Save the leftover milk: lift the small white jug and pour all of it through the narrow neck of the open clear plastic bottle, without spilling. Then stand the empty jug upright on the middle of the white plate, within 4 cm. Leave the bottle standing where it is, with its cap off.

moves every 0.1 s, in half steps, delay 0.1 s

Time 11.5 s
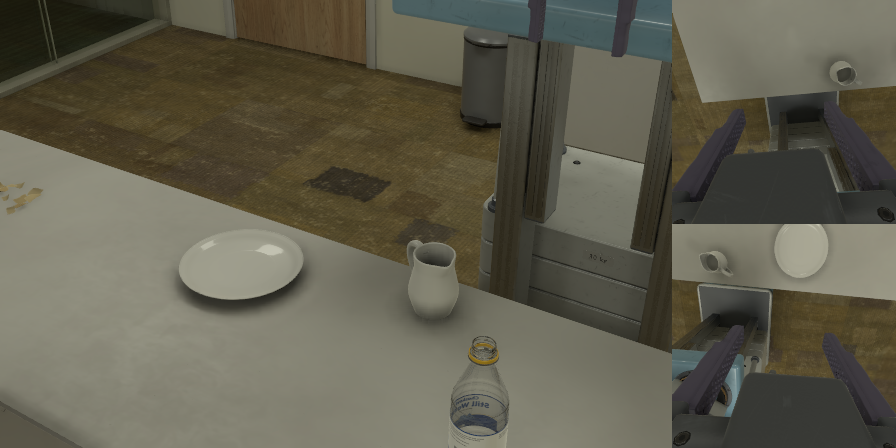C533 R483570552500600500418500557080e551494576 L561591468500600500417500556080e611496511

hold
L498506504502504499500
L492514510502510496500
L484528519502520492500
L473544528504532488500
L465562541506546484500
L458578551506558481500
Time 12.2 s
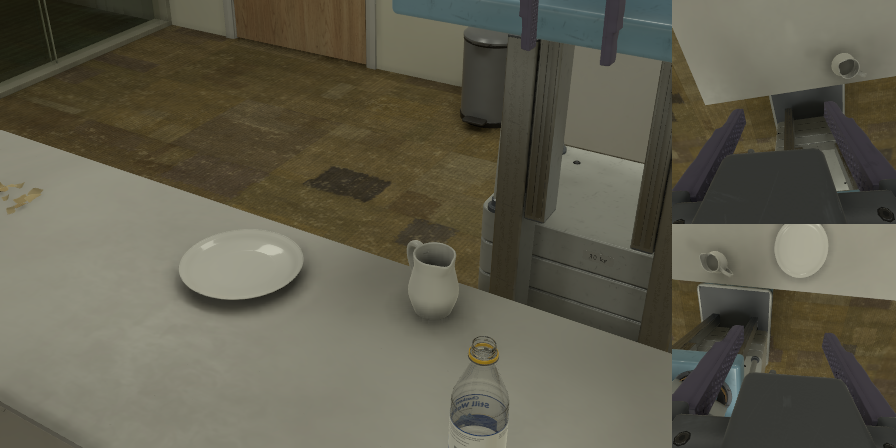C533 R483570552500600500418500557080e551494576 L559595471504600501424503565080e607497509

L452590560507568478500
L449598564506572477500
L447602568506574477500
L447604568505576479500
L448604570506576481500
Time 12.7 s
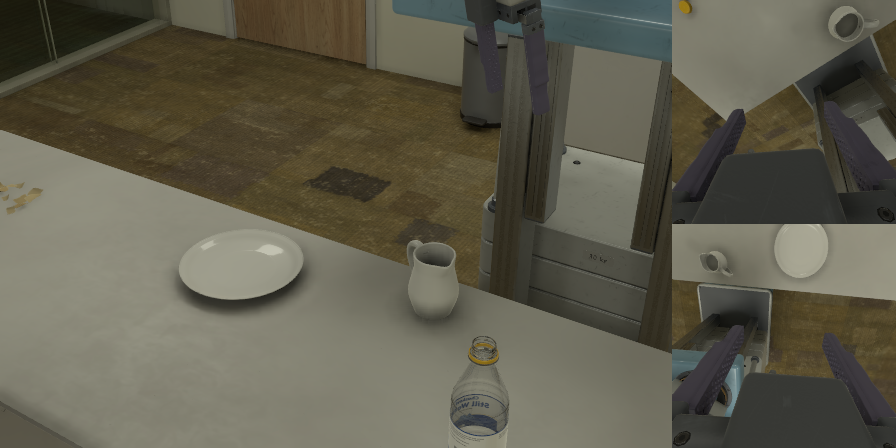C533 R483570552500600500418500557080e551494576 L548614483521598500464508593080e586505506

L450604571505576482500
L448606572505576482500
L448606572503578483500
L451602570504574485500
L455596565504570488500
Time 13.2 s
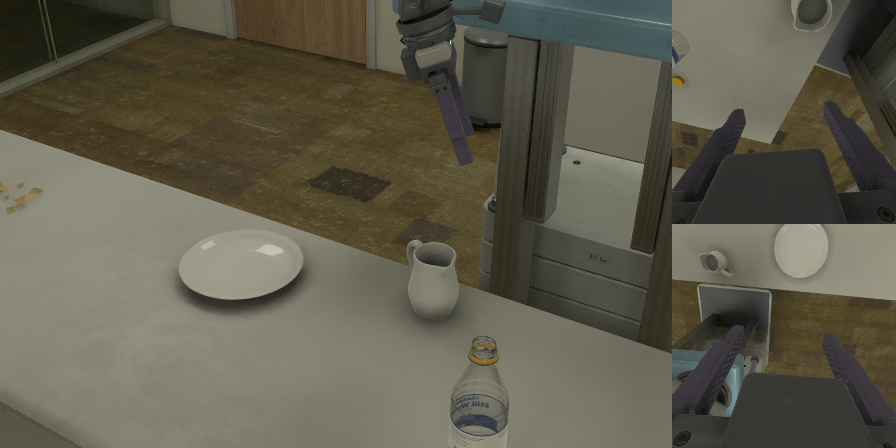C533 R483570552500600500418500557080e551494576 L538635496532594489516506599080e563521513

L461584556503562491500
L468572549502552492500
L476554539501540494500
L483540529501528497500
L488524518502518499500
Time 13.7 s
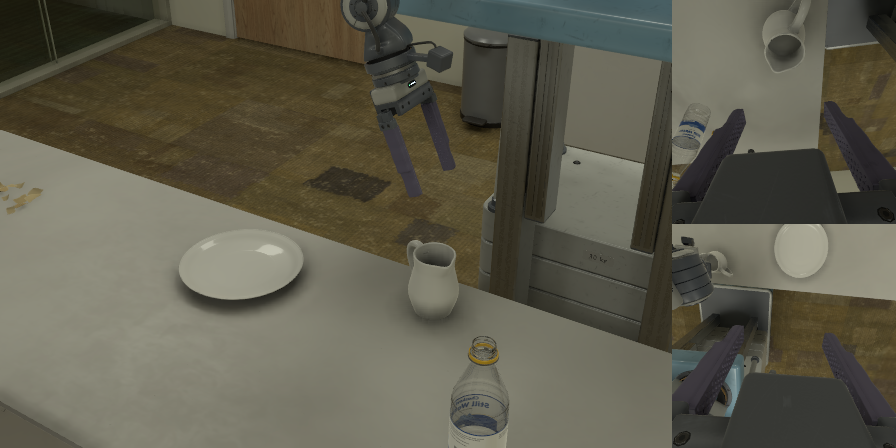C533 R483570552500600500418500557080e551494576 L529655510532591475562500579080e552537524

hold
hold
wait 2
R500502500 L500502500
R500512500e500512500 L500512500e500512500
R500528500e500530500 L500530500e500530500
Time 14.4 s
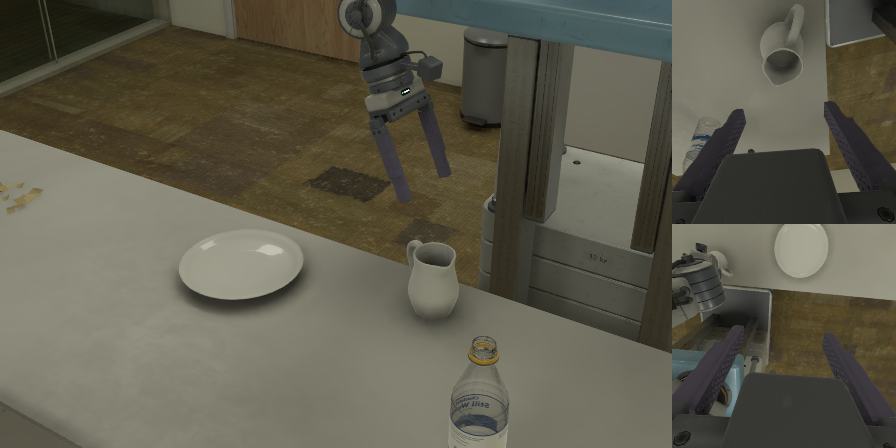C533 R483570552500600500418500557080e551494576 L527658512530591473568500574080e550539527

R500546500e500546500 L502546499e500546500
R500554500e500552500 L502554499e498554501
R500552500e500552500 L500552500e500552500
R500542500e501546502 L500542500e501544502
hold
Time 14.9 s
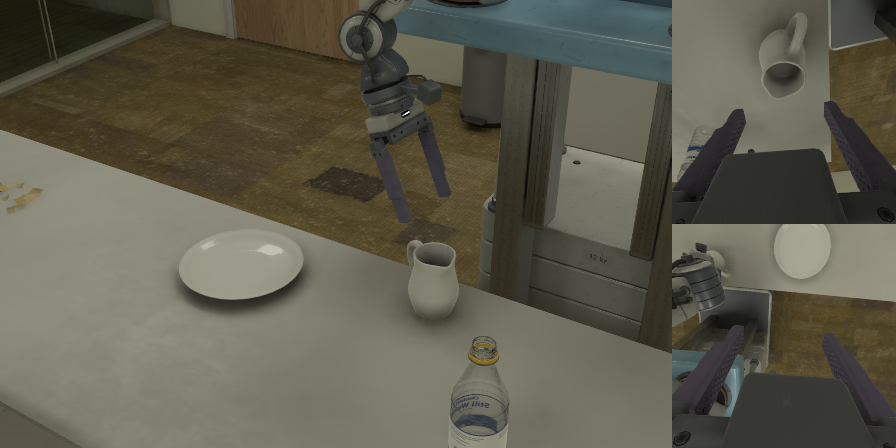C533 R483580552500600500418500557080e551502576 L527667512530591473568500574080e550548527

hold
hold
hold
L500504500
L503518498
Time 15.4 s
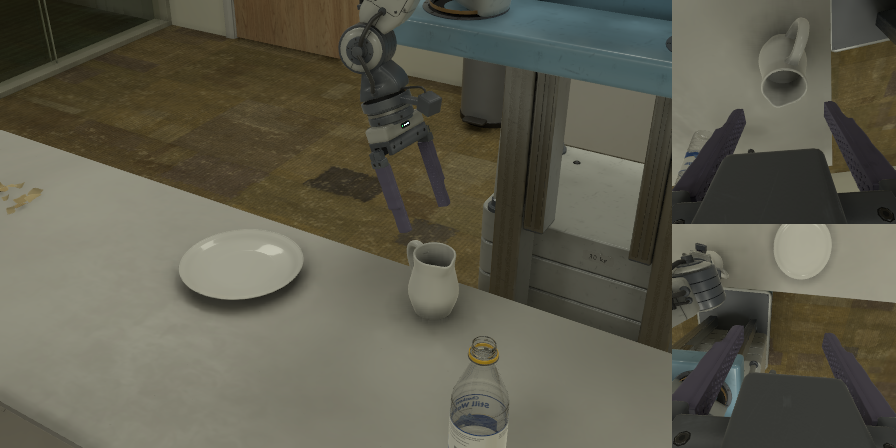C533 R483582552500600500418500557080e551506576 L527670512530591473568500574080e550551527

L508534494
L515554490
L518566488
L517568486
L515564487
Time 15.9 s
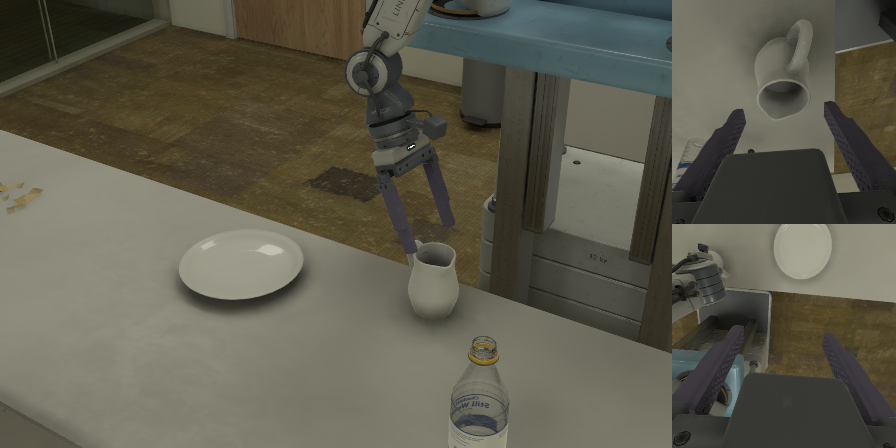C533 R483582552500600500418500557080e551506576 L529678511530591473568500574080e548556526

L512554489
L510544490
L507532493
L505522494
L503512498
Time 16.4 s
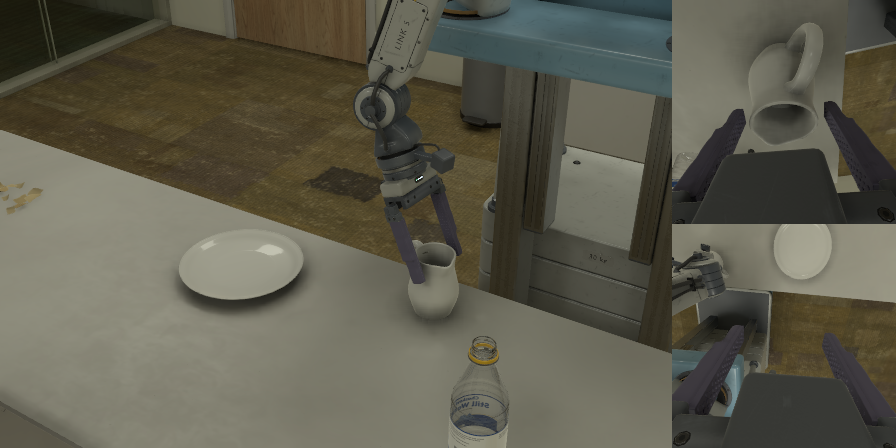C533 R483582552500600500418500557080e551506576 L532690508530591473567499574080e545565525

L502506499
hold
L500500500500500500460
L500500500500500500460
L500500500500500500460
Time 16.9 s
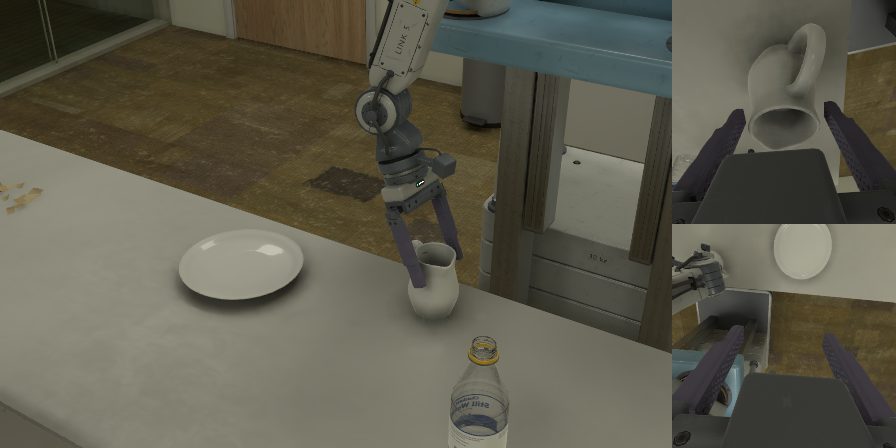C533 R483582552500600500418500557080e551506576 L532691508530591473568500574065e545566524

L500500500500500500490
L500498500500500500490
L500490500500500500490
L500476500
L500456500
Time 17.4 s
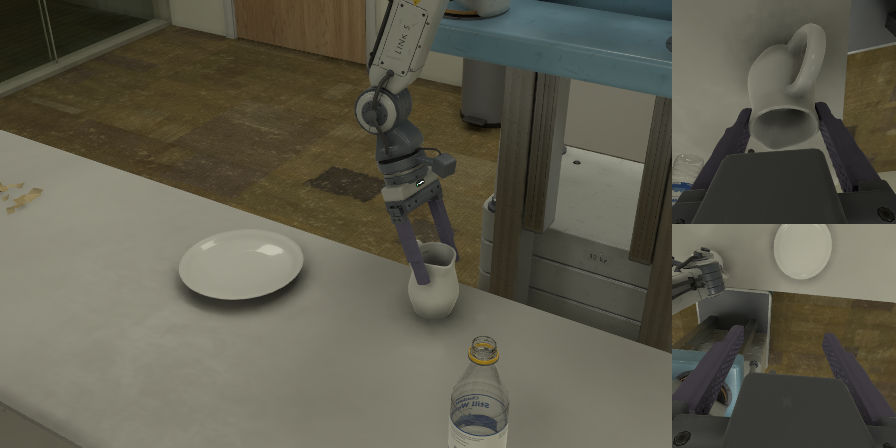C533 R483583552500600500418500557080e551506576 L532691508530591473568500574062e545566524

L500440500
L500430500
L500428500
L500440500
L500454500
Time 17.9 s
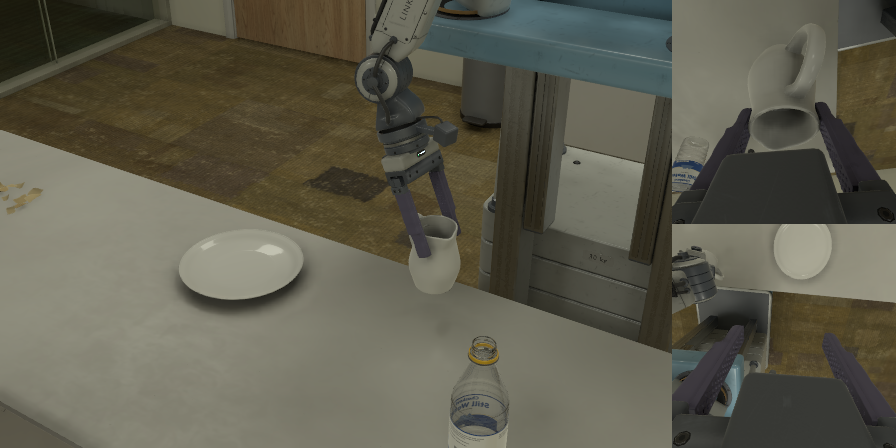C533 R483582552500600500418500557080e551506576 L532677508530591473568500574062e548556524

L500474500
hold
hold
hold
L494492492500496500500
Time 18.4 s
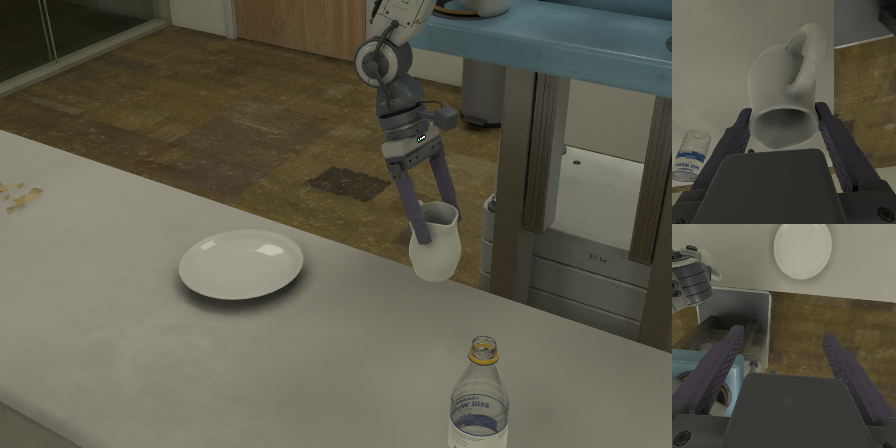C533 R483582552500600500418500557080e551506576 L532673508530591473568500574062e550551524

L488486479500492500500
L482476459500484500500
L476470441500478500500
L470462418500472500500
L468458398500466500500
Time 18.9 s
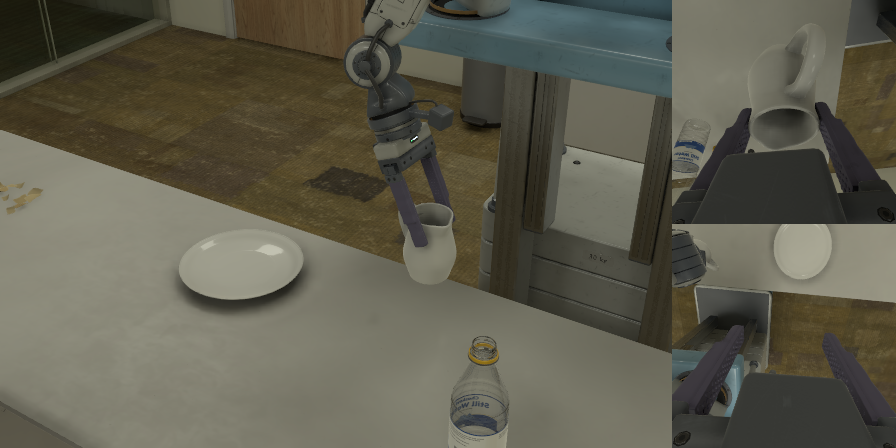C533 R483582552500600500418500557080e551506576 L529670500533591476560499580062e550551519

L469458385500462500500
L470460380500460500500
L466464377503462505500
L462466378504462509500
L458468383510462518500
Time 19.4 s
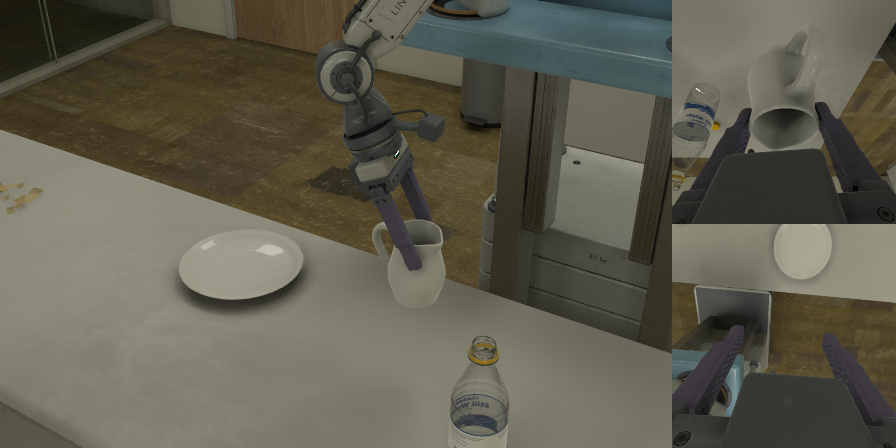C533 R483582552500600500418500557080e551506576 L522661476537592488535498594062e552554502

L457468391513464523500
L461470398517466527500
L469472402518468529500
L482478403516470530500
L492480404516470530500
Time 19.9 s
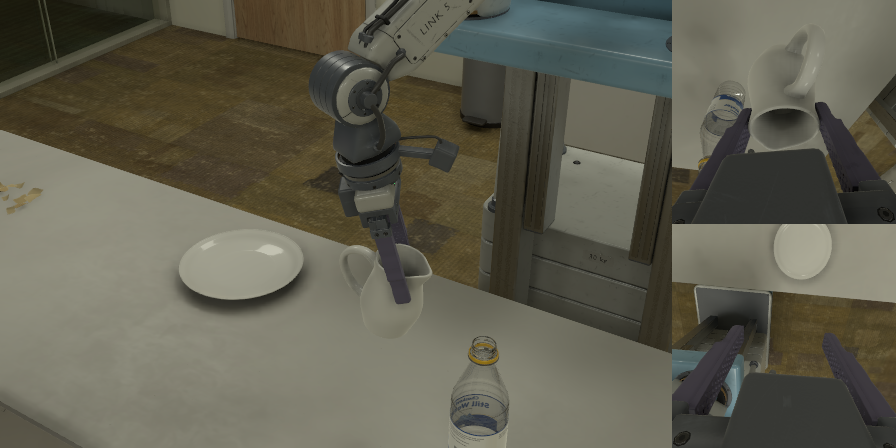C533 R483582552500600500418500557080e551506576 L515655453521597506510492599062e557560484

L502486408514472527500
L511488417513472525500
L514492429508476522500
L515492441505480518500
L513494455504486512500
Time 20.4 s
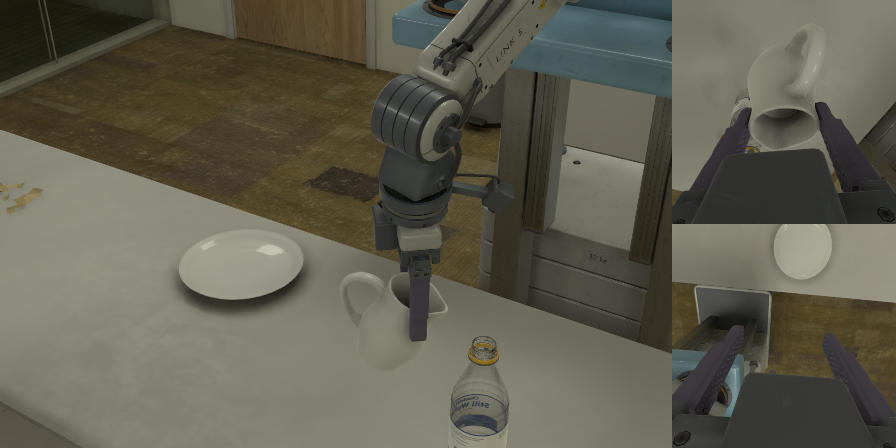C533 R483582552500600500418500557080e551506576 L516653435500599517493483598062e565562470

L511494466504490509500
L506496481502494506500
hold
hold
hold
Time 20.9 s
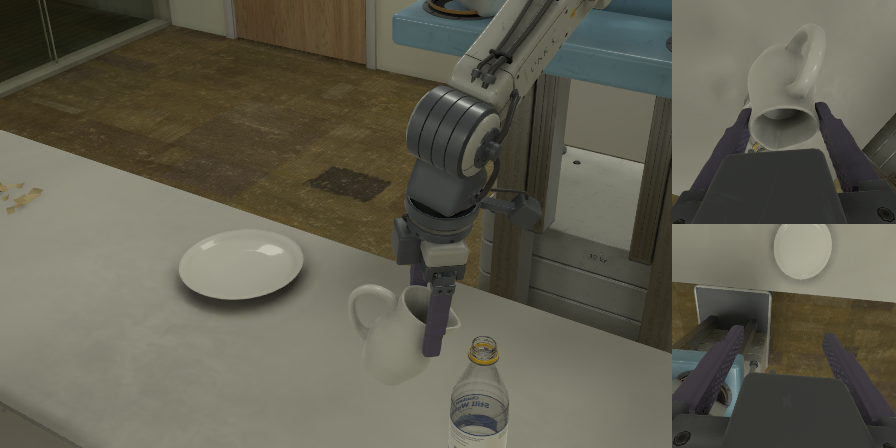C533 R483582552500600500418500557080e551506576 L518653429494598519488481597062e569562466

L506496501504500512500
L512496499506500523500
L518496497510500532500
L519496496512500538500
L519496496512500543500
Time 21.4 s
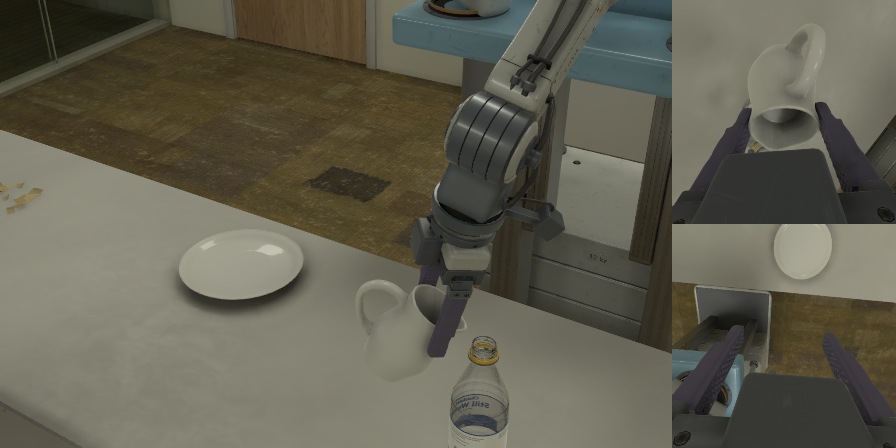C533 R483582552500600500418500557080e551506576 L520653429481596522491476597062e573558465

L520494494512500543500
L515494494510500539500
L511492495507500534500
L508492497506500530500
L504492499507500524500
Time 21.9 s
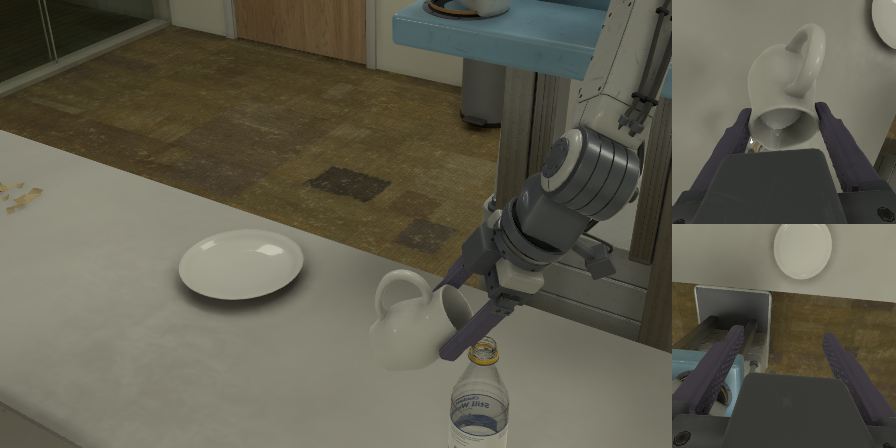C533 R483582552500600500418500557080e551506576 L523652428455584529499467594062e583554459

L503494501506500520500
L503494501504500517500
L502494499503500515500
L500494500504500512500
L500496500505500511500
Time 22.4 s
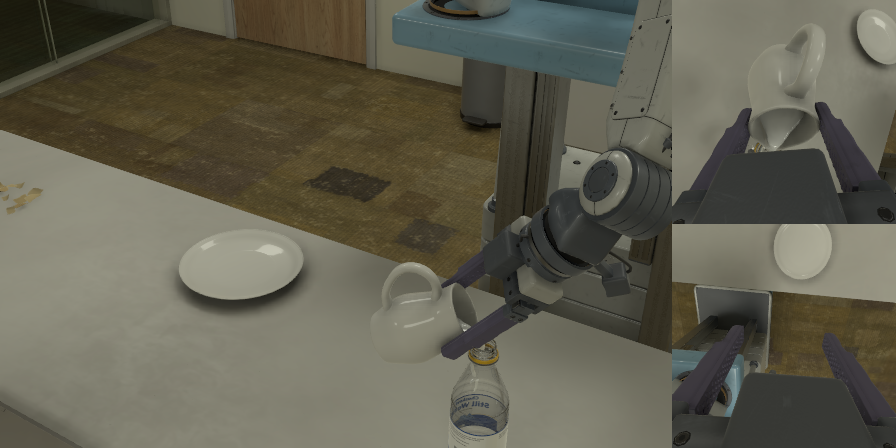C533 R483582552500600500418500557080e551506576 L523651428444576531504464593062e587554457

L501494502504500509500
L500496500501500509500
L501496502500500507500
L500496500502500506500
L500496500502500506500
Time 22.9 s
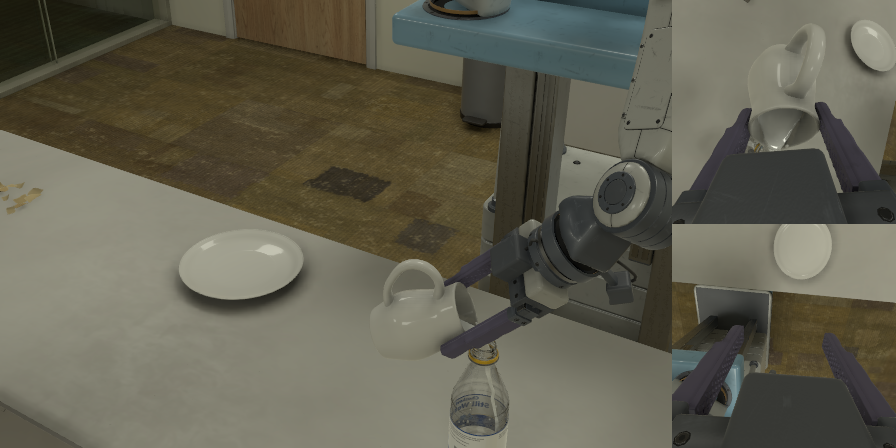C533 R483582552500600500418500557080e551506576 L523651428439572533506463593062e588555456

L500496500502500506500
L500496500502500506500
L500496500502500506500
L502498499502500506500
hold
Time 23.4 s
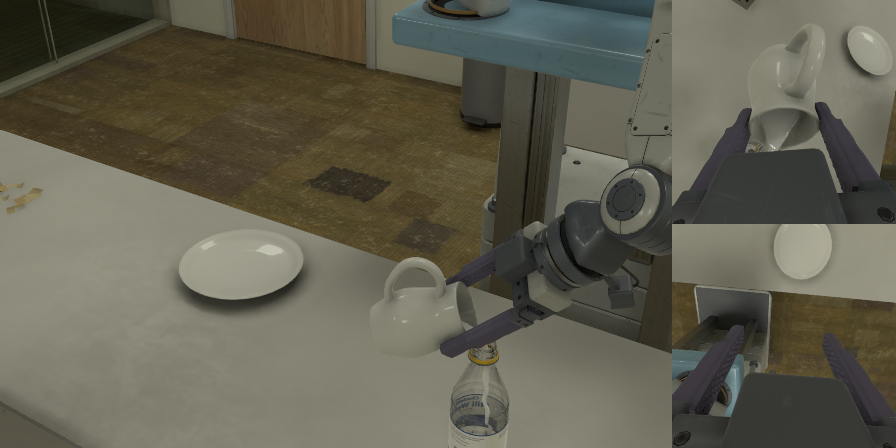C533 R483582552500600500418500557080e551506576 L523650428437570534507462592062e589556455

L503496501502500506500
hold
L500496500502500506500
L500496500502500506500
L500496500502500506500
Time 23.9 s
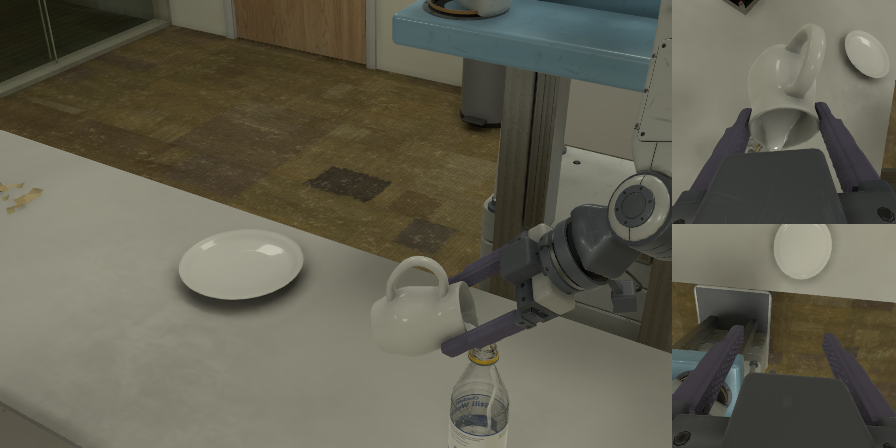C533 R483582552500600500418500557080e551506576 L524650428435567534508462592062e589556454

L500496500502500506500
hold
L502498499502500506500
L502496499
L502496499502500506500
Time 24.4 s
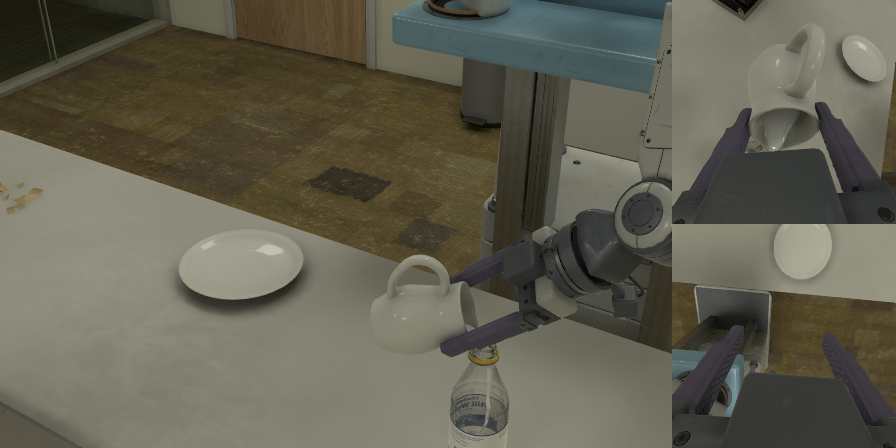C533 R483582552500600500418500557080e551506576 L524650428432565535510461592062e590557454

L500496500502500506500
L501496502502500506500
L501496502502500506500
L503498501502500506500
L502498499502500506500
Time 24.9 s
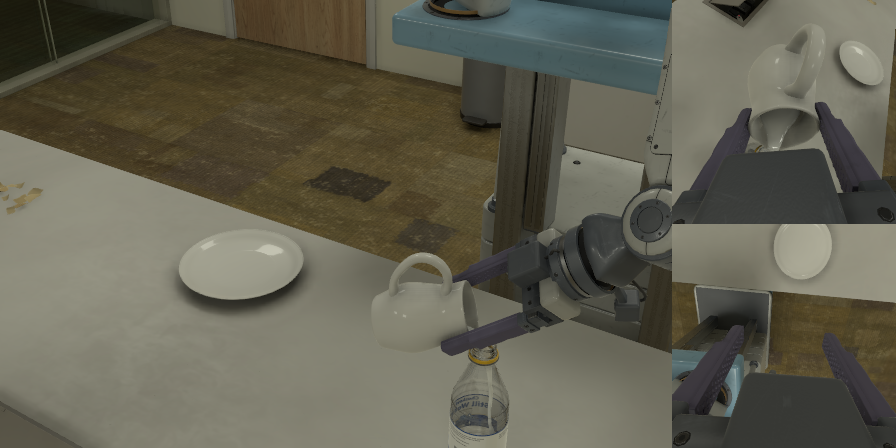C533 R483582552500600500418500557080e551506576 L524649428430562535511461591062e591558453

L502498499502500506500
L500496500502500506500
L500496500502500506500
L500496500502500506500
L502496499500500507500
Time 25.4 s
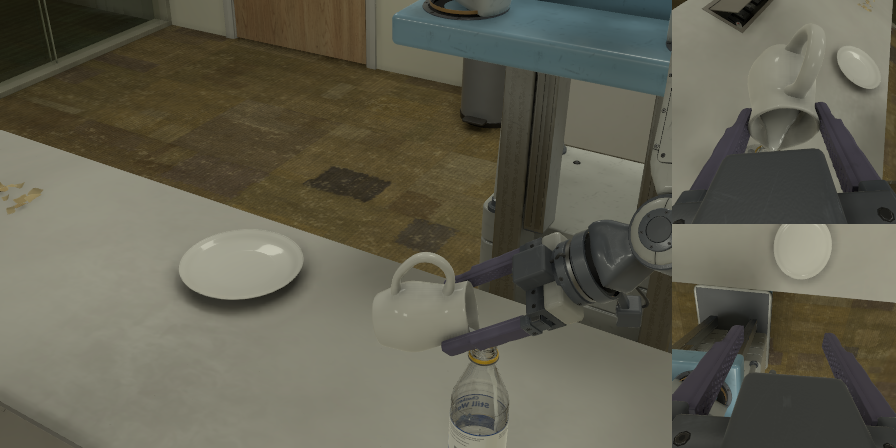C533 R483582552500600500418500557080e551506576 L524649428428559536513460591062e592559452

L502496499501500509500
L503496501
L503496501503500508500
L503496501503500508500
L502496499503500508500
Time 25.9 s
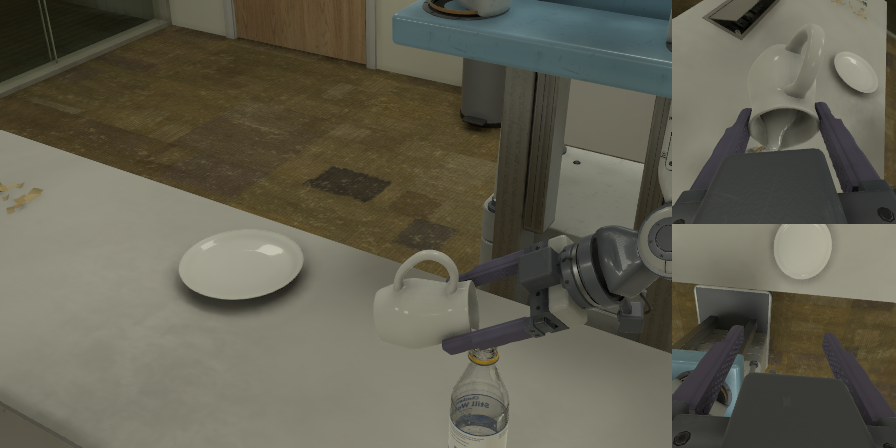C533 R483582552500600500418500557080e551506576 L524649428425555537515460590062e592560451

L502498499503500508500
L502496499501500509500
L503496501501500509500
L503496501501500509500
L503496501503500508500
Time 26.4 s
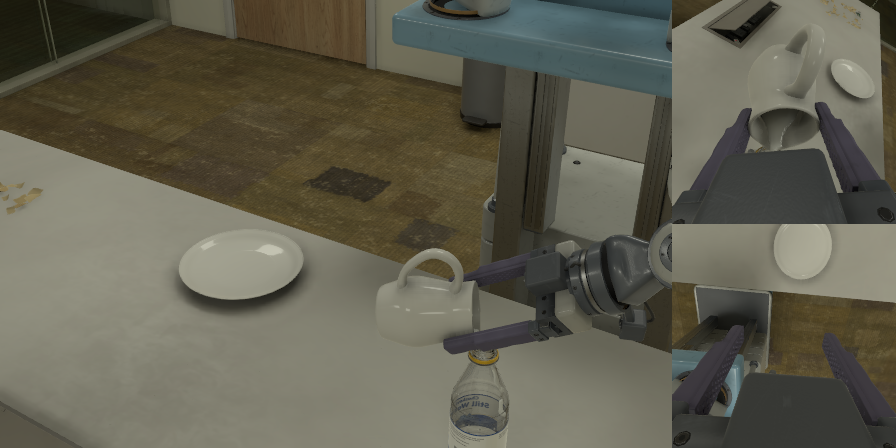C533 R483582552500600500418500557080e551506576 L525648428422551537517460590062e594562450

L502498499503500508500
L502496499504500509500
L502496499502500511500
L503496501502500511500
L503496501502500511500
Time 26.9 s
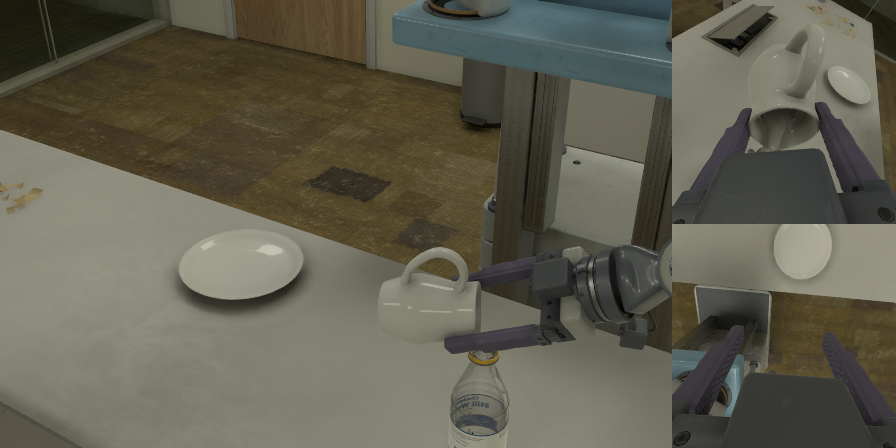C533 R483582552500600500418500557080e551506576 L525648428419545538519459589062e595564449

L503496501502500511500
L503496498504500512500
L504496499504500512500
L504496499504500512500
L504496499503500515500
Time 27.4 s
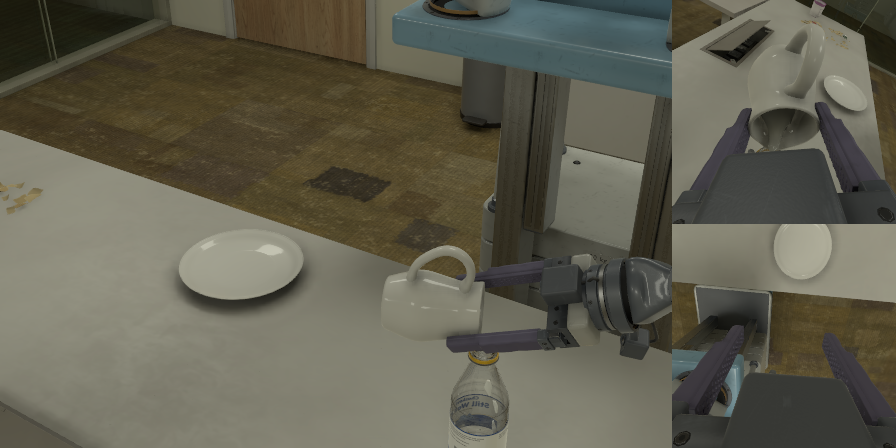C533 R483582552500600500418500557080e551506576 L526648428416538539522459588062e596567447

L504496499503500515500
L504496499504500517500
L503494498504500517500
L504496499504500517500
L506496498505500518500
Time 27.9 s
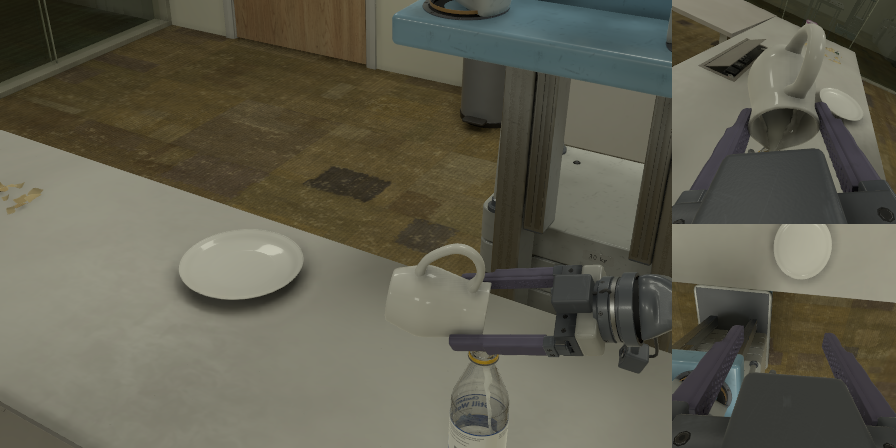C533 R483582552500600500418500557080e551506576 L526647427412527540527459587062e597572446

L508496497506498520500
L509496499505500521500
L509496499505500521500
L506494498505500521500
L507496500506500520500
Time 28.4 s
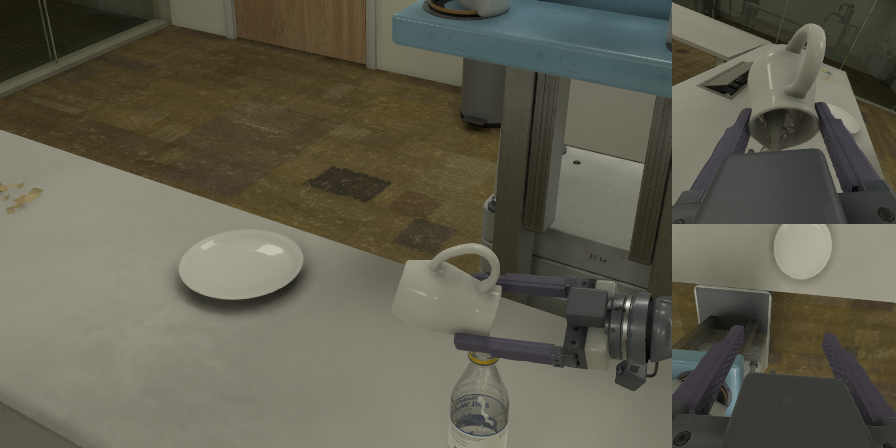C533 R483582552500600500418500557080e551506576 L528646427409513540533461586062e599579444

L506494498506500520500
L507496500505500518500
L506496498504500517500
L506498498503500515500
L504498499502500511500
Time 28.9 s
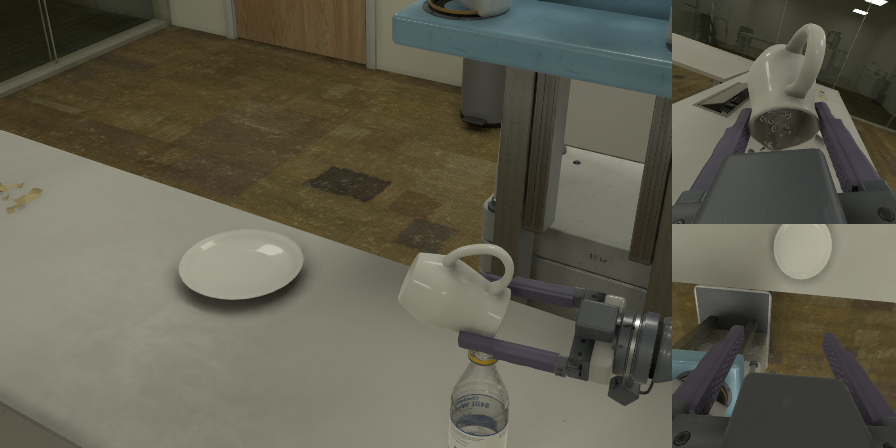C533 R483582552500600500418500557080e551506576 L529645427409499541538462584062e600587443

hold
hold
hold
L497498499499500496500
L494496502496500488500
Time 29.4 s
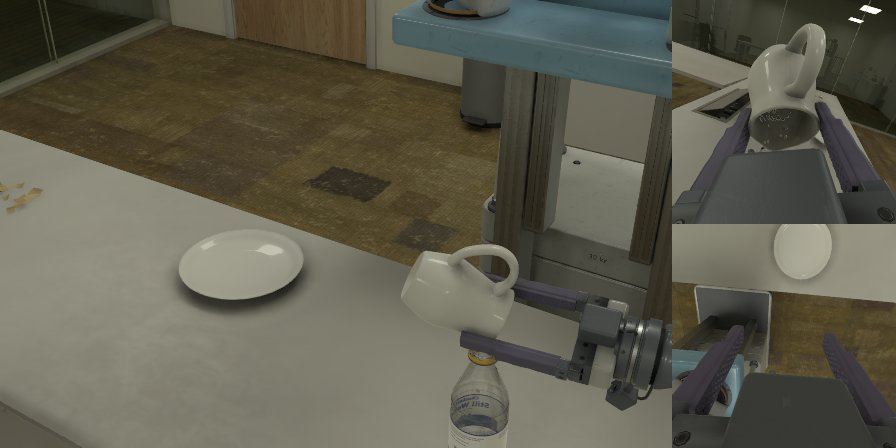C533 R483582552500600500418500557080e551506576 L530646427409496541539463584062e600589443

L489494502494500477500
L488492504493500468500
L485492506490500461500
L483494507489500456500
L478496508488502455500
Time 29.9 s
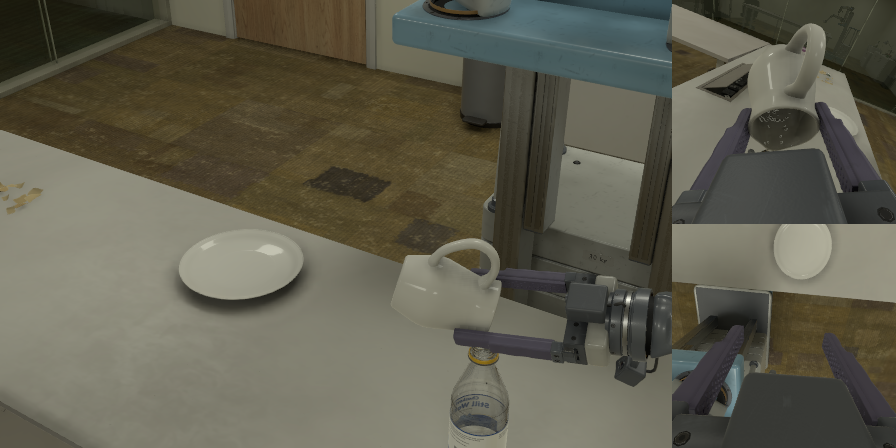C533 R483582552500600500418500557080e551506576 L528645427409513540532460586062e599578444

L478496508490502454500
L475498510490502454500
L474498511490498454500
L466500514493496454500
L460502516498490455500
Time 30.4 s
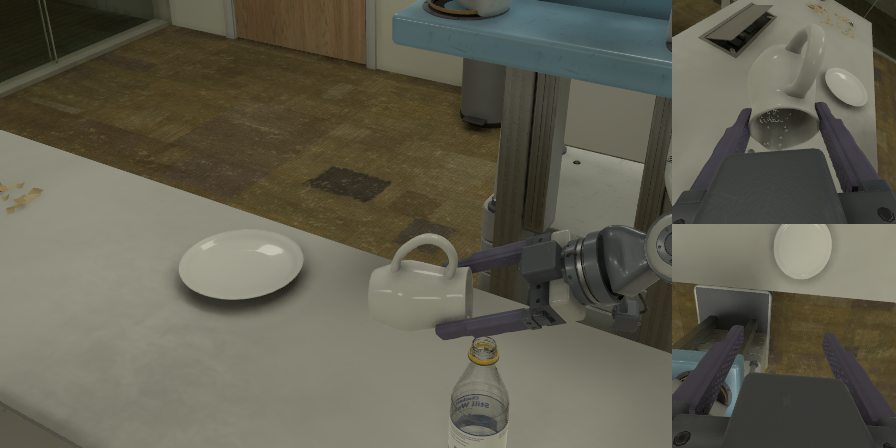C533 R483582552500600500418500557080e551506576 L522644429422550538516458589062e593561451

L453506523505484458500
L447510529510478462500
L446512537513472467500
L444514541514468468500
L443514544517466471500
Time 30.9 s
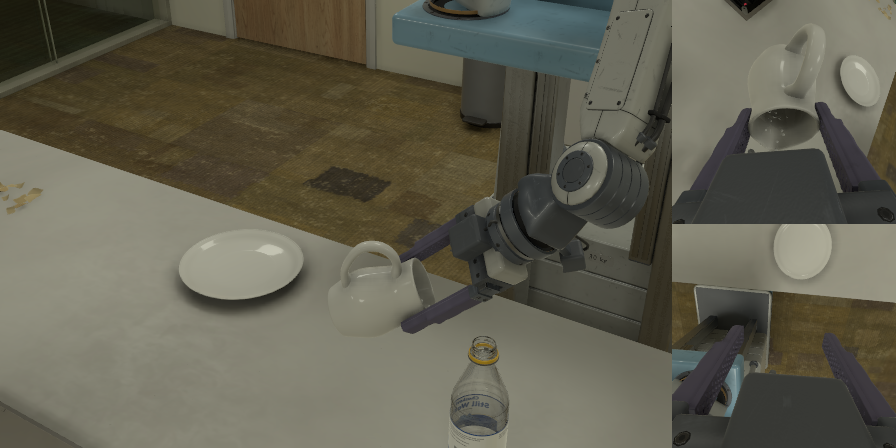C533 R483582552500600500418500557080e551506576 L511647435436570531490452587062e584553459

L444514546517466471500
L448516548518464473500
L450518551518464473500
L454520553516464474500
L455522555517464476500
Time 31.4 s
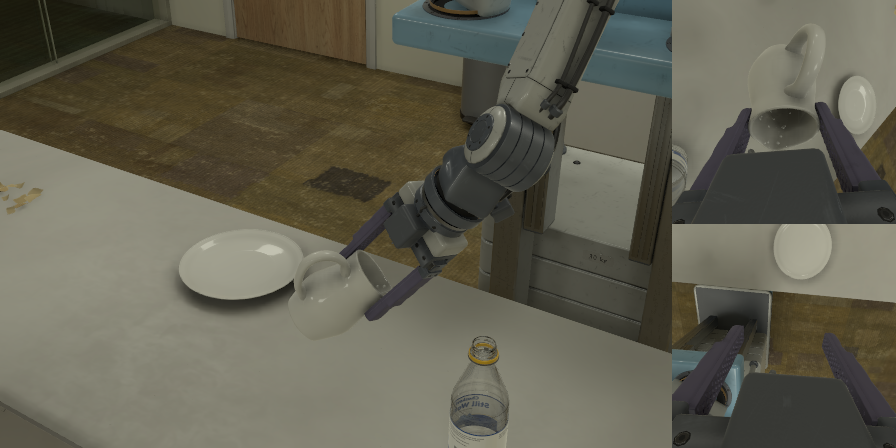C533 R483582552500600500418500557080e551506576 L500651445445580525457447573062e574551468

L457522557517462476500
L458524558519460478500
L460524559519460478500
L462524561517460479500
L463524562517460479500
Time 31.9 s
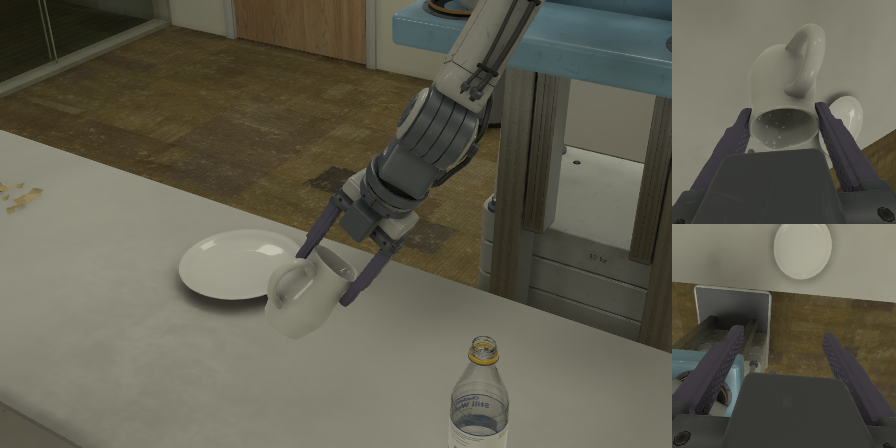C533 R483582552500600500418500557080e551506576 L490656457453586522430449550062e565553476

L463524562517460479500
L465524565516458481500
L465524565516458481500
L466524567517458483500
L466522570517458483500
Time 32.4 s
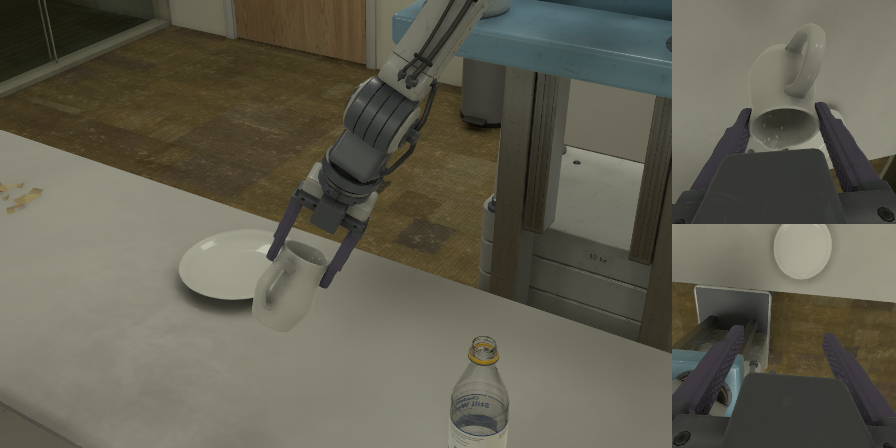C533 R483582552500600500418500557080e551506576 L482662471461590519412457520062e558557485

L467520572517456486500
L466518574517456486500
L466516574515456487500
L466516574515456487500
L466514577516456489500
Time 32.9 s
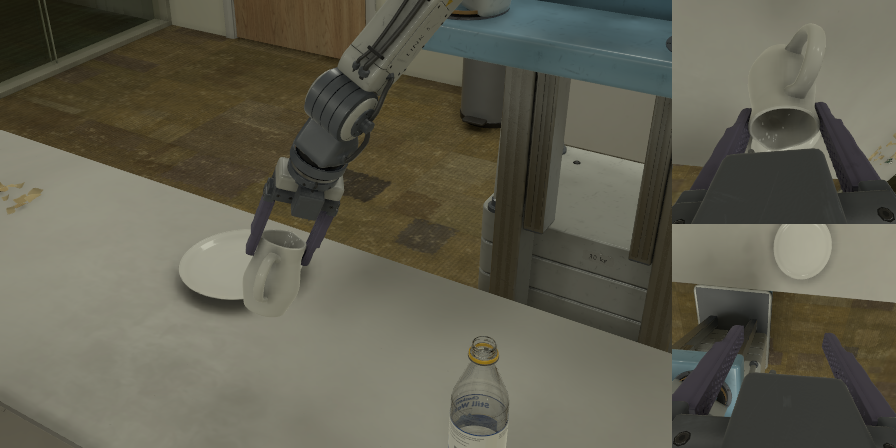C533 R483582552500600500418500557080e551506576 L475666487465592519407467486062e551561494

L466512577516456489500
L467512579516454489500
L466512582516454489500
L466512582516454491500
L468514580514454493500
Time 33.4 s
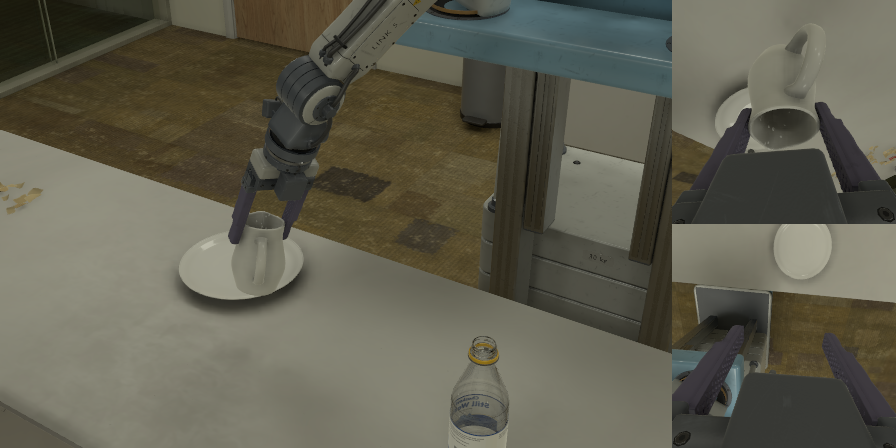C533 R483582552500600500418500557080e551506576 L467670504467593519415479452062e547566504

L468514580514454493500
L471516581514454493500
L471516581513454494500
L472520580513454494500
L474518579512454496500
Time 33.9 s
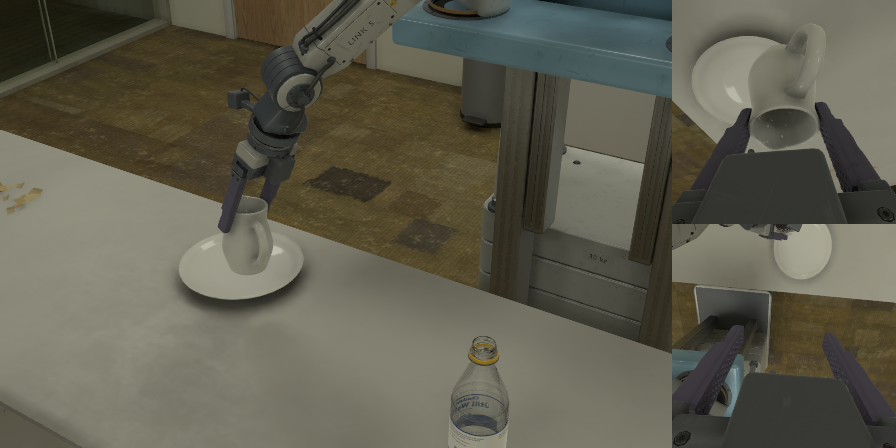C533 R483582552500600500418500557080e551506576 L461673519466593517433489427062e543573514

L476520575512456496500
L481516567510460500500
L484514557509466499500
L489510544507474500500
L492506530504482499500
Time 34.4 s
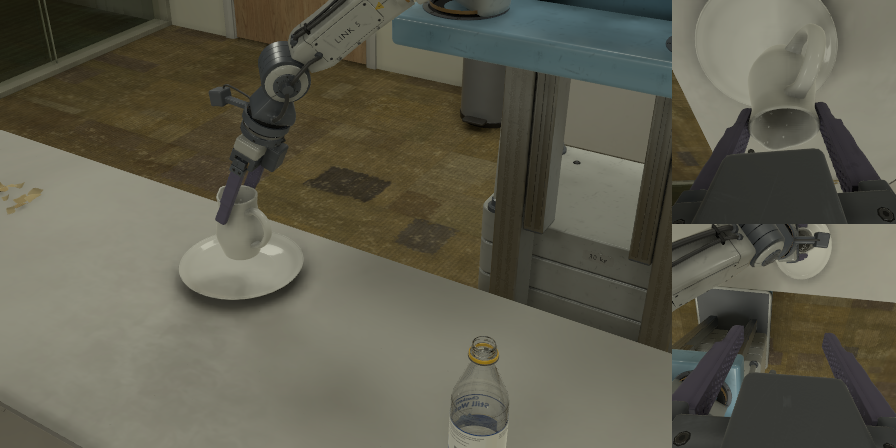C533 R483582552500600500418500557080e551506576 L456677535463592513460497408062e542579524

L497502517503490501500
hold
L499498503
hold
hold
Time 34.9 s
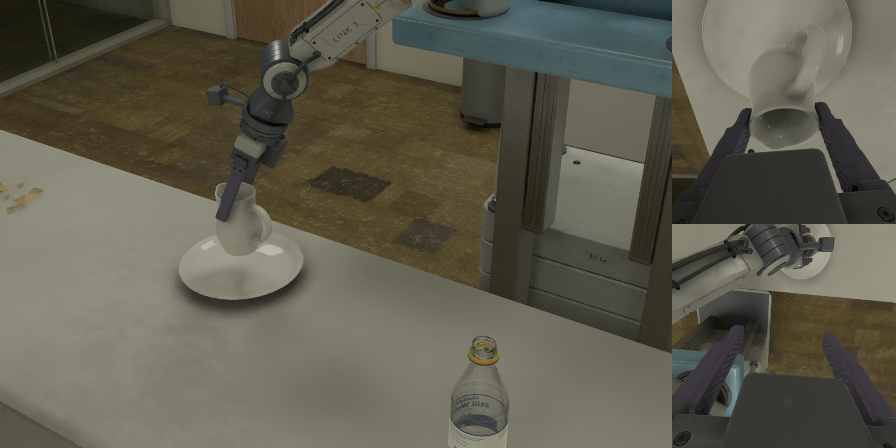C533 R483582552500600500418500557080e551506576 L455678538462592513466499406062e542581527

hold
hold
hold
hold
hold
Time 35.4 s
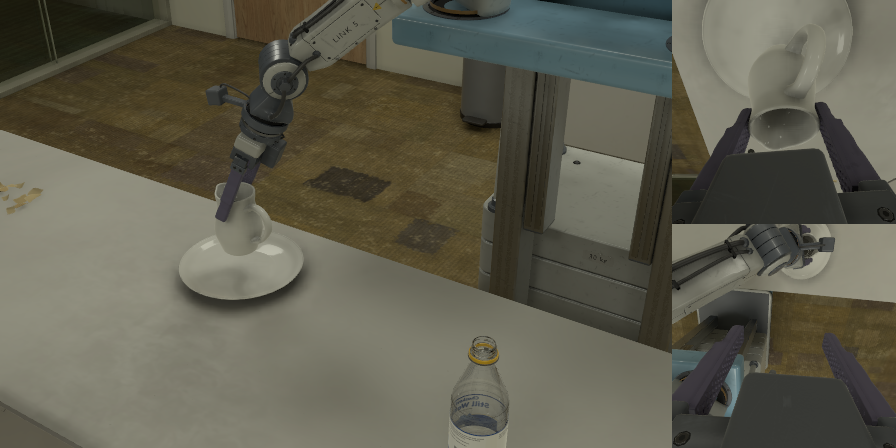C533 R483582552500600500418500557080e551506576 L455678539462592513466499406062e542581527

hold
hold
hold
hold
hold
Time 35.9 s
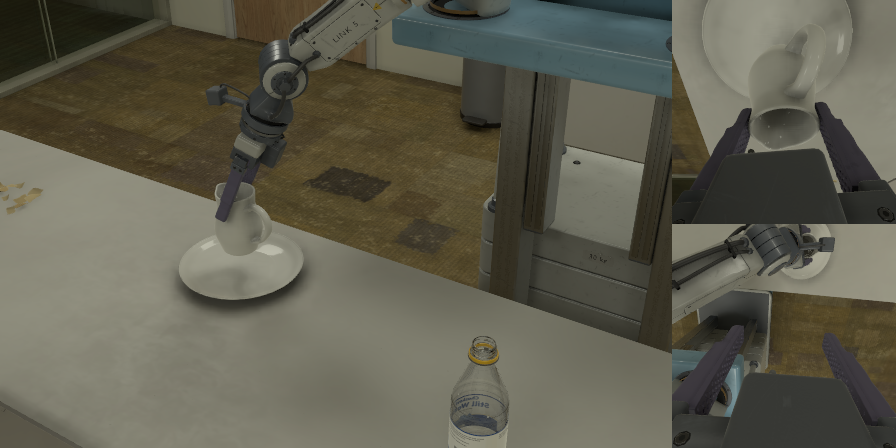C533 R483582552500600500418500557080e551506576 L455678539462592513466499406062e542581527

hold
hold
hold
L500510500
L501524502501500497500
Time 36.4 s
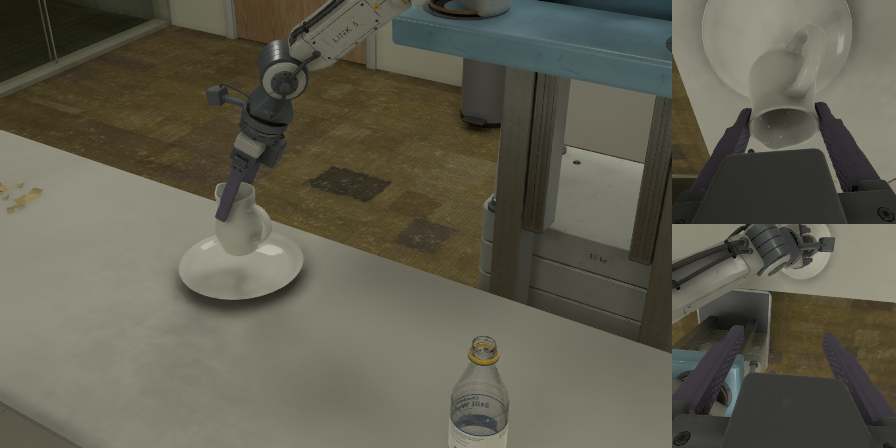C533 R483582552500600500418500557080e551506576 L455678538462592513466499406062e542581527

L499538503
L498542504502500499500
L499540503502500499500
L500534500
L500524500
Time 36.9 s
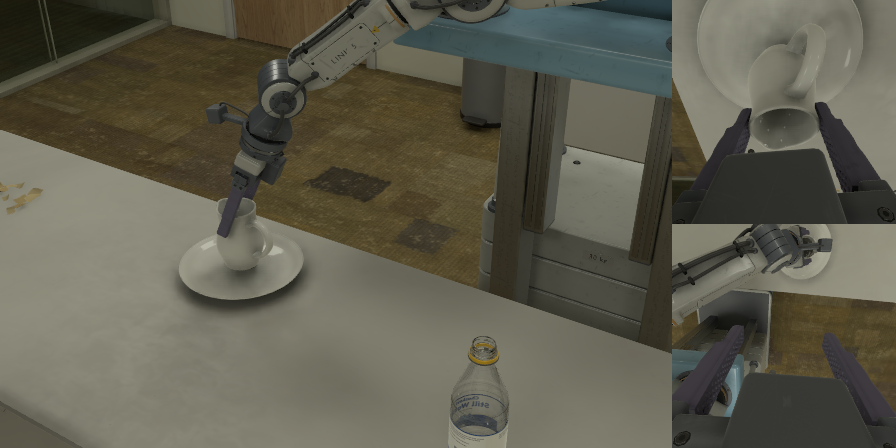C533 R483582552500600500418500557080e551506576 L455686539464592513466500406062e541590527

L500518500
hold
L500504500
hold
hold
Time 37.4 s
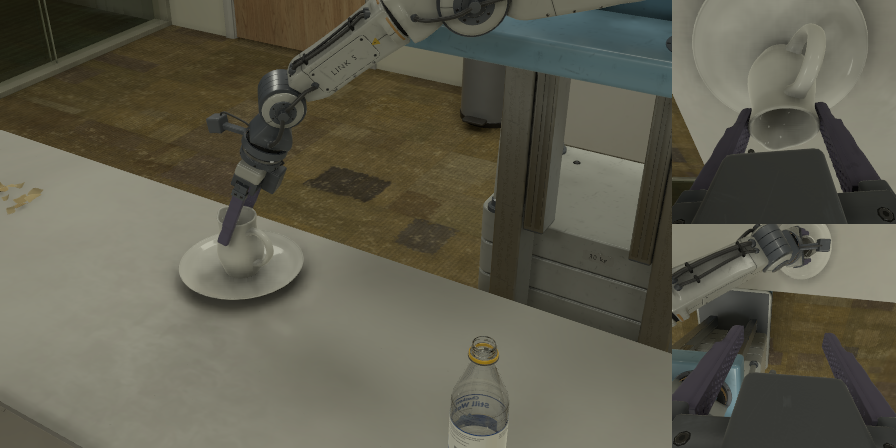C533 R483582552500600500418500557080e551506576 L455689539464592514466500406062e542594527

hold
L500502500500500500518
hold
hold
hold
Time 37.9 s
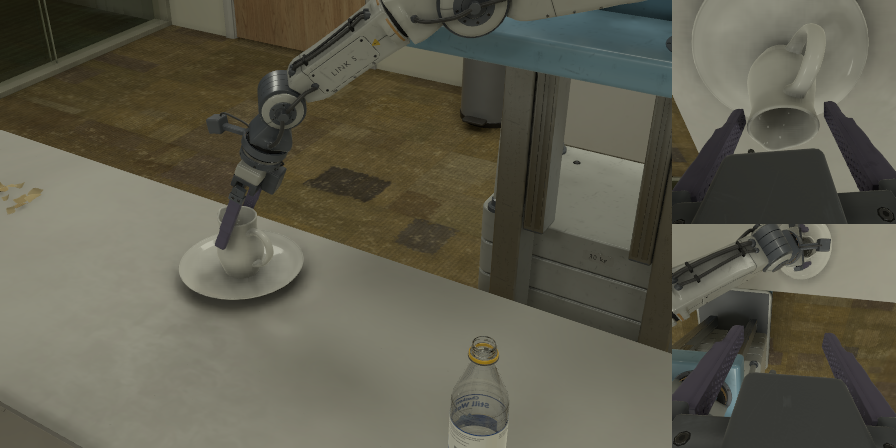C533 R483583552500600500418500557080e551506576 L455689539464592514466500406080e542594527

L502496499
L504486499
L506470498
L509448496
L513428494
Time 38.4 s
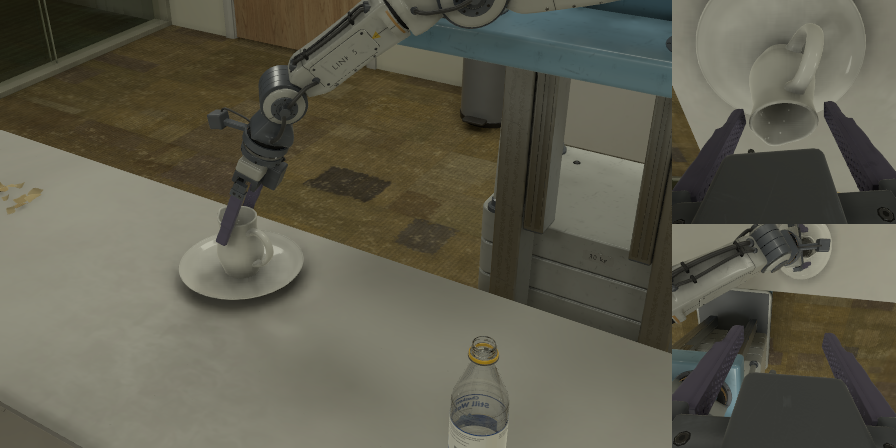C533 R483582552500600500418500557080e551506576 L455687539464592514466500406080e542591527

L519406492
L523396491
L523396491
L522410492
L515430494
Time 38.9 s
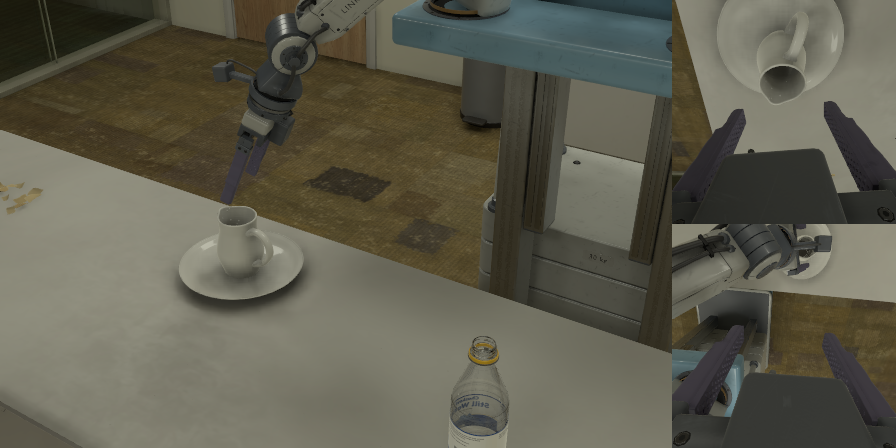C533 R483582552500600500418500557080e551506576 L459669537463592514466500406080e544569526

L511450495
L506472498
hold
hold
hold
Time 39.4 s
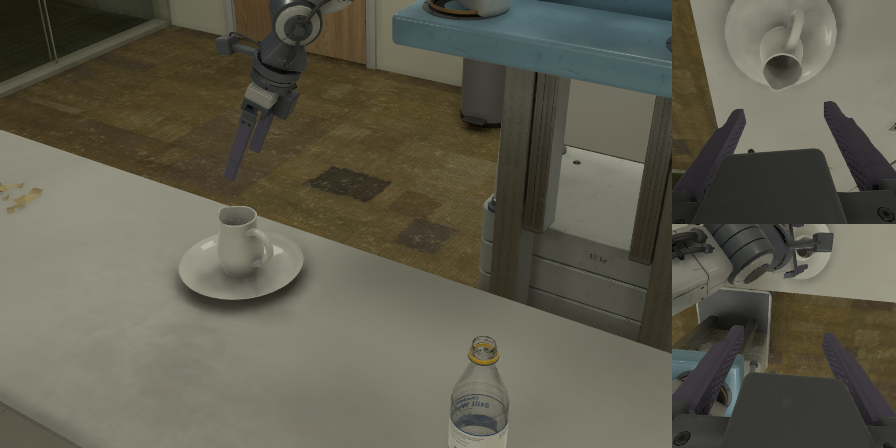C533 R483582552500600500418500557080e551506576 L461658537464592514466500406080e546560525

hold
hold
hold
hold
hold
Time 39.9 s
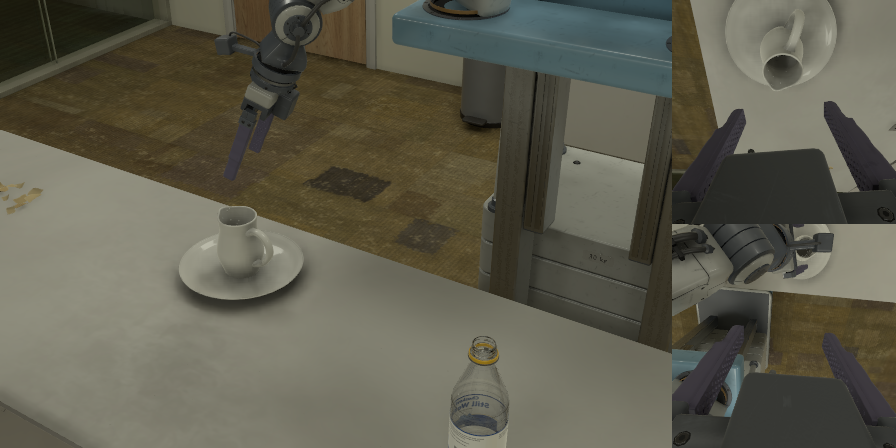C533 R483582552500600500418500557080e551506576 L461658537464592514466500406080e546560525

hold
hold
hold
hold
hold
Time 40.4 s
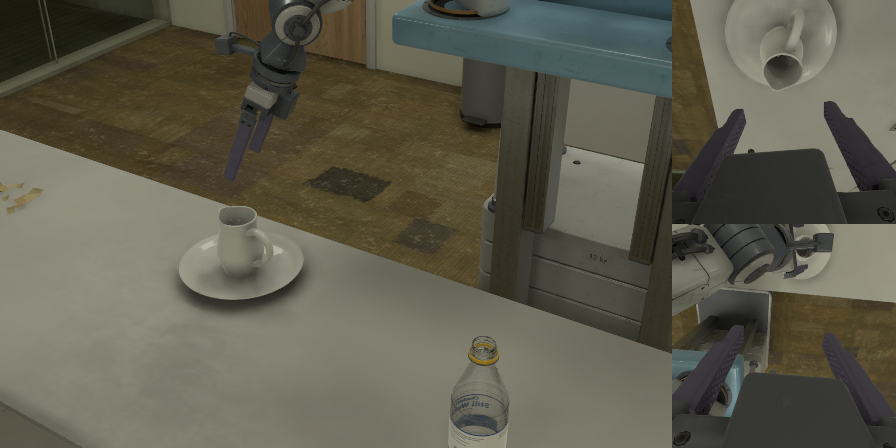C533 R483582552500600500418500557080e551506576 L461658537464592514466500406080e546560525

hold
hold
hold
hold
hold
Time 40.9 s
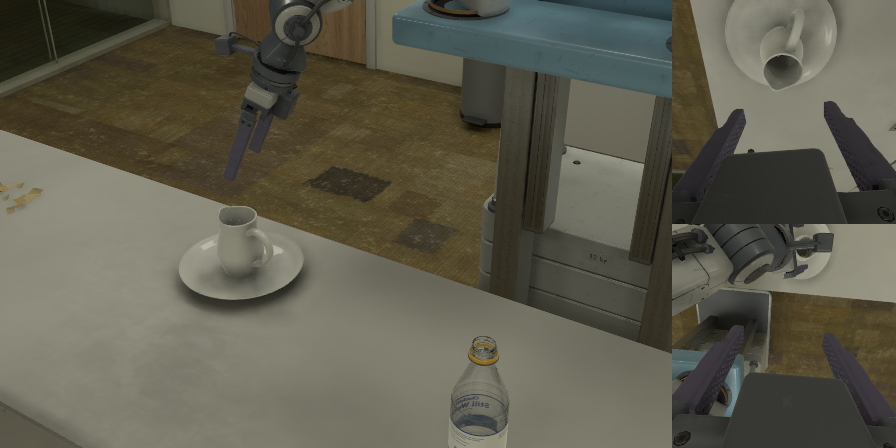C533 R483582552500600500418500557080e551506576 L461658537464592514466500406080e546560525

hold
hold
hold
hold
hold
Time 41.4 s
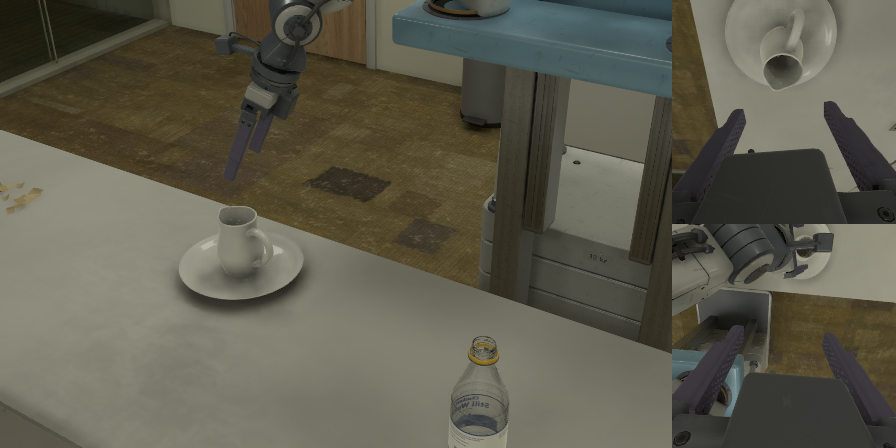C533 R483582552500600500418500557080e551506576 L461658537464592514466500406080e546560525

hold
hold
hold
hold
hold
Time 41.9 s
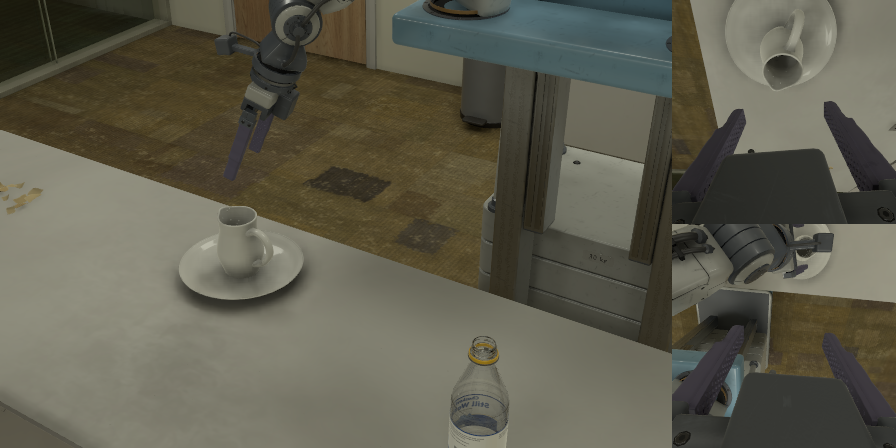C533 R483582552500600500418500557080e551506576 L461658537464592514466500406080e546560525

done
